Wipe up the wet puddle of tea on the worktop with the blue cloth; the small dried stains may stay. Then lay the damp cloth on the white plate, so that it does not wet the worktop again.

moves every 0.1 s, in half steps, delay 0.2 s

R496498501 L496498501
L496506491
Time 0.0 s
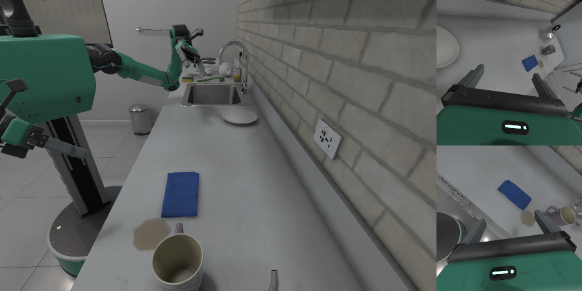C531 R418571353568565534569461439110e307592329 L477548485540562433447456427110e426584576

L496522476500500500496
L496542458
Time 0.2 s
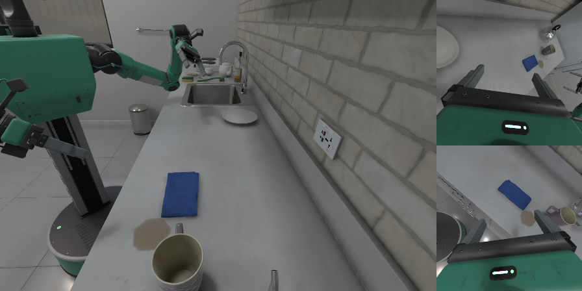C531 R418571353568565534569461439110e307592329 L477549484540562433447456428110e426584575

L498560439500500498497
R498498499 L497568427
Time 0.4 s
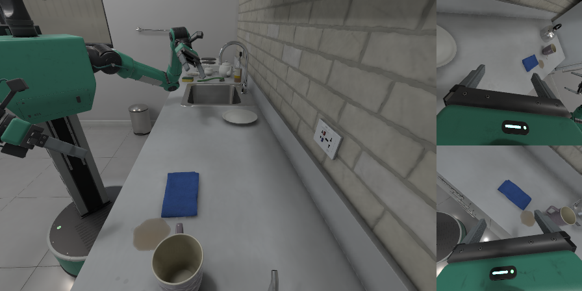C531 R418571353568565534569461439110e307592329 L477553480540562433447456427106e426584576

L496570421500500500497
R489498496 L494568415
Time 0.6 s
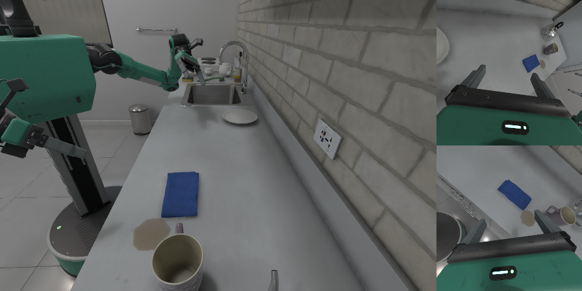C531 R418571353568565534569461439110e308592329 L477561472540562433447456427103e426584576

R478498495 L493562409
R473496492 L492546422
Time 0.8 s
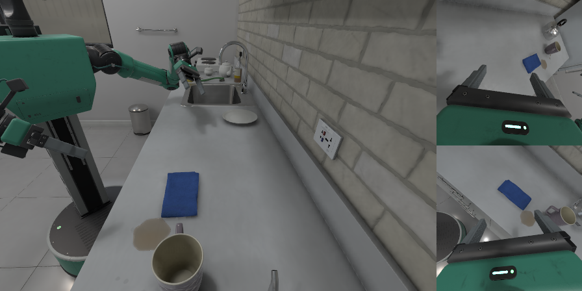C531 R417571353568565534569461439110e307592329 L478569462540563433447456427100e429580575

R475496491 L493528446502500500500
R478494495 L495516462504498501500e543424490
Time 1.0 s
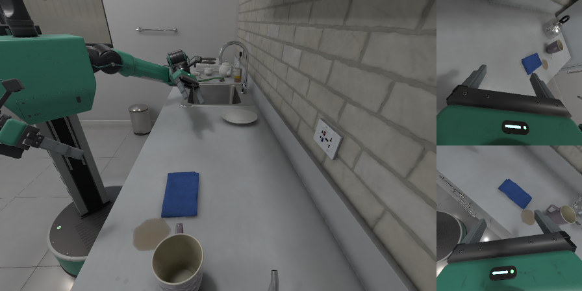C531 R415571352568565534569461439110e305592328 L477574453540563433447456427100e434573574

R480496494 L496514466504498501500e541444480
R480496494 L498514467504498501500e535494465
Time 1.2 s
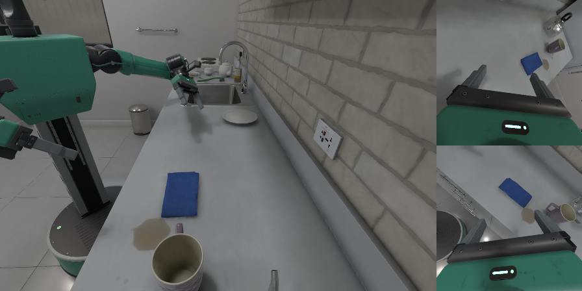C531 R413570351568565534569461439110e303592328 L477577449540564434448457426100e438566573

R478496493 L499514463504496501500e533542447
R469496491 L496516450509496502500
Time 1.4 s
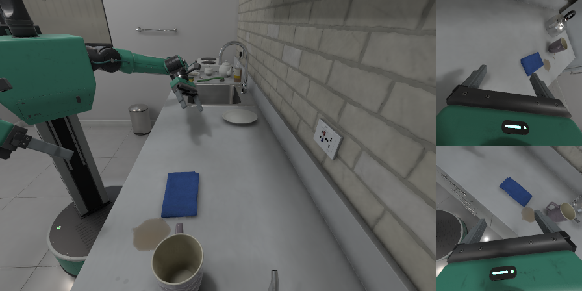C531 R411570351568565534569461439110e301592328 L477579445541565436449458425100e442564570

R460496487 L493518436511496504500
R455496484 L490516424514494505500
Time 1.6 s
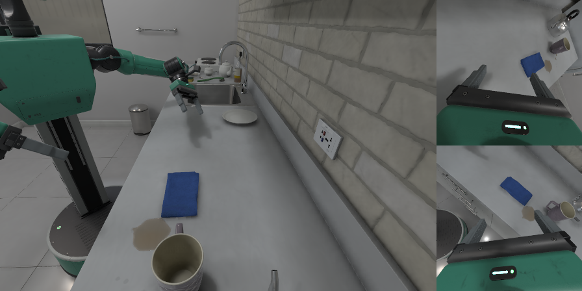C531 R408570350568565534569461439110e298592327 L477581440541567439451460423100e446572562

R448492481 L491514412515492505500
R440492481 L491512399517490504500
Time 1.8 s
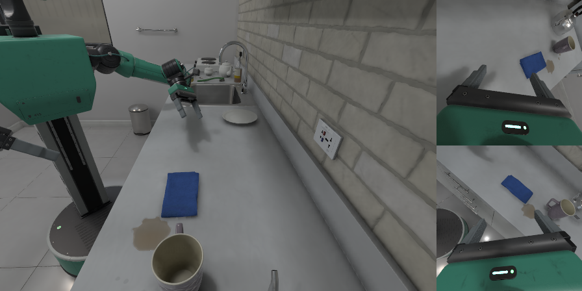C531 R403569348568565534569461439110e294592326 L476583432541571443453463420100e451580549

R438492482 L490510396517490504500
R440492481 L489508394517490504500
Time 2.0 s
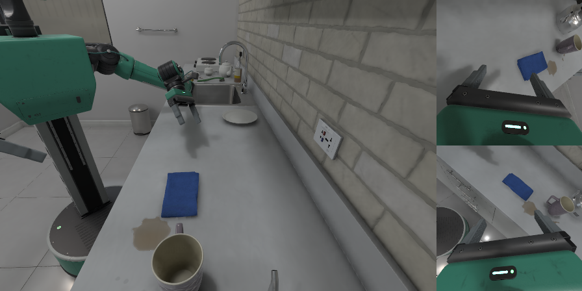C531 R397569346568565534569461439110e288591326 L476585421542576449457467416100e455586531

R445494484 L490508396518492506500
R454494486e462500503 L490510398518492506500
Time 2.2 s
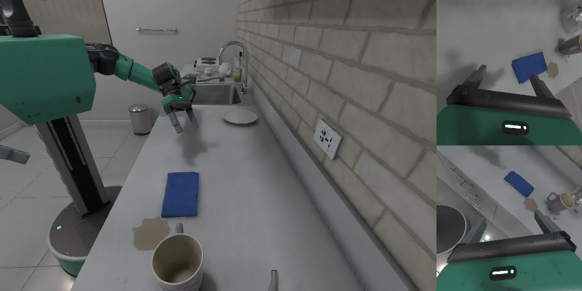C531 R391568343568565534568461439110e281590325 L475586410542580456461472412100e458588514

R467494491 L492518399518490506500
R478496495 L493530403520490506500
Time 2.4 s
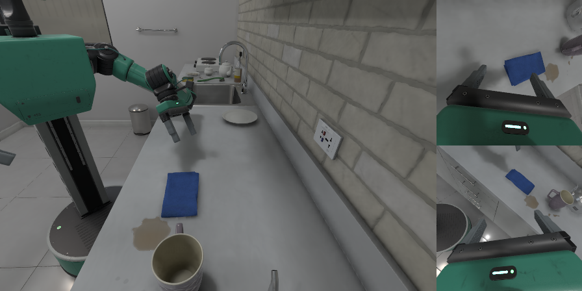C531 R386567342568565534568461439110e277590326 L474587398541584463464478409100e459587499

R487498499 L494542415520490506500
L496552429517490504500
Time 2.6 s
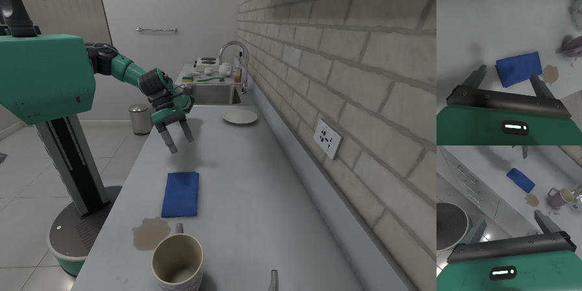C531 R383567341568565534569461439110e274590326 L473591387540587472468484407100e458585485

L499564445517490504500
L501568459516490507500
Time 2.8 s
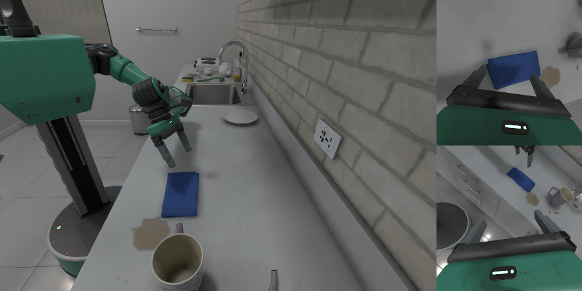C531 R382567341568565534569461439110e274590326 L473596378539590480472491405100e455584475

L502556473512492505500
L501540485507496503500
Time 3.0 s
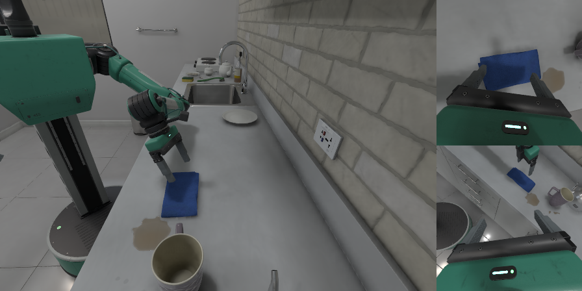C531 R382567341568565534569461439110e274590326 L473604373537592488476497403100e452584468

L499520496
L499506502500500500500
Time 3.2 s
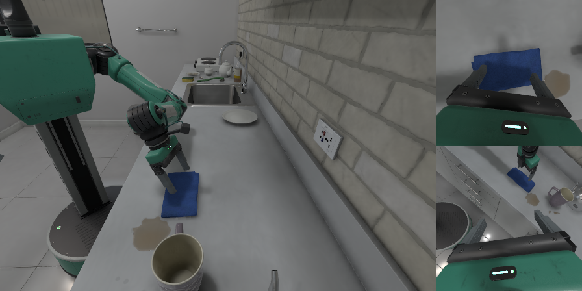C531 R383567341568565534569461439110e274590326 L473609371537593491477500403100e451585465

L501500504500500500500
hold
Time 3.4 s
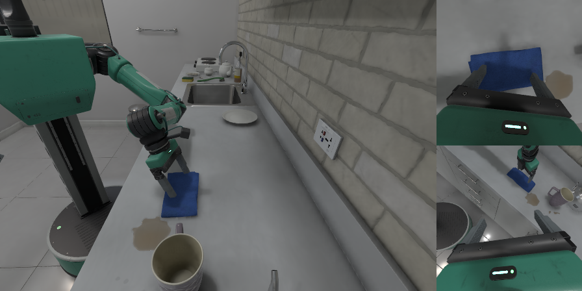C531 R383567341568565534569461439110e274590326 L473610371537593491478500403100e450585465

hold
hold
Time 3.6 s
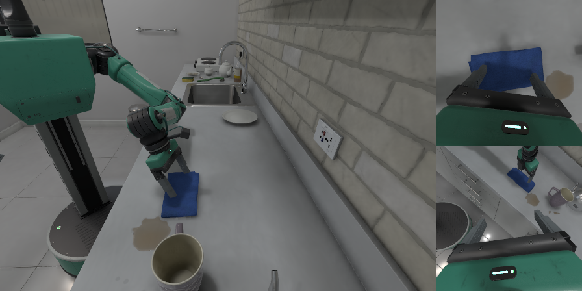C531 R383567341568565534569461439110e274590326 L473610371536593492478500403100e450585465

R499496504 L499496504
L499496506
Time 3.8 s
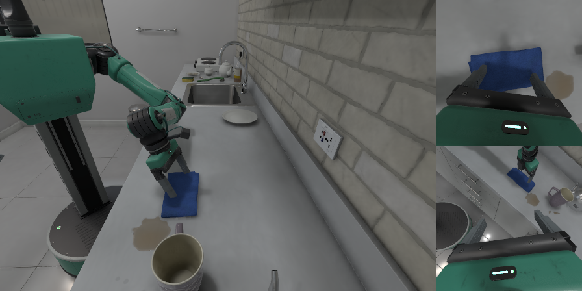C531 R383567341568565534569461439110e274590326 L473610371536593492477500403100e450585465

hold
hold
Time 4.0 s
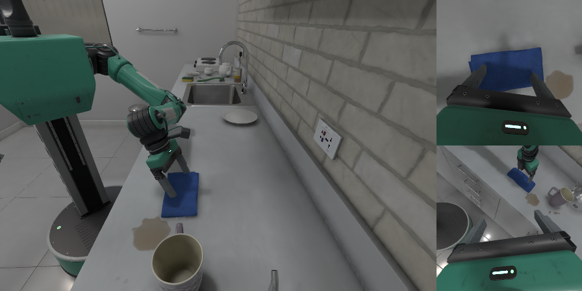C531 R383567341568565534569461439110e274590326 L473610371537593492477500403100e451585465

hold
L500500502
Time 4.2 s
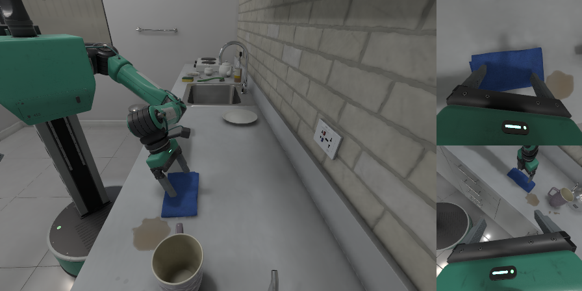C531 R383567341568565534569461439110e274590326 L473610371536593492478500403100e451585465

L500506502
L500510502
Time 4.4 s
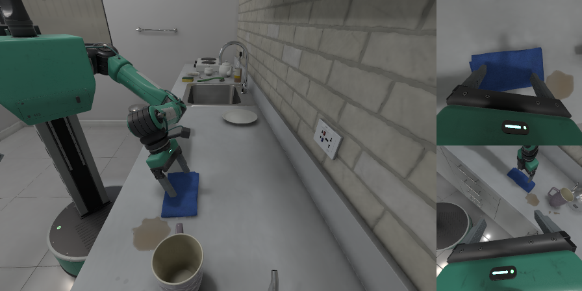C531 R383567341568565534569461439110e274590326 L473610371536593492478500403100e451585465

L500510502e493510496
L502508501
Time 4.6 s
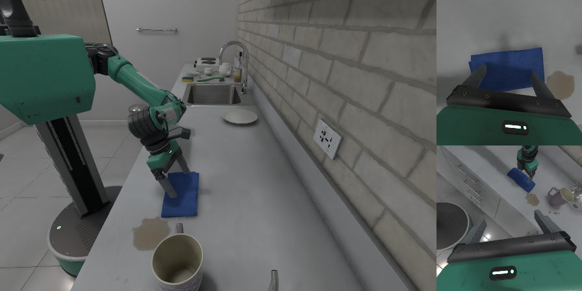C531 R383567341568565534569461439110e274590326 L473611371536593492478500403100e450586465

L500508502
L499510502
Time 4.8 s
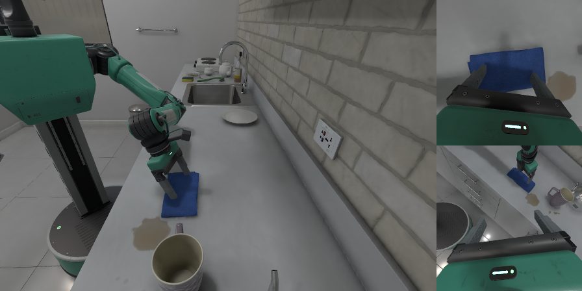C531 R382567341568565534569461439110e274590326 L473612371536593492477500403100e450587465

L499510502
L500510502
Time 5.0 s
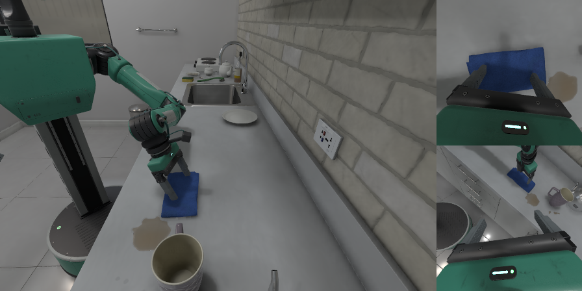C531 R382567341568565534569461439110e274590326 L473613371536593492477500403100e450587465

L500510502
L499510502
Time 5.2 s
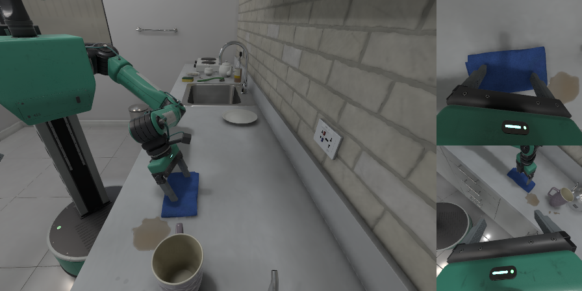C531 R382567341568565534569461439110e274590326 L474615371536593492478500403100e449588465

L499508502
L499508502
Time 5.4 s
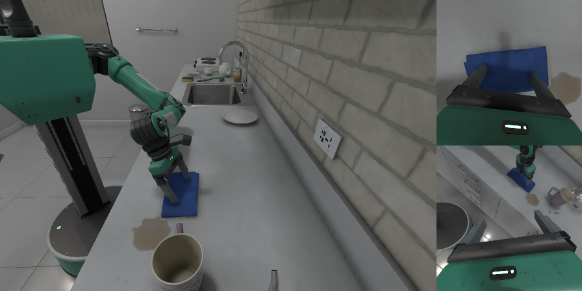C531 R383567341568565534569461439110e274590326 L473616371536593492478500403100e449588465

L500508502
L501510504
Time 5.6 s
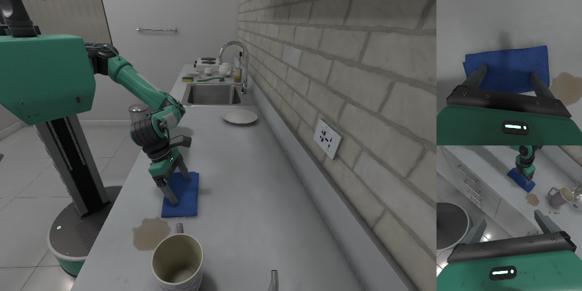C531 R382567341568565534569461439110e274590326 L473617371536593492478500403100e449589466

L499512504500500500497
L500498502
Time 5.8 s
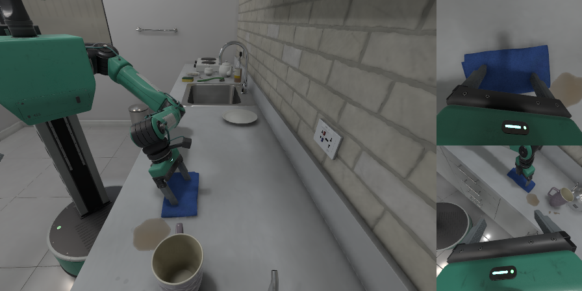C531 R382567341568565534569461439110e274590326 L473618371537593491478500403100e449589466

hold
hold
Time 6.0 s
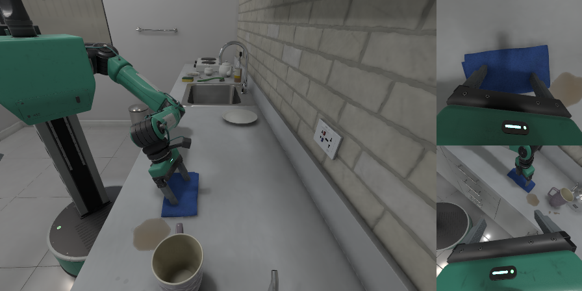C531 R382567341568565534569461439110e274590326 L473617371537593491478499403097e449589466

L499498504
hold
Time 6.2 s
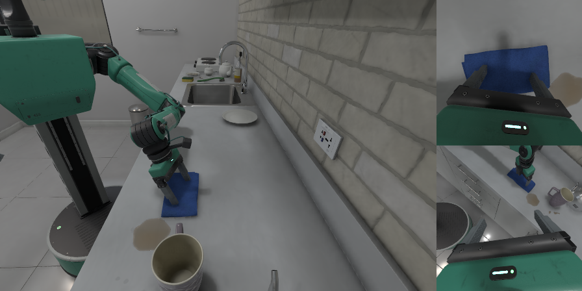C531 R383567341568565534569461439110e274590326 L473618371536593491478500403097e449589466

hold
L500502502500500500494
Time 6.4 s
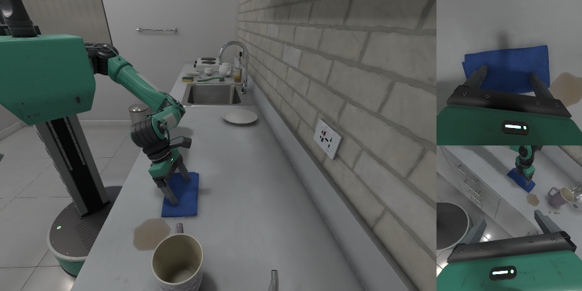C531 R382567341568565534569461439110e274590326 L473617371536593491478500403097e449589466

L499504502500500500490
L499502502500500500490
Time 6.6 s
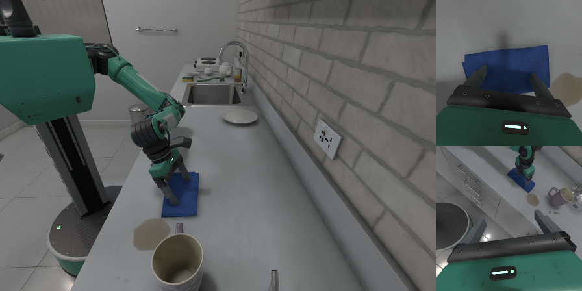C531 R382567341568565534569461439110e274590326 L473618371536593491478500403091e449589466

L500502502502500500490
L501502504502500500490
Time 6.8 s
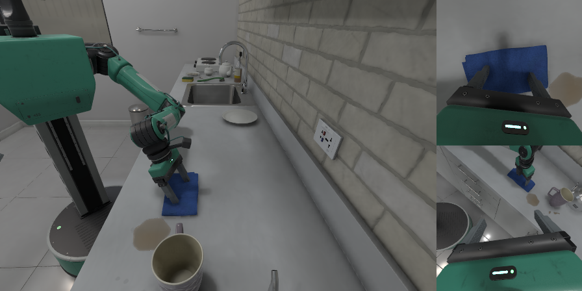C531 R382567341568565534569461439110e274590326 L473618371537593491478499403081e449589466

L501502504500500500496
L501502504500500500503
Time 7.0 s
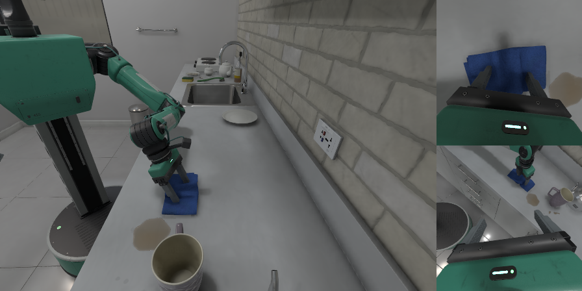C531 R382567341568565534569461439110e274590326 L473618371537593491478500403072e449589465

L500502502500500500490
L499502502502500500490
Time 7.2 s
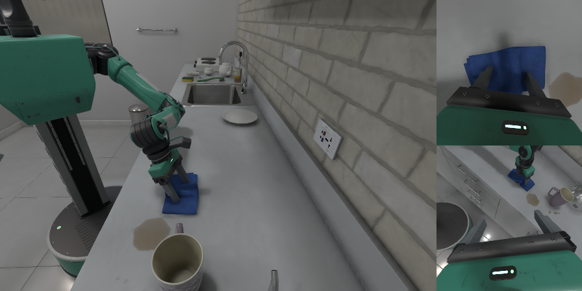C531 R382567341568565534569461439110e274590326 L473618371537593491478500403075e449589466

L499502502502500500490
L500504502500500500490
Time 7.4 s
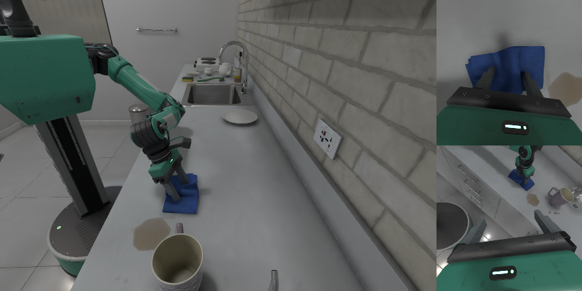C531 R382567341568565534569461439110e274590326 L473618371537593491478500403065e449589466

L500504502500500502490
hold
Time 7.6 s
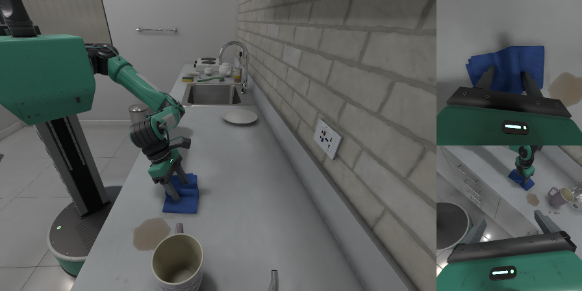C531 R382567341568565534569461439110e274590326 L473618370537593491478500403055e449589465

L501502504500500500490
L501502504500500500490
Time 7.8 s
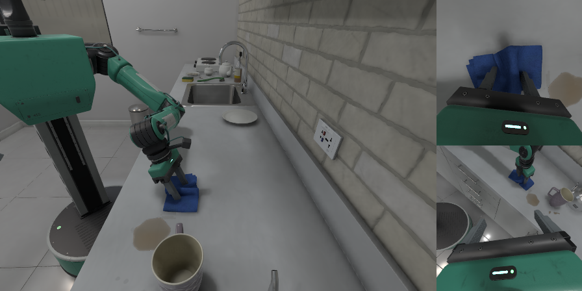C531 R382567341568565534569461439110e274590326 L473618370536593491478500403055e449589465

L501502504502500500490
L499502502502500500490
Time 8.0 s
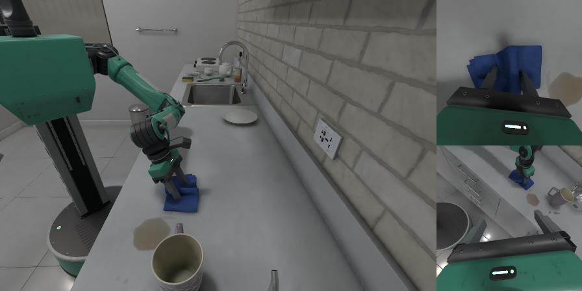C531 R382567341568565534569461439110e274590326 L473618370536593491477499403045e449589466

hold
hold
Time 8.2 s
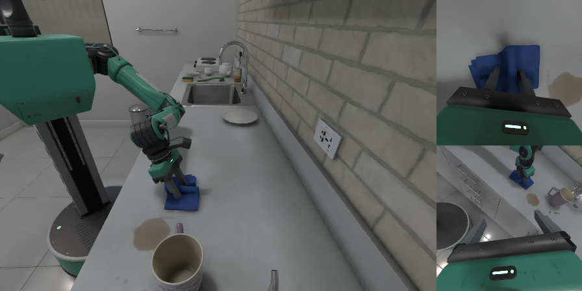C531 R382567341568565534569461439110e274590326 L473618370537593492477500403035e449589465

L501504504500500500490
L500504502500500500490
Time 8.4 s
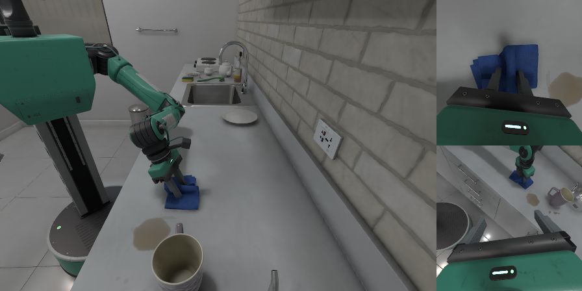C531 R382567341568565534569461439110e274590326 L473618370537593492477500403035e449589465

L500504502500500500490
L500504502500500500490
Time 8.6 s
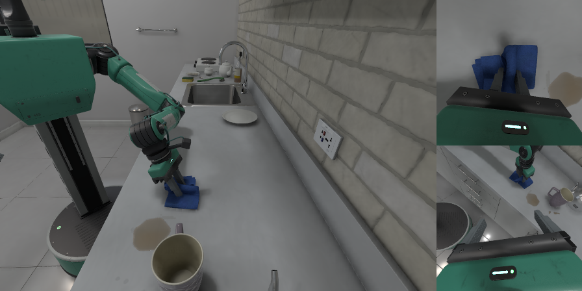C531 R382567341568565534569461439110e274590326 L473618370537593491477500403026e449589465

hold
hold
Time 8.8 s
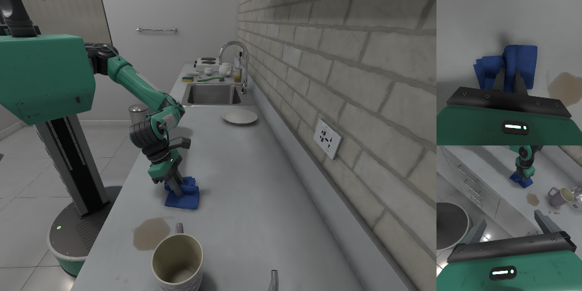C531 R382567341568565534569461439110e274590326 L473618370537593491477500403016e449589465

L499504504500500502492
L501504504500500502492
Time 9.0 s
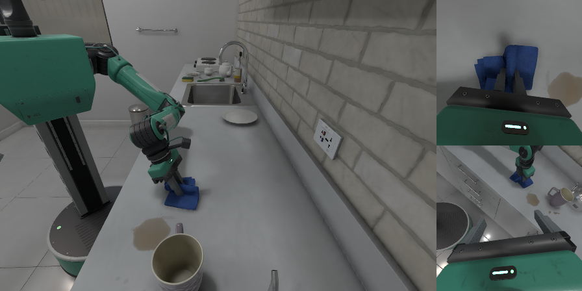C531 R382567341568565534569461439110e274590326 L473618370537593491477500403016e449589465

L500504502500500500495
L499504502500500500495
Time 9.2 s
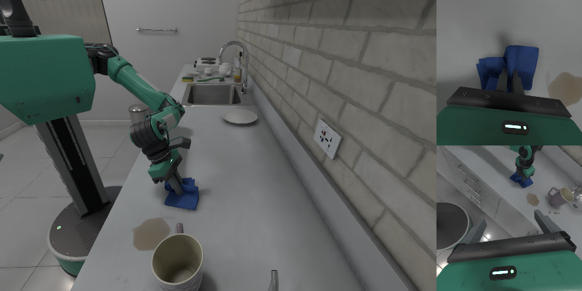C531 R382567341568565534569461439110e274590326 L473618370536593491477500403010e449589465

hold
hold
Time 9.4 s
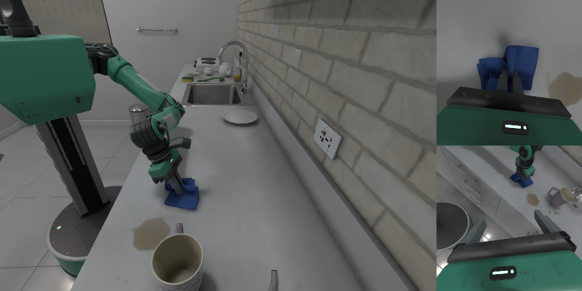C531 R382567341568565534569461439110e274590326 L473618370537593491478500403008e449589465

L494484493500506500500
L489462480500512500500
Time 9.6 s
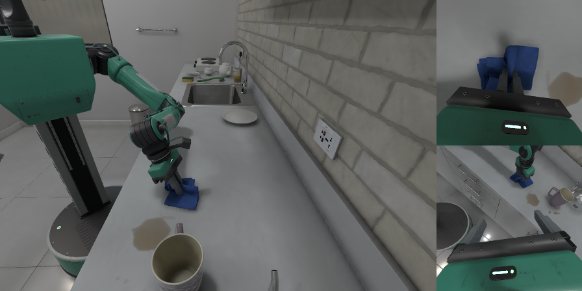C531 R382567341568565534569461439110e274590326 L473618370537593491478500403008e449589465

L483444461500518500500
L475442448500522498500
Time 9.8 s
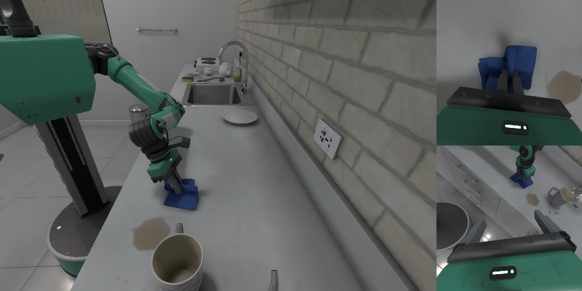C531 R383567341568565534569461439110e274590326 L472613367536593489472500404008e449587464

L469462431500524498500
L465490422500524498500
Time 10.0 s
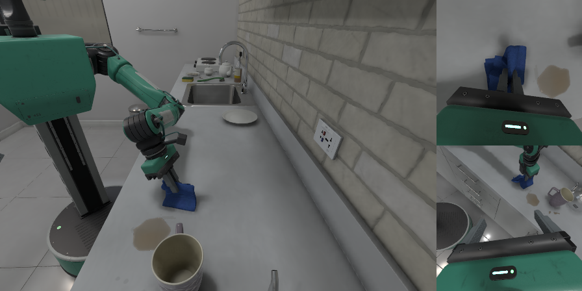C531 R383567341568565534569461439110e274590326 L470608362536593487466500406008e448583459

L467508430500522498500
L473516447498518499500
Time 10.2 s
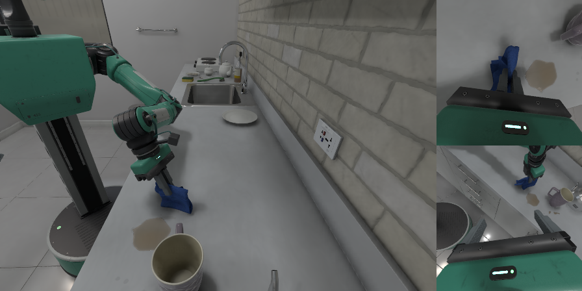C531 R382567341568565534569461439110e274590326 L466607353535592484457500409008e446580452

L478520460498514499500
L477522464498512499500
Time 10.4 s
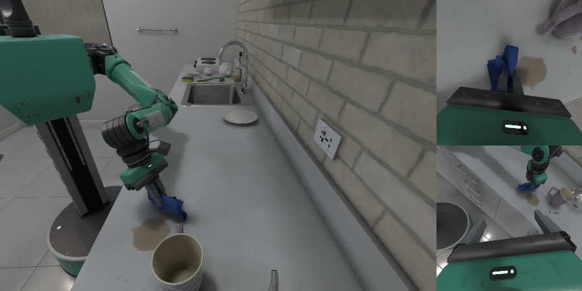C531 R382567341568565534569461439110e274590326 L463609347534592482452500413008e443580448

L478524466500512498500
L476524467500512500500
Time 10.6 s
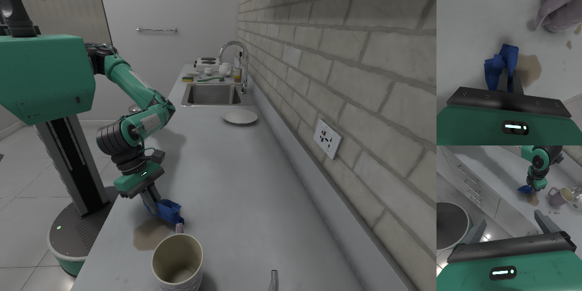C531 R383567341568565534569461439110e274590326 L461611343534592480448500415008e441580445

L476522469500512500500
L476520469498512499500
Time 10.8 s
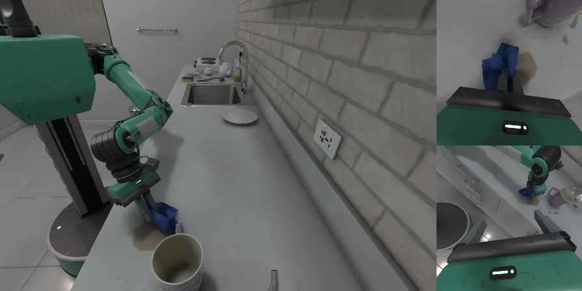C531 R382567341568565534569461439110e274590326 L458614339533592479444501417008e438580442

L479512470
L479508470
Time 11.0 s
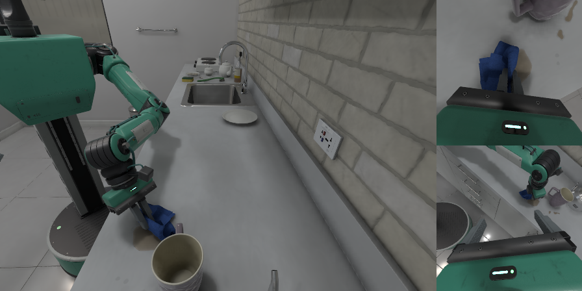C531 R382567341568565534569461439110e274590326 L456616335533592477441501419008e436580440

L478508466
L482506465
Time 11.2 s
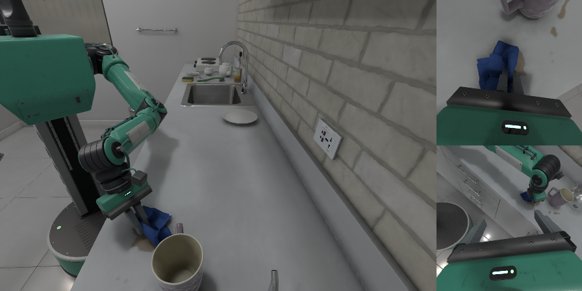C531 R382567341568565534569461439110e274590326 L453616332533591476440501420008e434579437

L487506464
L493506463
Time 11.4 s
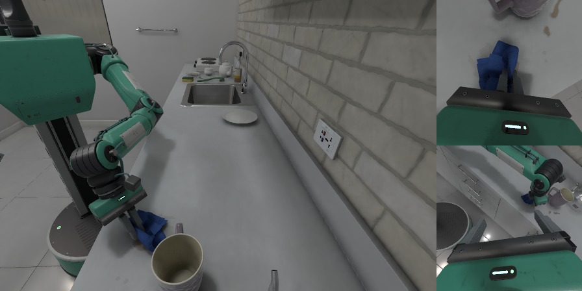C531 R382567341568565534569461439110e274590326 L452616328533591477440501420008e431577433

L508506463
L522506470
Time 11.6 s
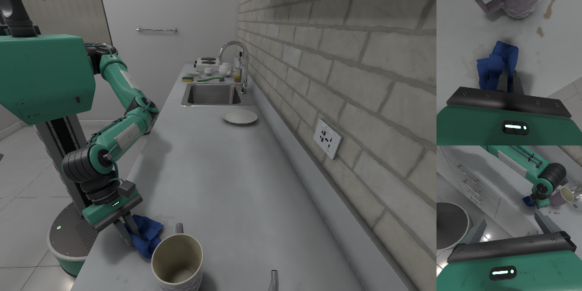C531 R382567341568565534569461439110e274590326 L451616324533592477440501420008e427574429

L536506487
L547506505
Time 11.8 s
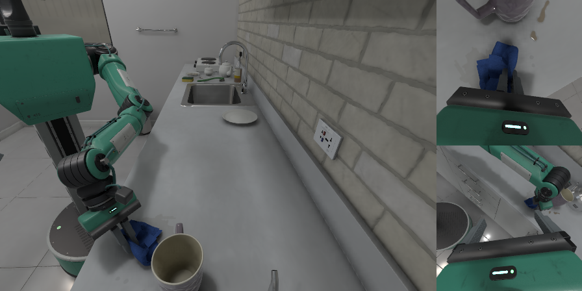C531 R382567341568565534569461439110e274590326 L452617320532592477440501420008e424571425

L549506523
L546504536500500500500
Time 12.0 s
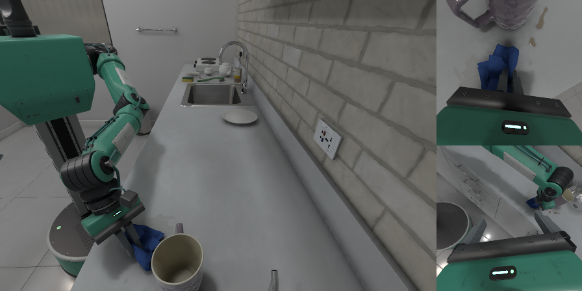C531 R382567341568565534569461439110e274590326 L456617319532592476440500420008e424569425

L540504548
L533504554
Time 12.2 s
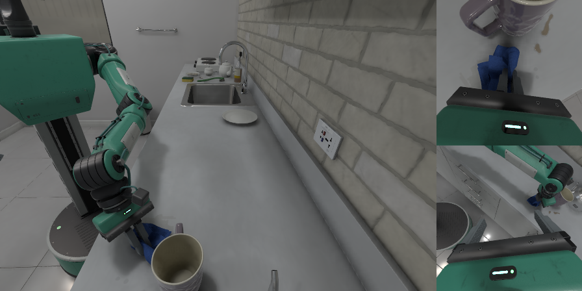C531 R382567341568565534569461439110e274590326 L461617322532591476440500420008e427571428

L520506559
L506506560
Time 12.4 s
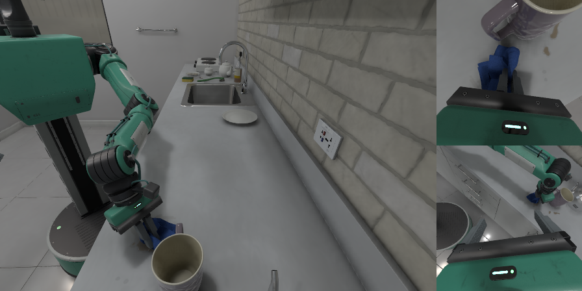C531 R383567341568565534569461439110e274590326 L464617327532591475440500420008e432574433

L482506547
L460504530
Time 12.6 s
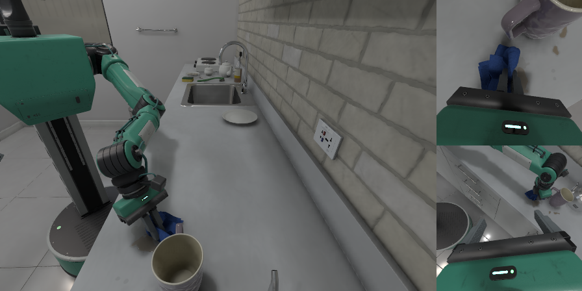C531 R382567341568565534569461439110e274590326 L465617333533591475440500420008e436577439

L450506504
L448504481
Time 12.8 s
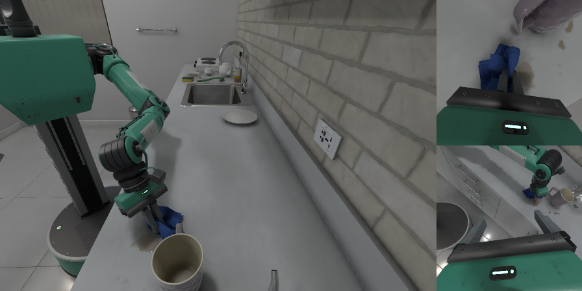C531 R383567341568565534569461439110e274590326 L462617336533591475440500420008e438580442

L453504466
L463504457
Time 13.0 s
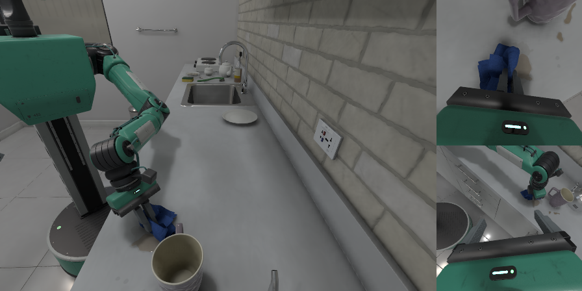C531 R382567341568565534569461439110e274590326 L456617334533591476440501420008e435580439

L476504450
L490504449
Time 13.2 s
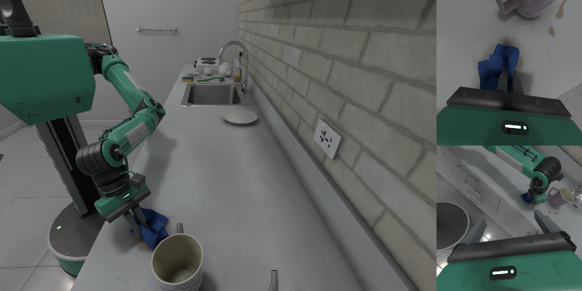C531 R382567341568565534569461439110e274590326 L452617329533592477440501420008e431578435

L512502456
L534502471
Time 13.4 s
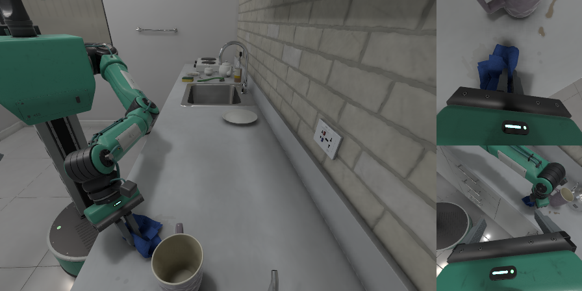C531 R382567341568565534569461439110e274590326 L451617324533592477440501420008e427574429

L549502497
L555504522
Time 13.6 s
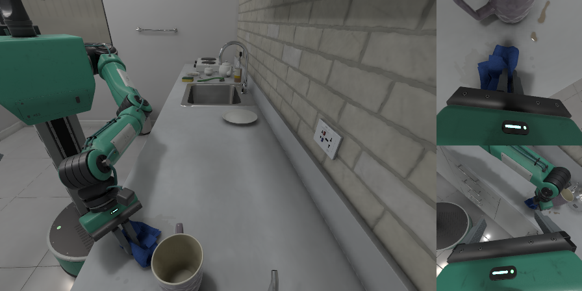C531 R382567341568565534569461439110e274590326 L454617320532592477440501420008e423570425

L551504541
L543504551
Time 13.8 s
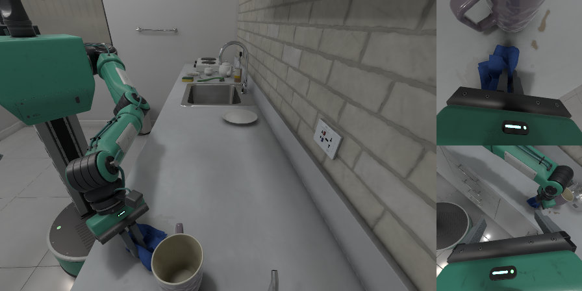C531 R382567341568565534569461439110e274590326 L459617321532592476440500420008e425570426

L530504557
L518504559
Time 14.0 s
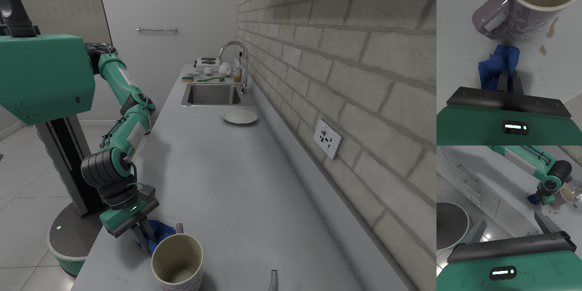C531 R383567341568565534569461439110e274590326 L463617325532591476440500420008e430573431

L497504556
L476506547
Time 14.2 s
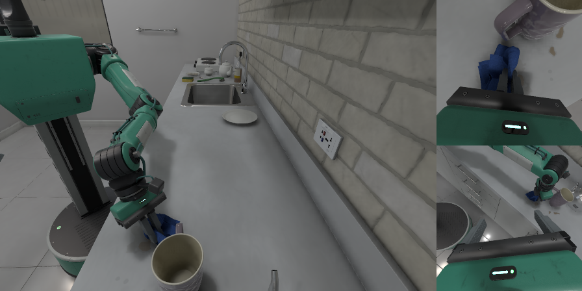C531 R382567341568565534569461439110e274590326 L465617331533591475440500420008e435576437

L458506522
L450504496
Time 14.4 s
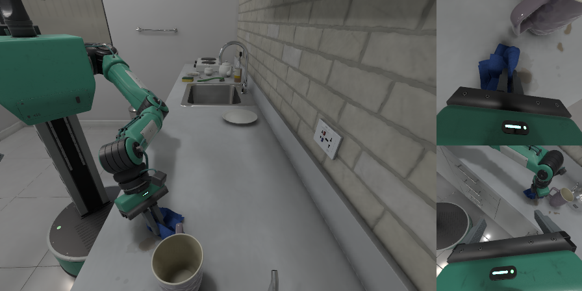C531 R383567341568565534569461439110e274590326 L463617336533591475440500420008e437579441

L449504475
L456504461
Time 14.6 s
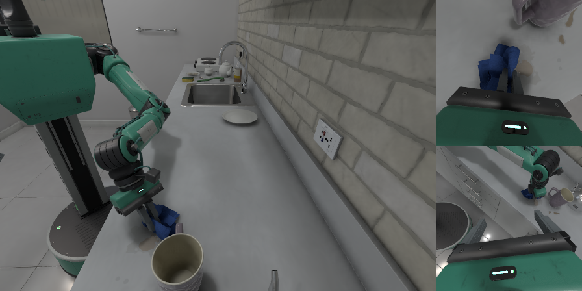C531 R383567341568565534569461439110e274590326 L458617335533591476440501420008e436580440

L467504454
L478504450
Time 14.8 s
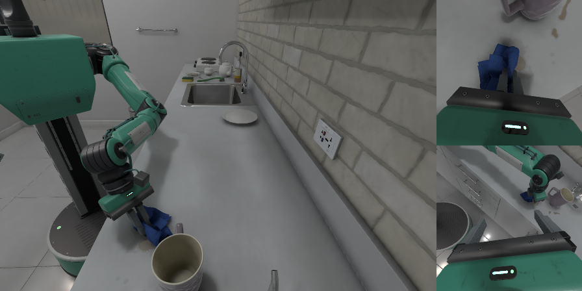C531 R382567341568565534569461439110e274590326 L454617331533591477440501420008e433579436

L499502451
L518502457
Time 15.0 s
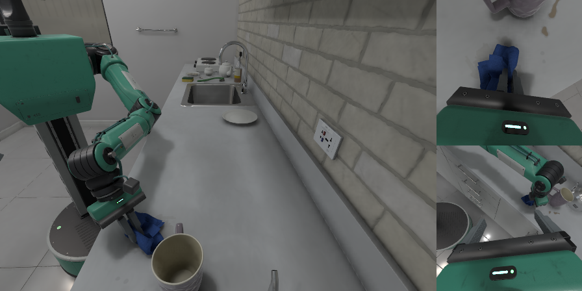C531 R382567341568565534569461439110e274590326 L451617326533592477440501420008e428576431

L539504481
L551502506
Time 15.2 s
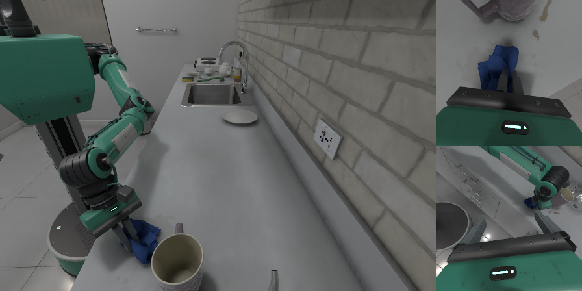C531 R382567341568565534569461439110e274590326 L452617320532592477440501420008e424572426

L554502528
L549504544
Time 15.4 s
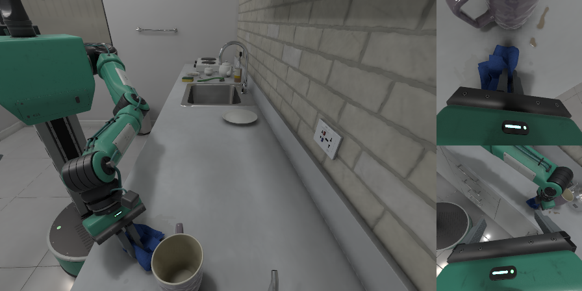C531 R382567341568565534569461439110e274590326 L457617320532592476440500420008e424570425

L540504554
L530504559
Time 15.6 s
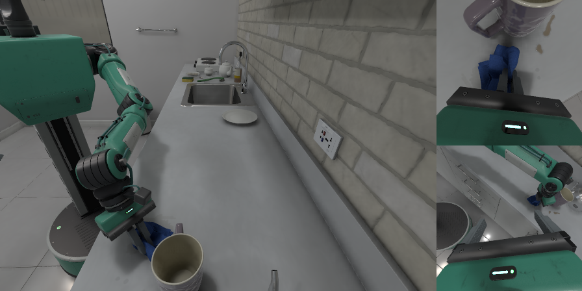C531 R382567341568565534569461439110e274590326 L462617323532591476440500420008e428572429

L523498560
L517488562
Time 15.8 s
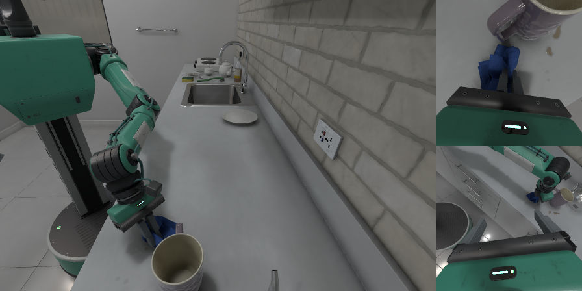C531 R383567341568565534569461439110e274590326 L465617329533591475440500420008e433575435

L516464560
L514442558
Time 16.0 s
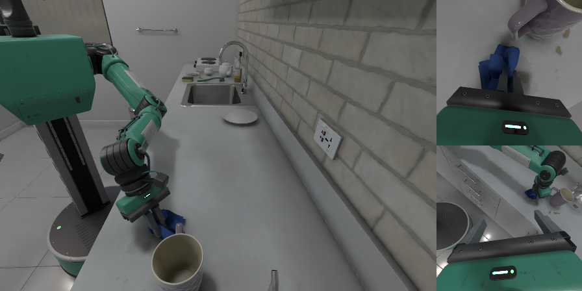C531 R383567341568565534569461439110e274590326 L467616335533591476440500420008e438578440

L513434563
L515438571
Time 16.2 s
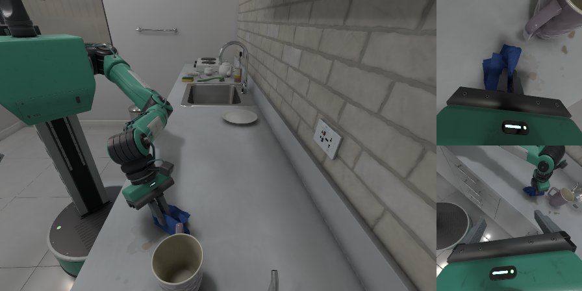C531 R383567341568565534569461439110e274590326 L469610341533591476440500420008e442578446

L520450584
L522462591
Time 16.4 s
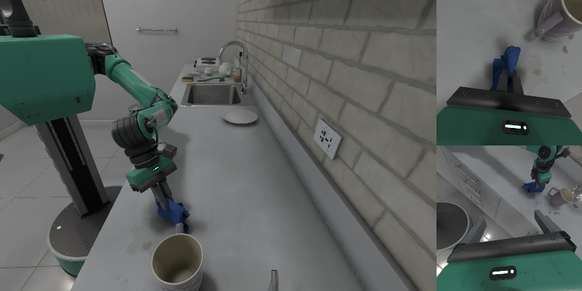C531 R382567341568565534569461439110e274590326 L470603348533591476440500420008e447577451

L518474578
L511482555
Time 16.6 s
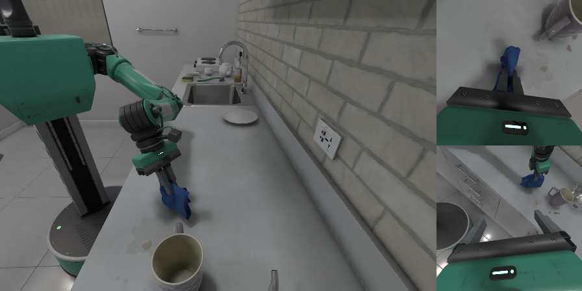C531 R382567341568565534569461439110e274590326 L473599358533591476440500420008e451578459

L505490528
hold
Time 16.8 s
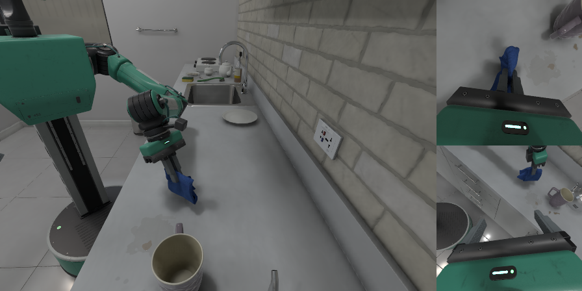C531 R383567341568565534569461439110e274590326 L474597364533591476440500420008e454579464

hold
hold
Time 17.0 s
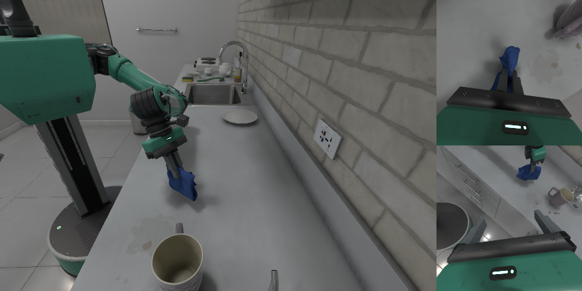C531 R382567341568565534569461439110e274590326 L474597365533591476440500420008e454579465

hold
hold
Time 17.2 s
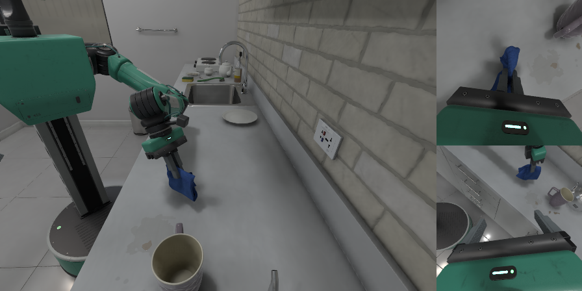C531 R383567341568565534569461439110e274590326 L474597365533591476440501420008e454579465

hold
hold
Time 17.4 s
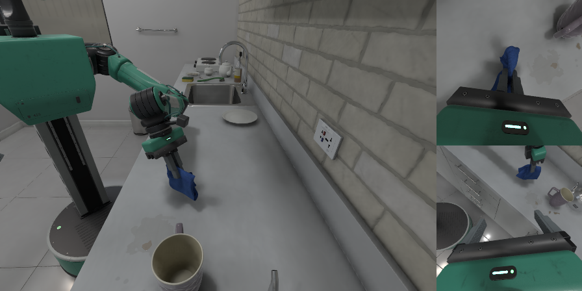C531 R383567341568565534569461439110e274590326 L474597365533591476440501420008e454579465

hold
hold
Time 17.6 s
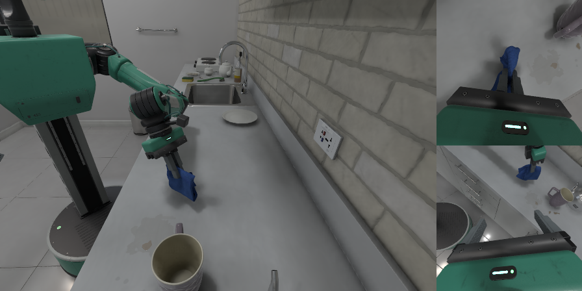C531 R383567341568565534569461439110e274590326 L474597365533591476440500420008e454579465

hold
hold
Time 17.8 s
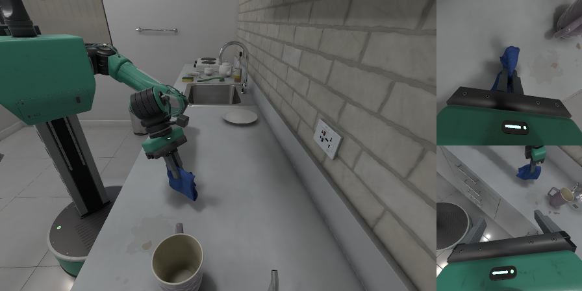C531 R383567341568565534569461439110e274590326 L474597365533591476440500420008e454579465

hold
hold
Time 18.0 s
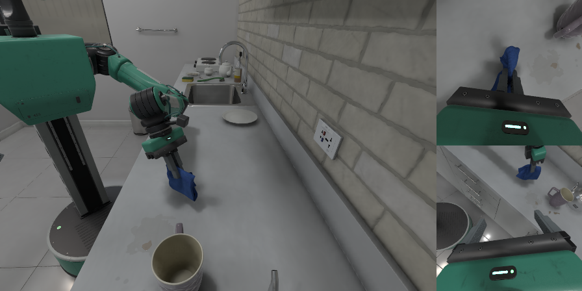C531 R383567341568565534569461439110e274590326 L474597365533591476440500420008e454579465

hold
hold
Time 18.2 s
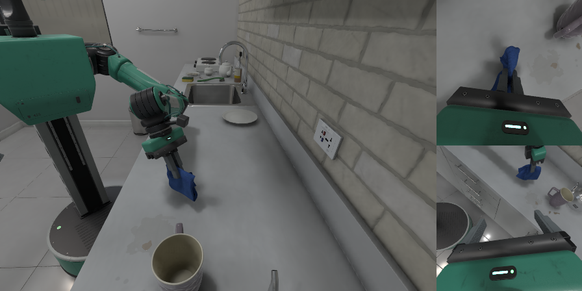C531 R383567341568565534569461439110e274590326 L474597365533591476440500420008e454579465

hold
hold
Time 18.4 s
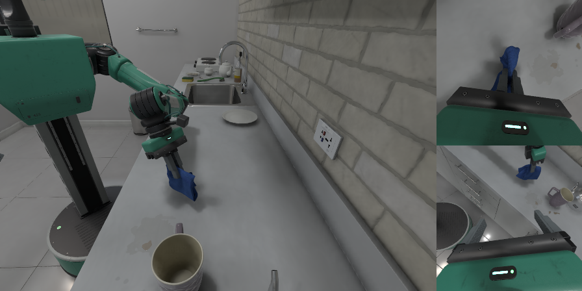C531 R383567341568565534569461439110e274590326 L474597365533591476440500420008e454579465

L492506483
L484514461
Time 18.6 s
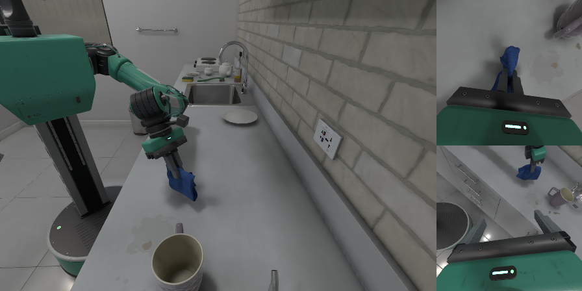C531 R383567341568565534569461439110e274590326 L474597365533591476440500420008e454579465

L475522436
L469528421
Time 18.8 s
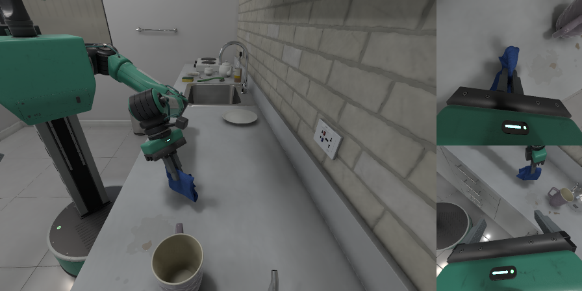C531 R383567341568565534569461439110e274590326 L473598360532592476440500420008e452579461

L466532418
L467530423
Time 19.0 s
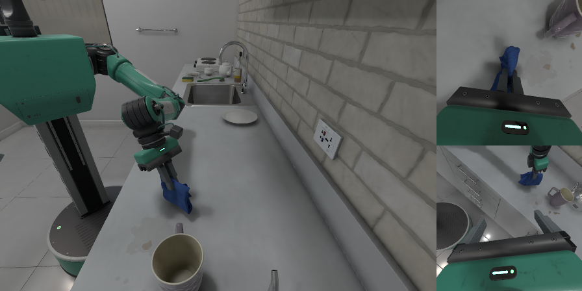C531 R383567341568565534569461439110e274590326 L469602352532592477440501420008e448578454

L471528439
L477524454
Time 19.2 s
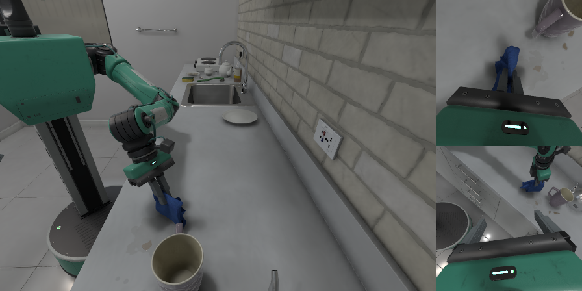C531 R382567341568565534569461439110e274590326 L466606343532592477440501420008e443577446

L479522464
L478522466
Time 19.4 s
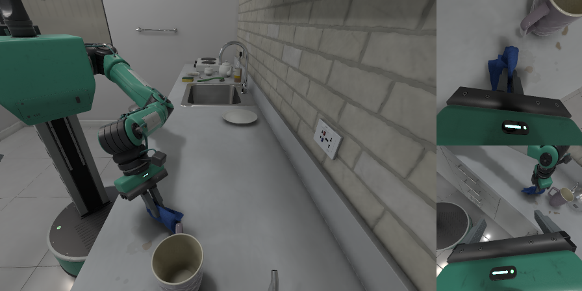C531 R382567341568565534569461439110e274590326 L463609337532592477440501420008e439576442

L478524466498502500500
L478524468
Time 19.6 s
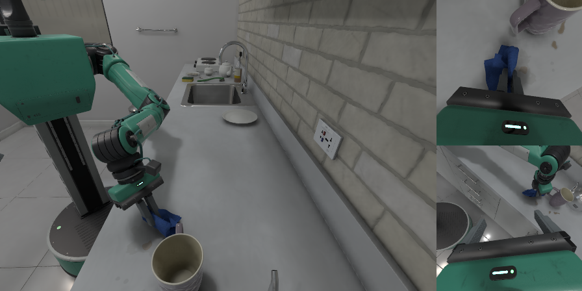C531 R383567341568565534569461439110e274590326 L461612333532592476440501420008e436576438

L479522470
L477518471
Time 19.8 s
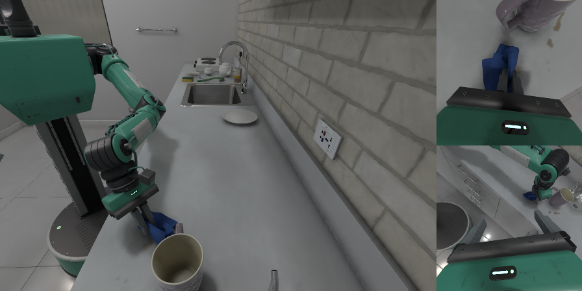C531 R382567341568565534569461439110e274590326 L459615329532592476440500420008e433576435

L477510471
L480506470
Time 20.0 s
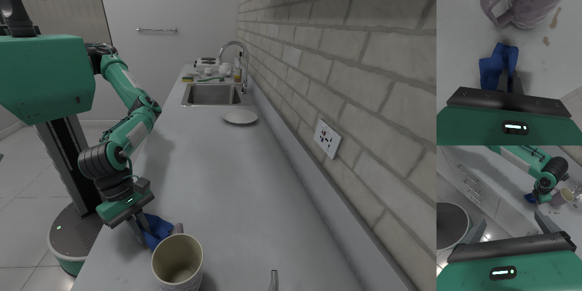C531 R382567341568565534569461439110e274590326 L456616326532592476440500420008e430575431

L490506465
L499504463
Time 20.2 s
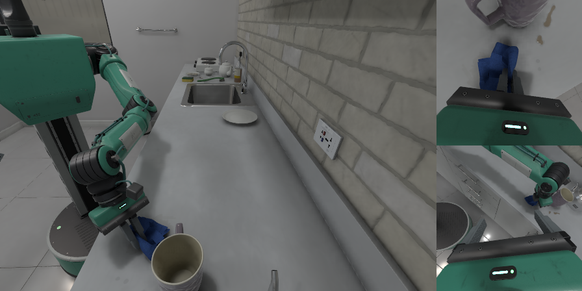C531 R382567341568565534569461439110e274590326 L454617321532592476440501420008e426573428

L516504474
L534502488
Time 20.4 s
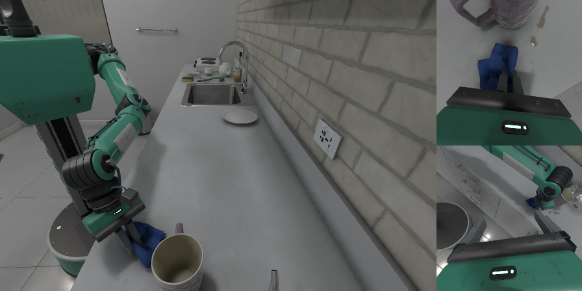C531 R382567341568565534569461439110e274590326 L454617318532592476440500420008e421569423

L542504511
L538502530
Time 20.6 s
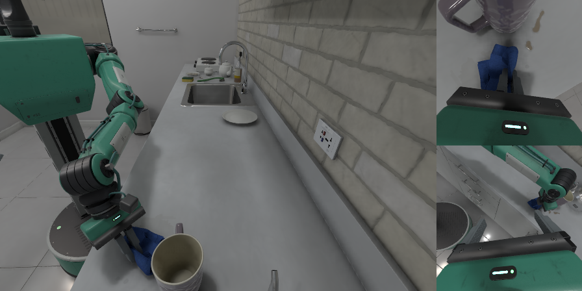C531 R382567341568565534569461439110e274590326 L457617316532592476440500420008e418565420

L521504546
L498504552
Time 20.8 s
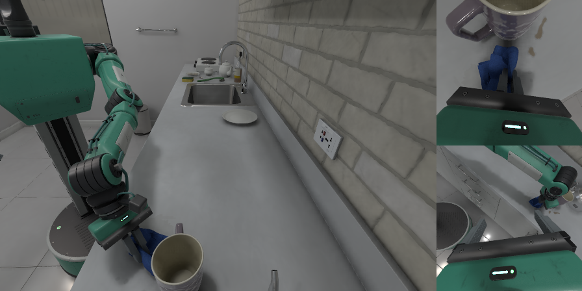C531 R382567341568565534569461439110e274590326 L461617318532592475440500420008e422567423

L471504536
L457504510
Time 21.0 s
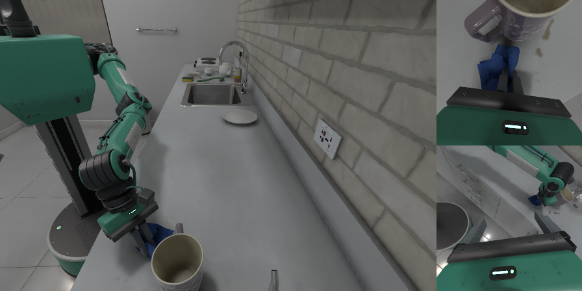C531 R383567341568565534569461439110e274590326 L461617323532591475439499420008e428572429

L460502479
L476502460
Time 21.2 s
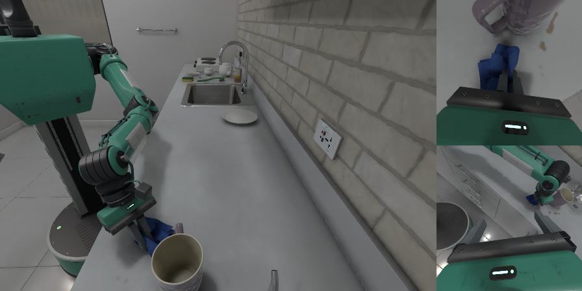C531 R383567341568565534569461439110e274590326 L457617324533591475440500420008e428574430

L505502462
L531502476
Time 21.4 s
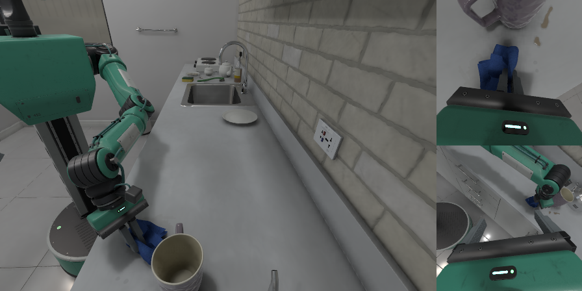C531 R382567341568565534569461439110e274590326 L454617319532592476440500420008e423571425

L543502506
L541502533
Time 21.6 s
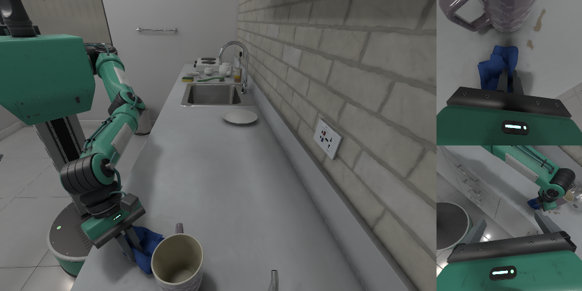C531 R382567341568565534569461439110e274590326 L457617316532592476440500420008e418565420

L527504553
L507500562
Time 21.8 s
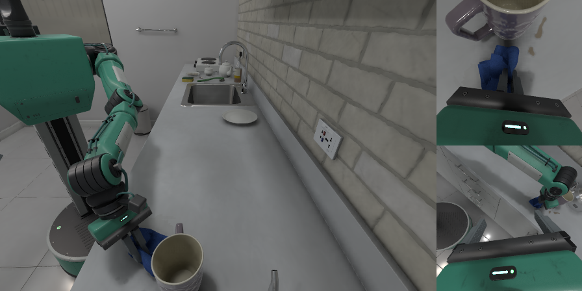C531 R382567341568565534569461439110e274590326 L461617318532592475440500420008e422567423

L492488562
L485470557
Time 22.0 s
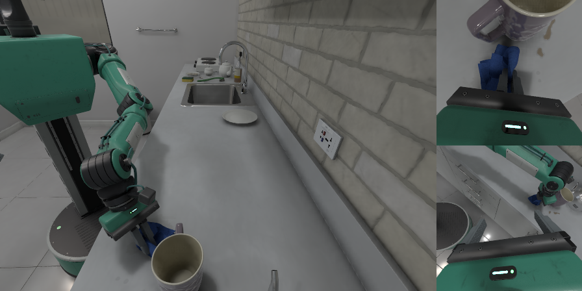C531 R383567341568565534569461439110e274590326 L462617324532591475439499420008e429573430

L482448556e541506542
L483432558
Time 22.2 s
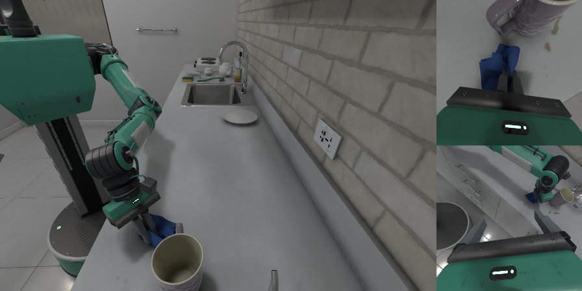C531 R383567341568565534569461439110e274590326 L460614330532591475440500420008e434576436

L480430564
L480436571
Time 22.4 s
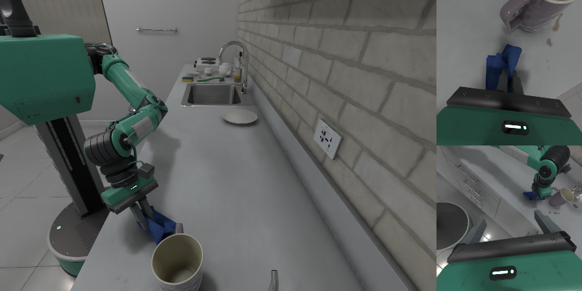C531 R382567341568565534569461439110e274590326 L458607336532591475439500420008e438576440

L482452564
L487468548
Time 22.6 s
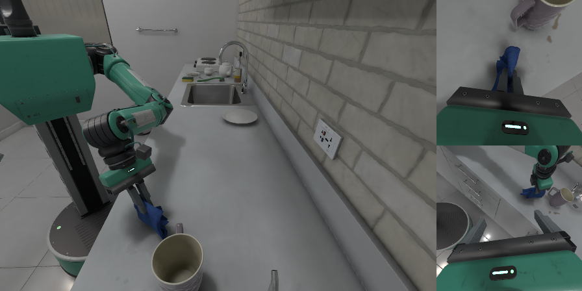C531 R382567341568565534569461439110e274590326 L456600343532591475439500420008e442577445

L492484529
hold
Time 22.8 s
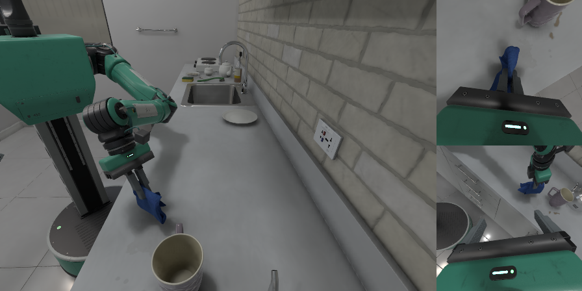C531 R382567341568565534569461439110e274590326 L455597348532591475439500420008e445577449

hold
hold
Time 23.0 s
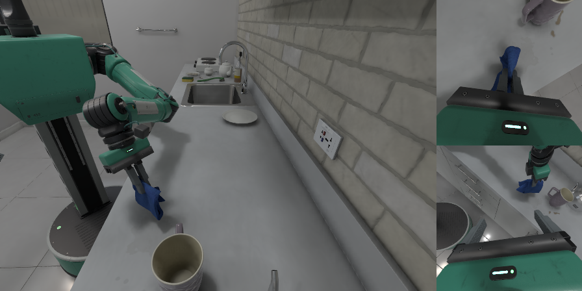C531 R382567341568565534569461439110e274590326 L454596349532592476439500420008e445578449

hold
L507498521500498500500
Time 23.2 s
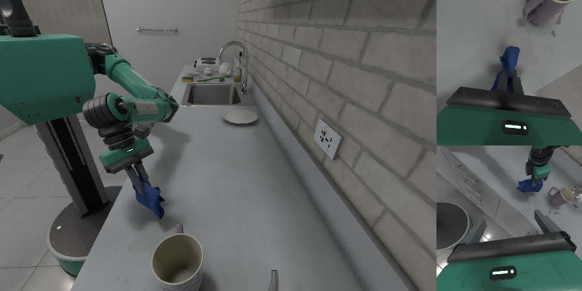C531 R382567341568565534569461439110e274590326 L454596349532592476439500420008e445577449

L518498541500496500500
L532498566500496500500
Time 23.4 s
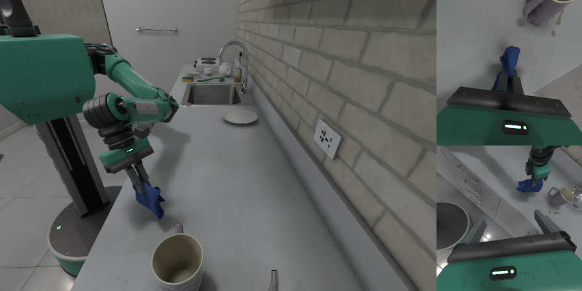C531 R382567341568565534569461439110e274590326 L455596350532592476440500420008e446578450

L540498583500494500500
L545500594500492502500
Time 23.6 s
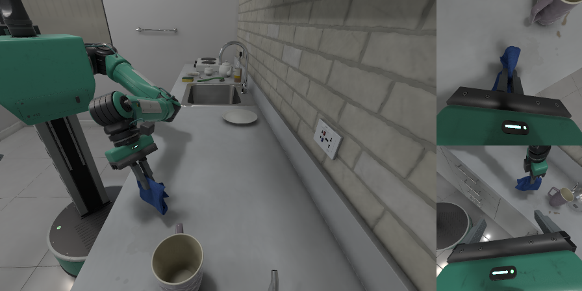C531 R382567341568565534569461439110e274590326 L458596357533591477441500419008e449579456

L544500599500492502500
L546500598500492500500
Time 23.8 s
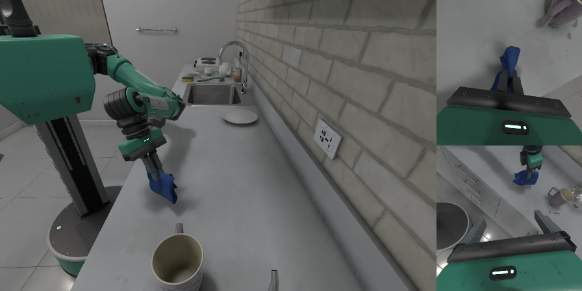C531 R383567341568565534569461439110e274590326 L463596367533592477444500417008e452581465

L546500598500492502500
L546500598500492502500
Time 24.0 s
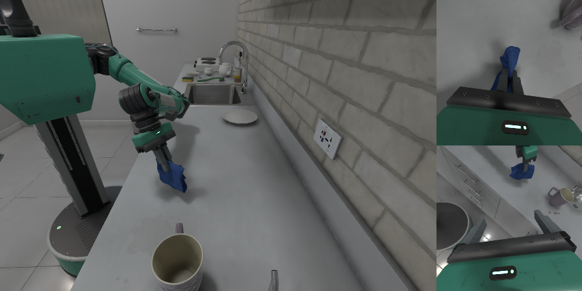C531 R382567341568565534569461439110e274590326 L468596377534591478447500416008e456583474

L548498598500492500500e515508581
L546498598502490500500
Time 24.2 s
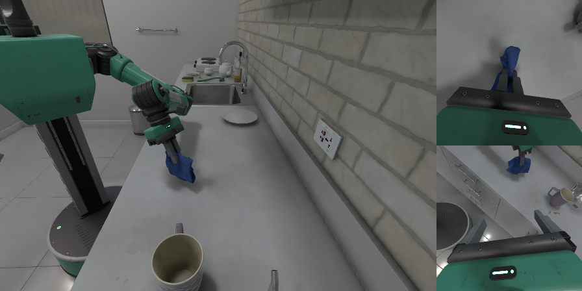C531 R382567341568565534569461439110e274590326 L473596388534592479449499414008e458583484

L546498598502490501500
L546500598500492502500
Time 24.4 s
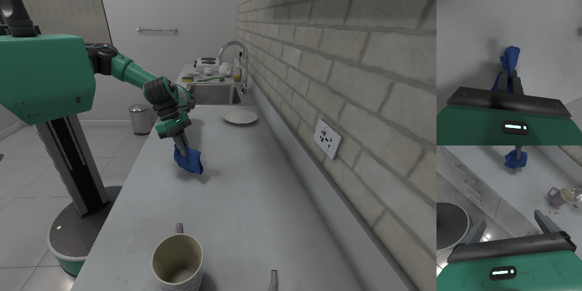C531 R383567341568565534569461439110e274590326 L478596398535592481452500412008e460584493

L548500598500492500500
L546500598500492500500
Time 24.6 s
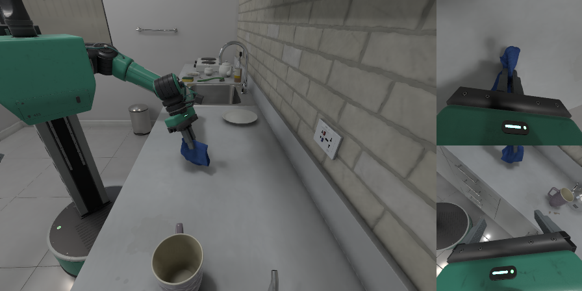C531 R383567341568565534569461439110e274590326 L483596409535592482455499411008e461583503

L546498598500492502500
L545498596500490502500
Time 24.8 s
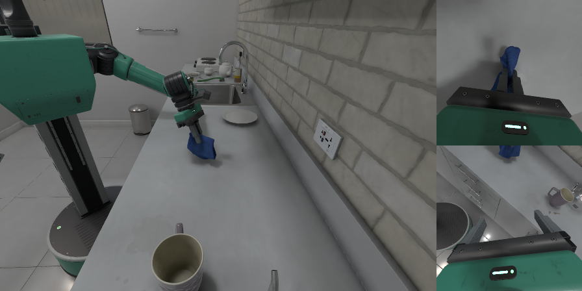C531 R383567341568565534569461439110e274590326 L490596422535592483458499409008e461582514

L545500596502490500500e490486578
L545500596502490500500
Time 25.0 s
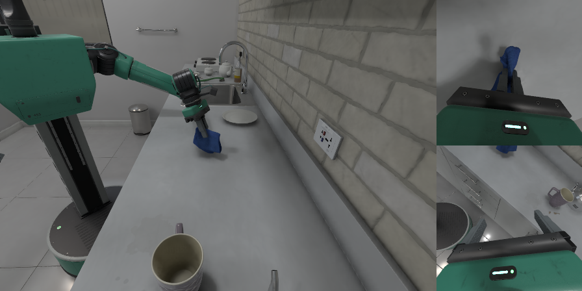C531 R383567341568565534569461439110e274590326 L494596430535592484461499408008e460580524

L546500598500492502500
L546498598500492500500
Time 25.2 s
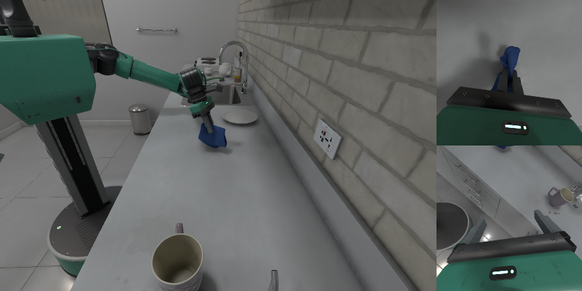C531 R383567341568565534569461439110e274590326 L499597440536592486464500407008e459578533

L544498599500490500500
L543500597500490500500
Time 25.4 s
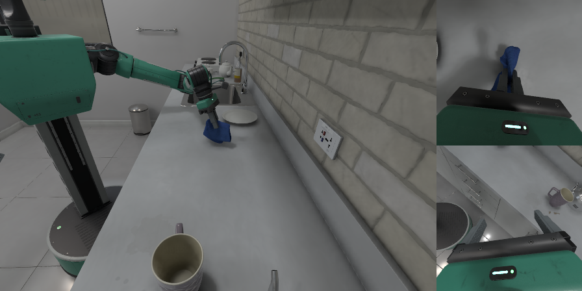C531 R383567341568565534569461439110e274590326 L504597451536592487467500406008e457575542

L545500596500490500500
L546498598502492500500
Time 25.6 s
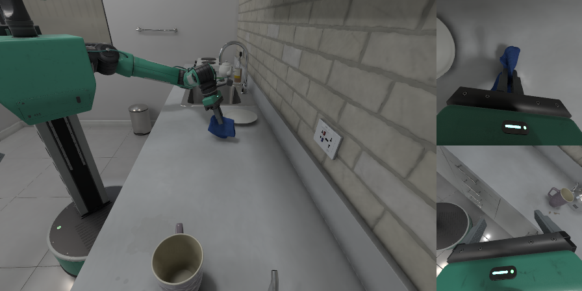C531 R383567341568565534569461439110e274590326 L509597461536592488471499404008e454570551

L544498599502492501500
L544498599500490502500
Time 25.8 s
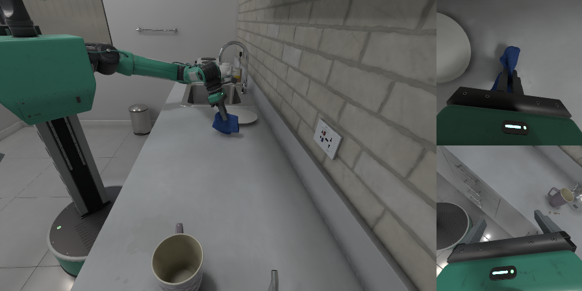C531 R383567341568565534569461439110e274590326 L514597472537592490473500404008e451565558

L543500597500490500500
L544498599500492500500
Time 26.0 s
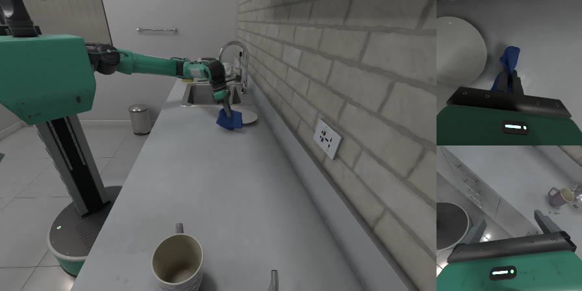C531 R383567341568565534569461439110e274590326 L519597482536593491477500403008e448559564

L543498597500492500500
L541498593502490500500
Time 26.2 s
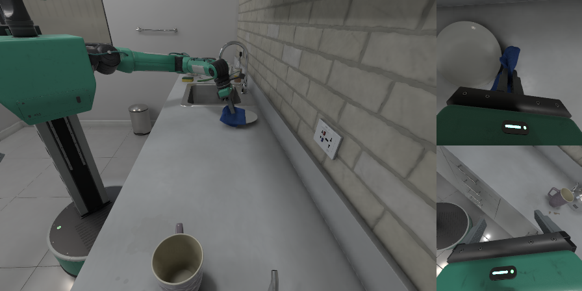C531 R383567341568565534569461439110e274590326 L524597493536593492480500402008e445553569

L537498586502492500500
L528498565500494500500
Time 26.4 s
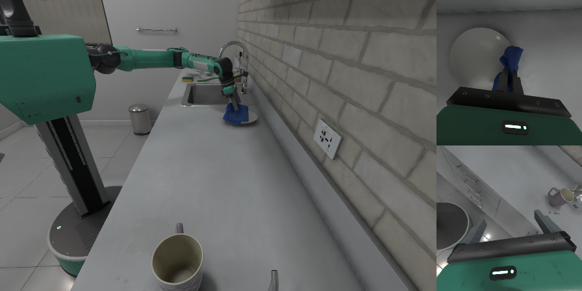C531 R383567341568565534569461439110e274590326 L529597503537593494483500401008e443547572

L516496543500496500500
L507496521
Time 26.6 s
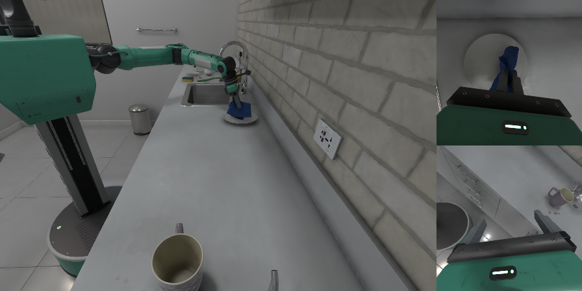C531 R383567341568565534569461439110e274590326 L533597510537593494485500401008e442543574

hold
hold
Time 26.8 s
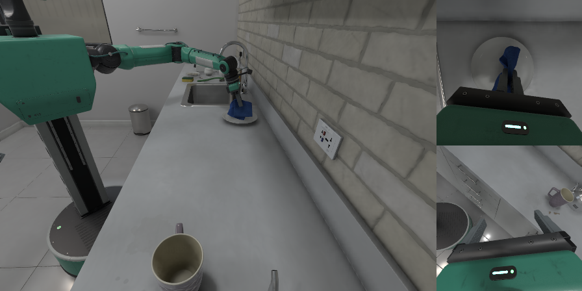C531 R383567341568565534569461439110e274590326 L534597513537593494486500401008e441542575

hold
L496498501
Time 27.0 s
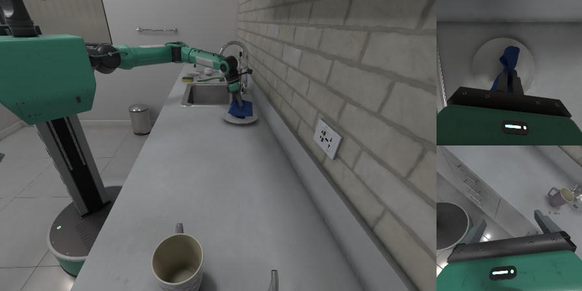C531 R383567341568565534569461439110e274590326 L534597513537593495486500401008e441542575

L496498501500498500500
L496504501
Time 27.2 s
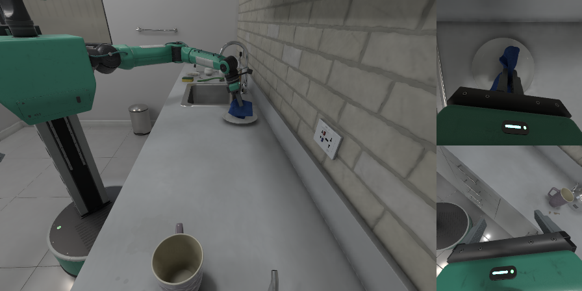C531 R383567341568565534569461439110e274590326 L534597513537593495486500401008e441542575

L496516501
L494528501
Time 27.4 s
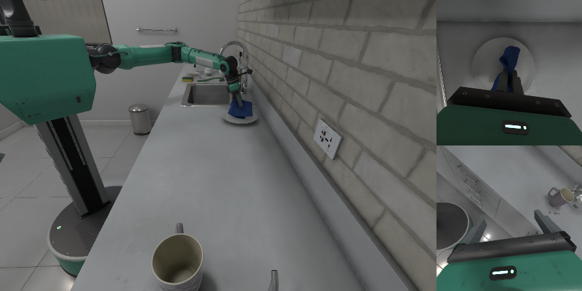C531 R383567341568565534569461439110e274590326 L534598513537593495486500401008e441542575

L492536502
L493540504
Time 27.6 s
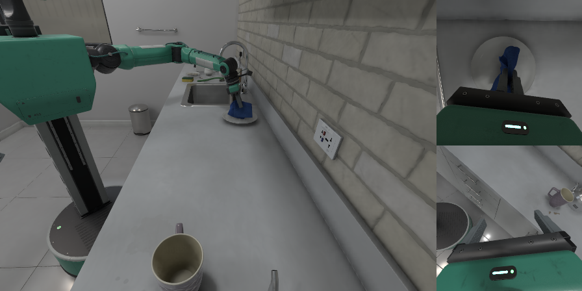C531 R383567341568565534569461439110e274590326 L534601513536593495486500401008e442542575

L495542503
L495538503
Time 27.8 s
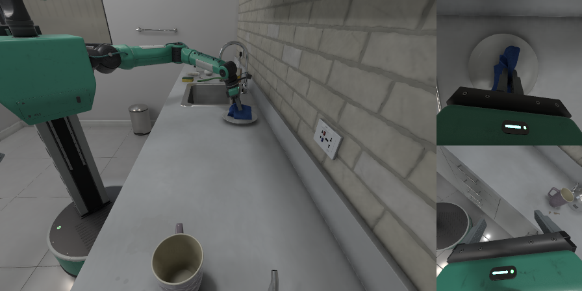C531 R383567341568565534569461439110e274590326 L534606514537593495486500401008e441542575

L494532501
L494520501
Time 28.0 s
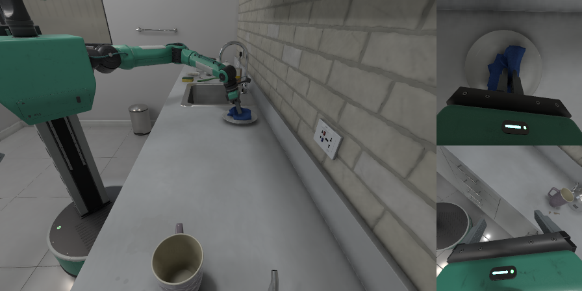C531 R383567341568565534569461439110e274590326 L533610514536593495486500401008e442543574

hold
L496502501
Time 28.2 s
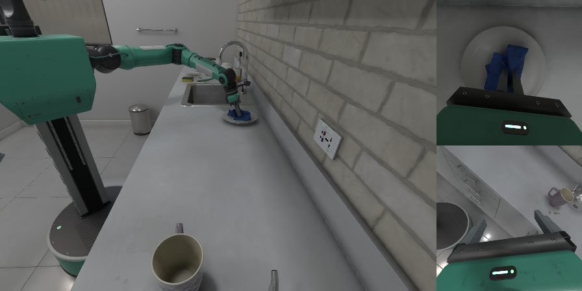C531 R383567341568565534569461439110e274590326 L533613514537593495486500401008e442544574

L498502500500500500500
hold
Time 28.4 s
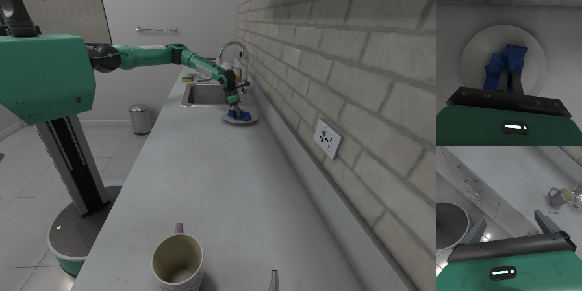C531 R383567341568565534569461439110e274590326 L533613514537593495486500401008e442544574

L496500501500500500516
L496498501
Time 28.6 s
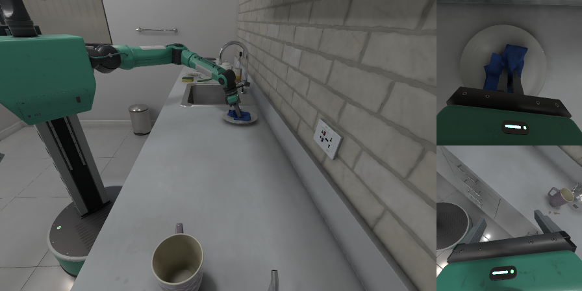C531 R383567341568565534569461439110e274590326 L533613514537593495486500401008e442544574

L497496503500500500536
L497494503
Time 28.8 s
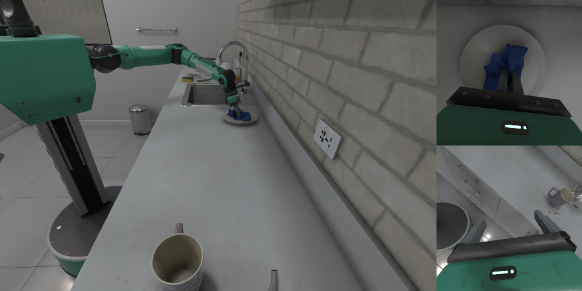C531 R383567341568565534569461439110e274590326 L533613514537593495486500401008e442544574

L494490501500500500540
L492482500500500500534
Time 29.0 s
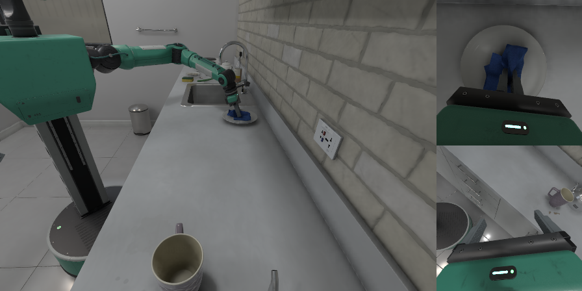C531 R383567341568565534569461439110e274590326 L533613514537593495486500401019e441543575

L490468500500500500520
L486450501
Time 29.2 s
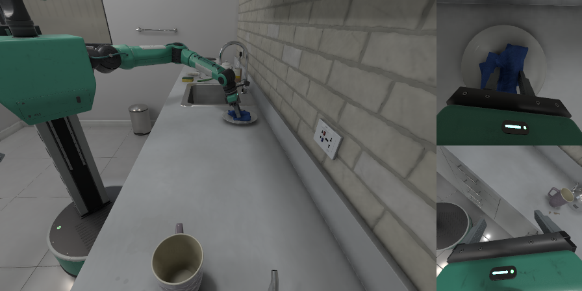C531 R383567341568565534569461439110e274590326 L532611514537593495486500401053e441542575

L482432504500500500522
L476414504
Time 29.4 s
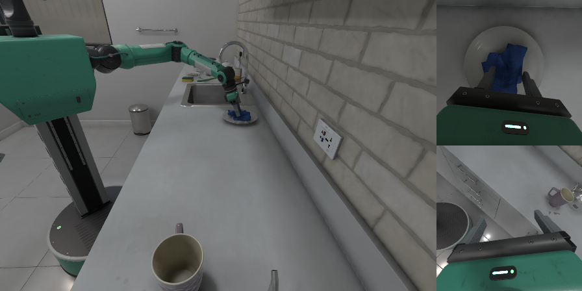C531 R383567341568565534569461439110e274590326 L531607514537593495486500401061e440538576

L474408504500500500523
L476414504
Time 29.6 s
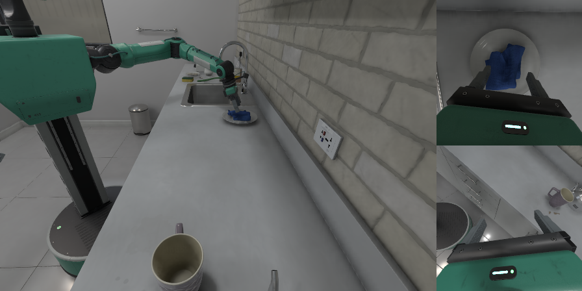C531 R383567341568565534569461439110e274590326 L529598515537593495486500401083e438533577

L482432502500500500506
L486450501
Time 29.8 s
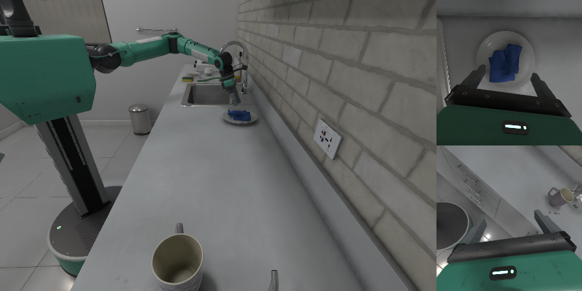C531 R383567341568565534569461439110e274590326 L527588515537593495486500401105e436527578

L490468502
hold
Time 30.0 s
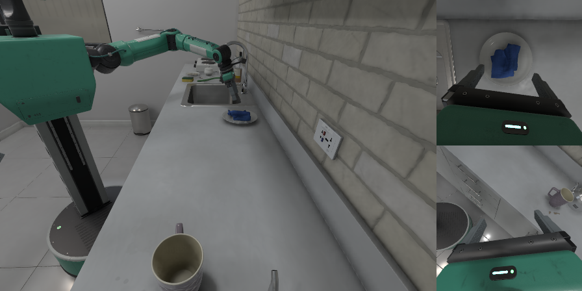C531 R383567341568565534569461439110e274590326 L525583515537593495486500401110e435525579

hold
hold
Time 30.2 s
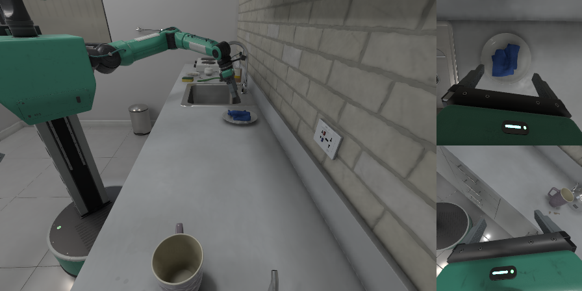C531 R383567341568565534569461439110e274590326 L525581515537593495486500401110e434524579

hold
hold
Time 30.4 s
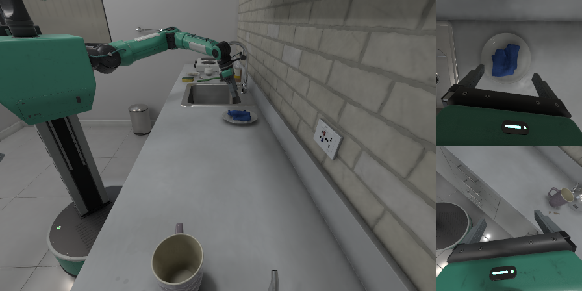C531 R383567341568565534569461439110e274590326 L525582515537593495486500401110e434524579

L495496497
hold
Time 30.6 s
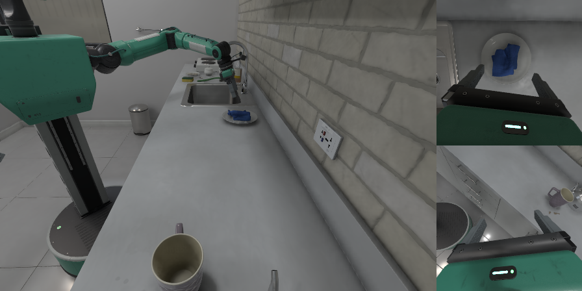C531 R383567341568565534569461439110e274590326 L525582515537593495486500401110e434524579

L496498499
hold
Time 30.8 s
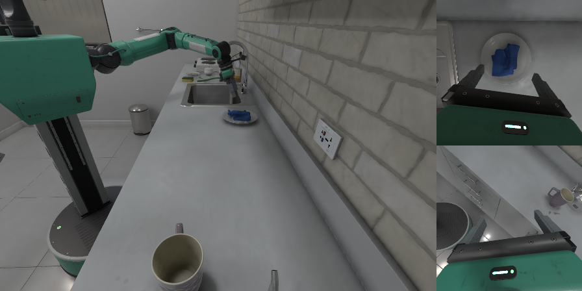C531 R383567341568565534569461439110e274590326 L525581515537593495486500401110e434524579

hold
hold
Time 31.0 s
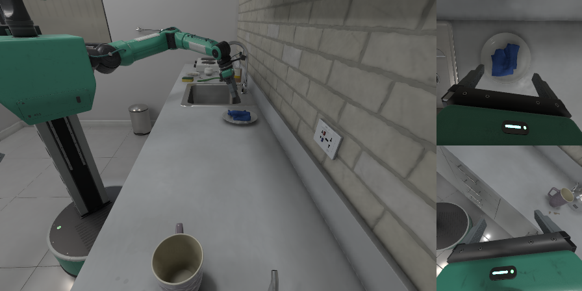C531 R383567341568565534569461439110e274590326 L525582515537593495486500401110e434524579

hold
hold
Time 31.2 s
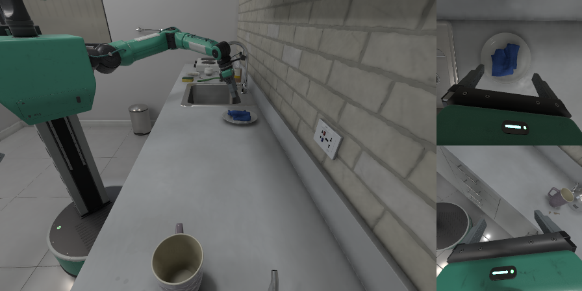C531 R383567341568565534569461439110e274590326 L525582515537593495486500401110e434524579

hold
hold
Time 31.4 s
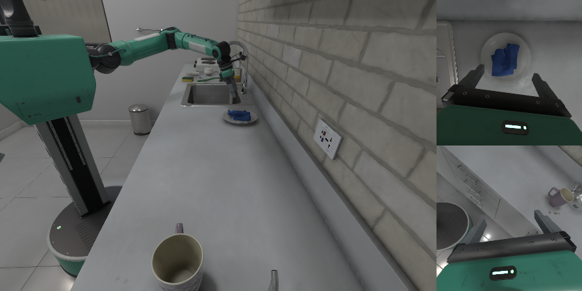C531 R383567341568565534569461439110e274590326 L525582515537593495486500401110e434524579

hold
hold
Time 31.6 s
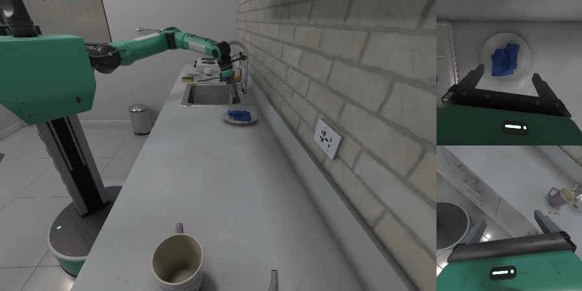C531 R383567341568565534569461439110e274590326 L525582515537593495486500401110e434524579

hold
hold
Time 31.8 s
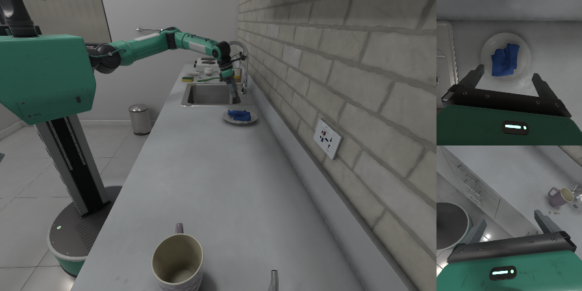C531 R383567341568565534569461439110e274590326 L525582515537593495486500401110e434524579

hold
hold
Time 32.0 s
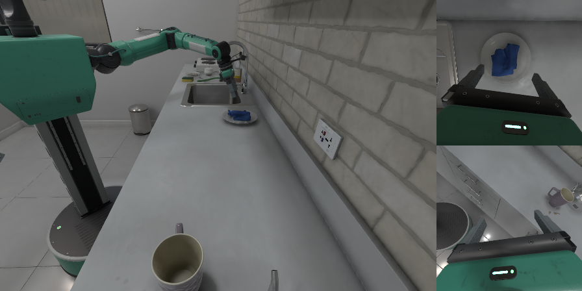C531 R383567341568565534569461439110e274590326 L525582515537593495486500401110e434524579

hold
hold
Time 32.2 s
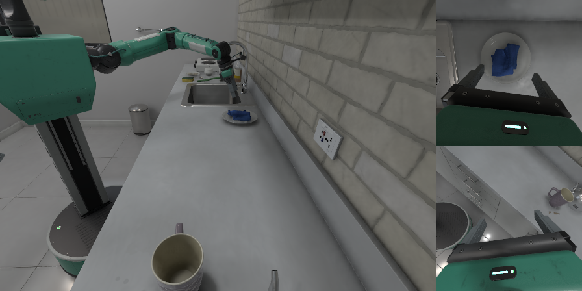C531 R383567341568565534569461439110e274590326 L525582515537593495486500401110e434524579

done
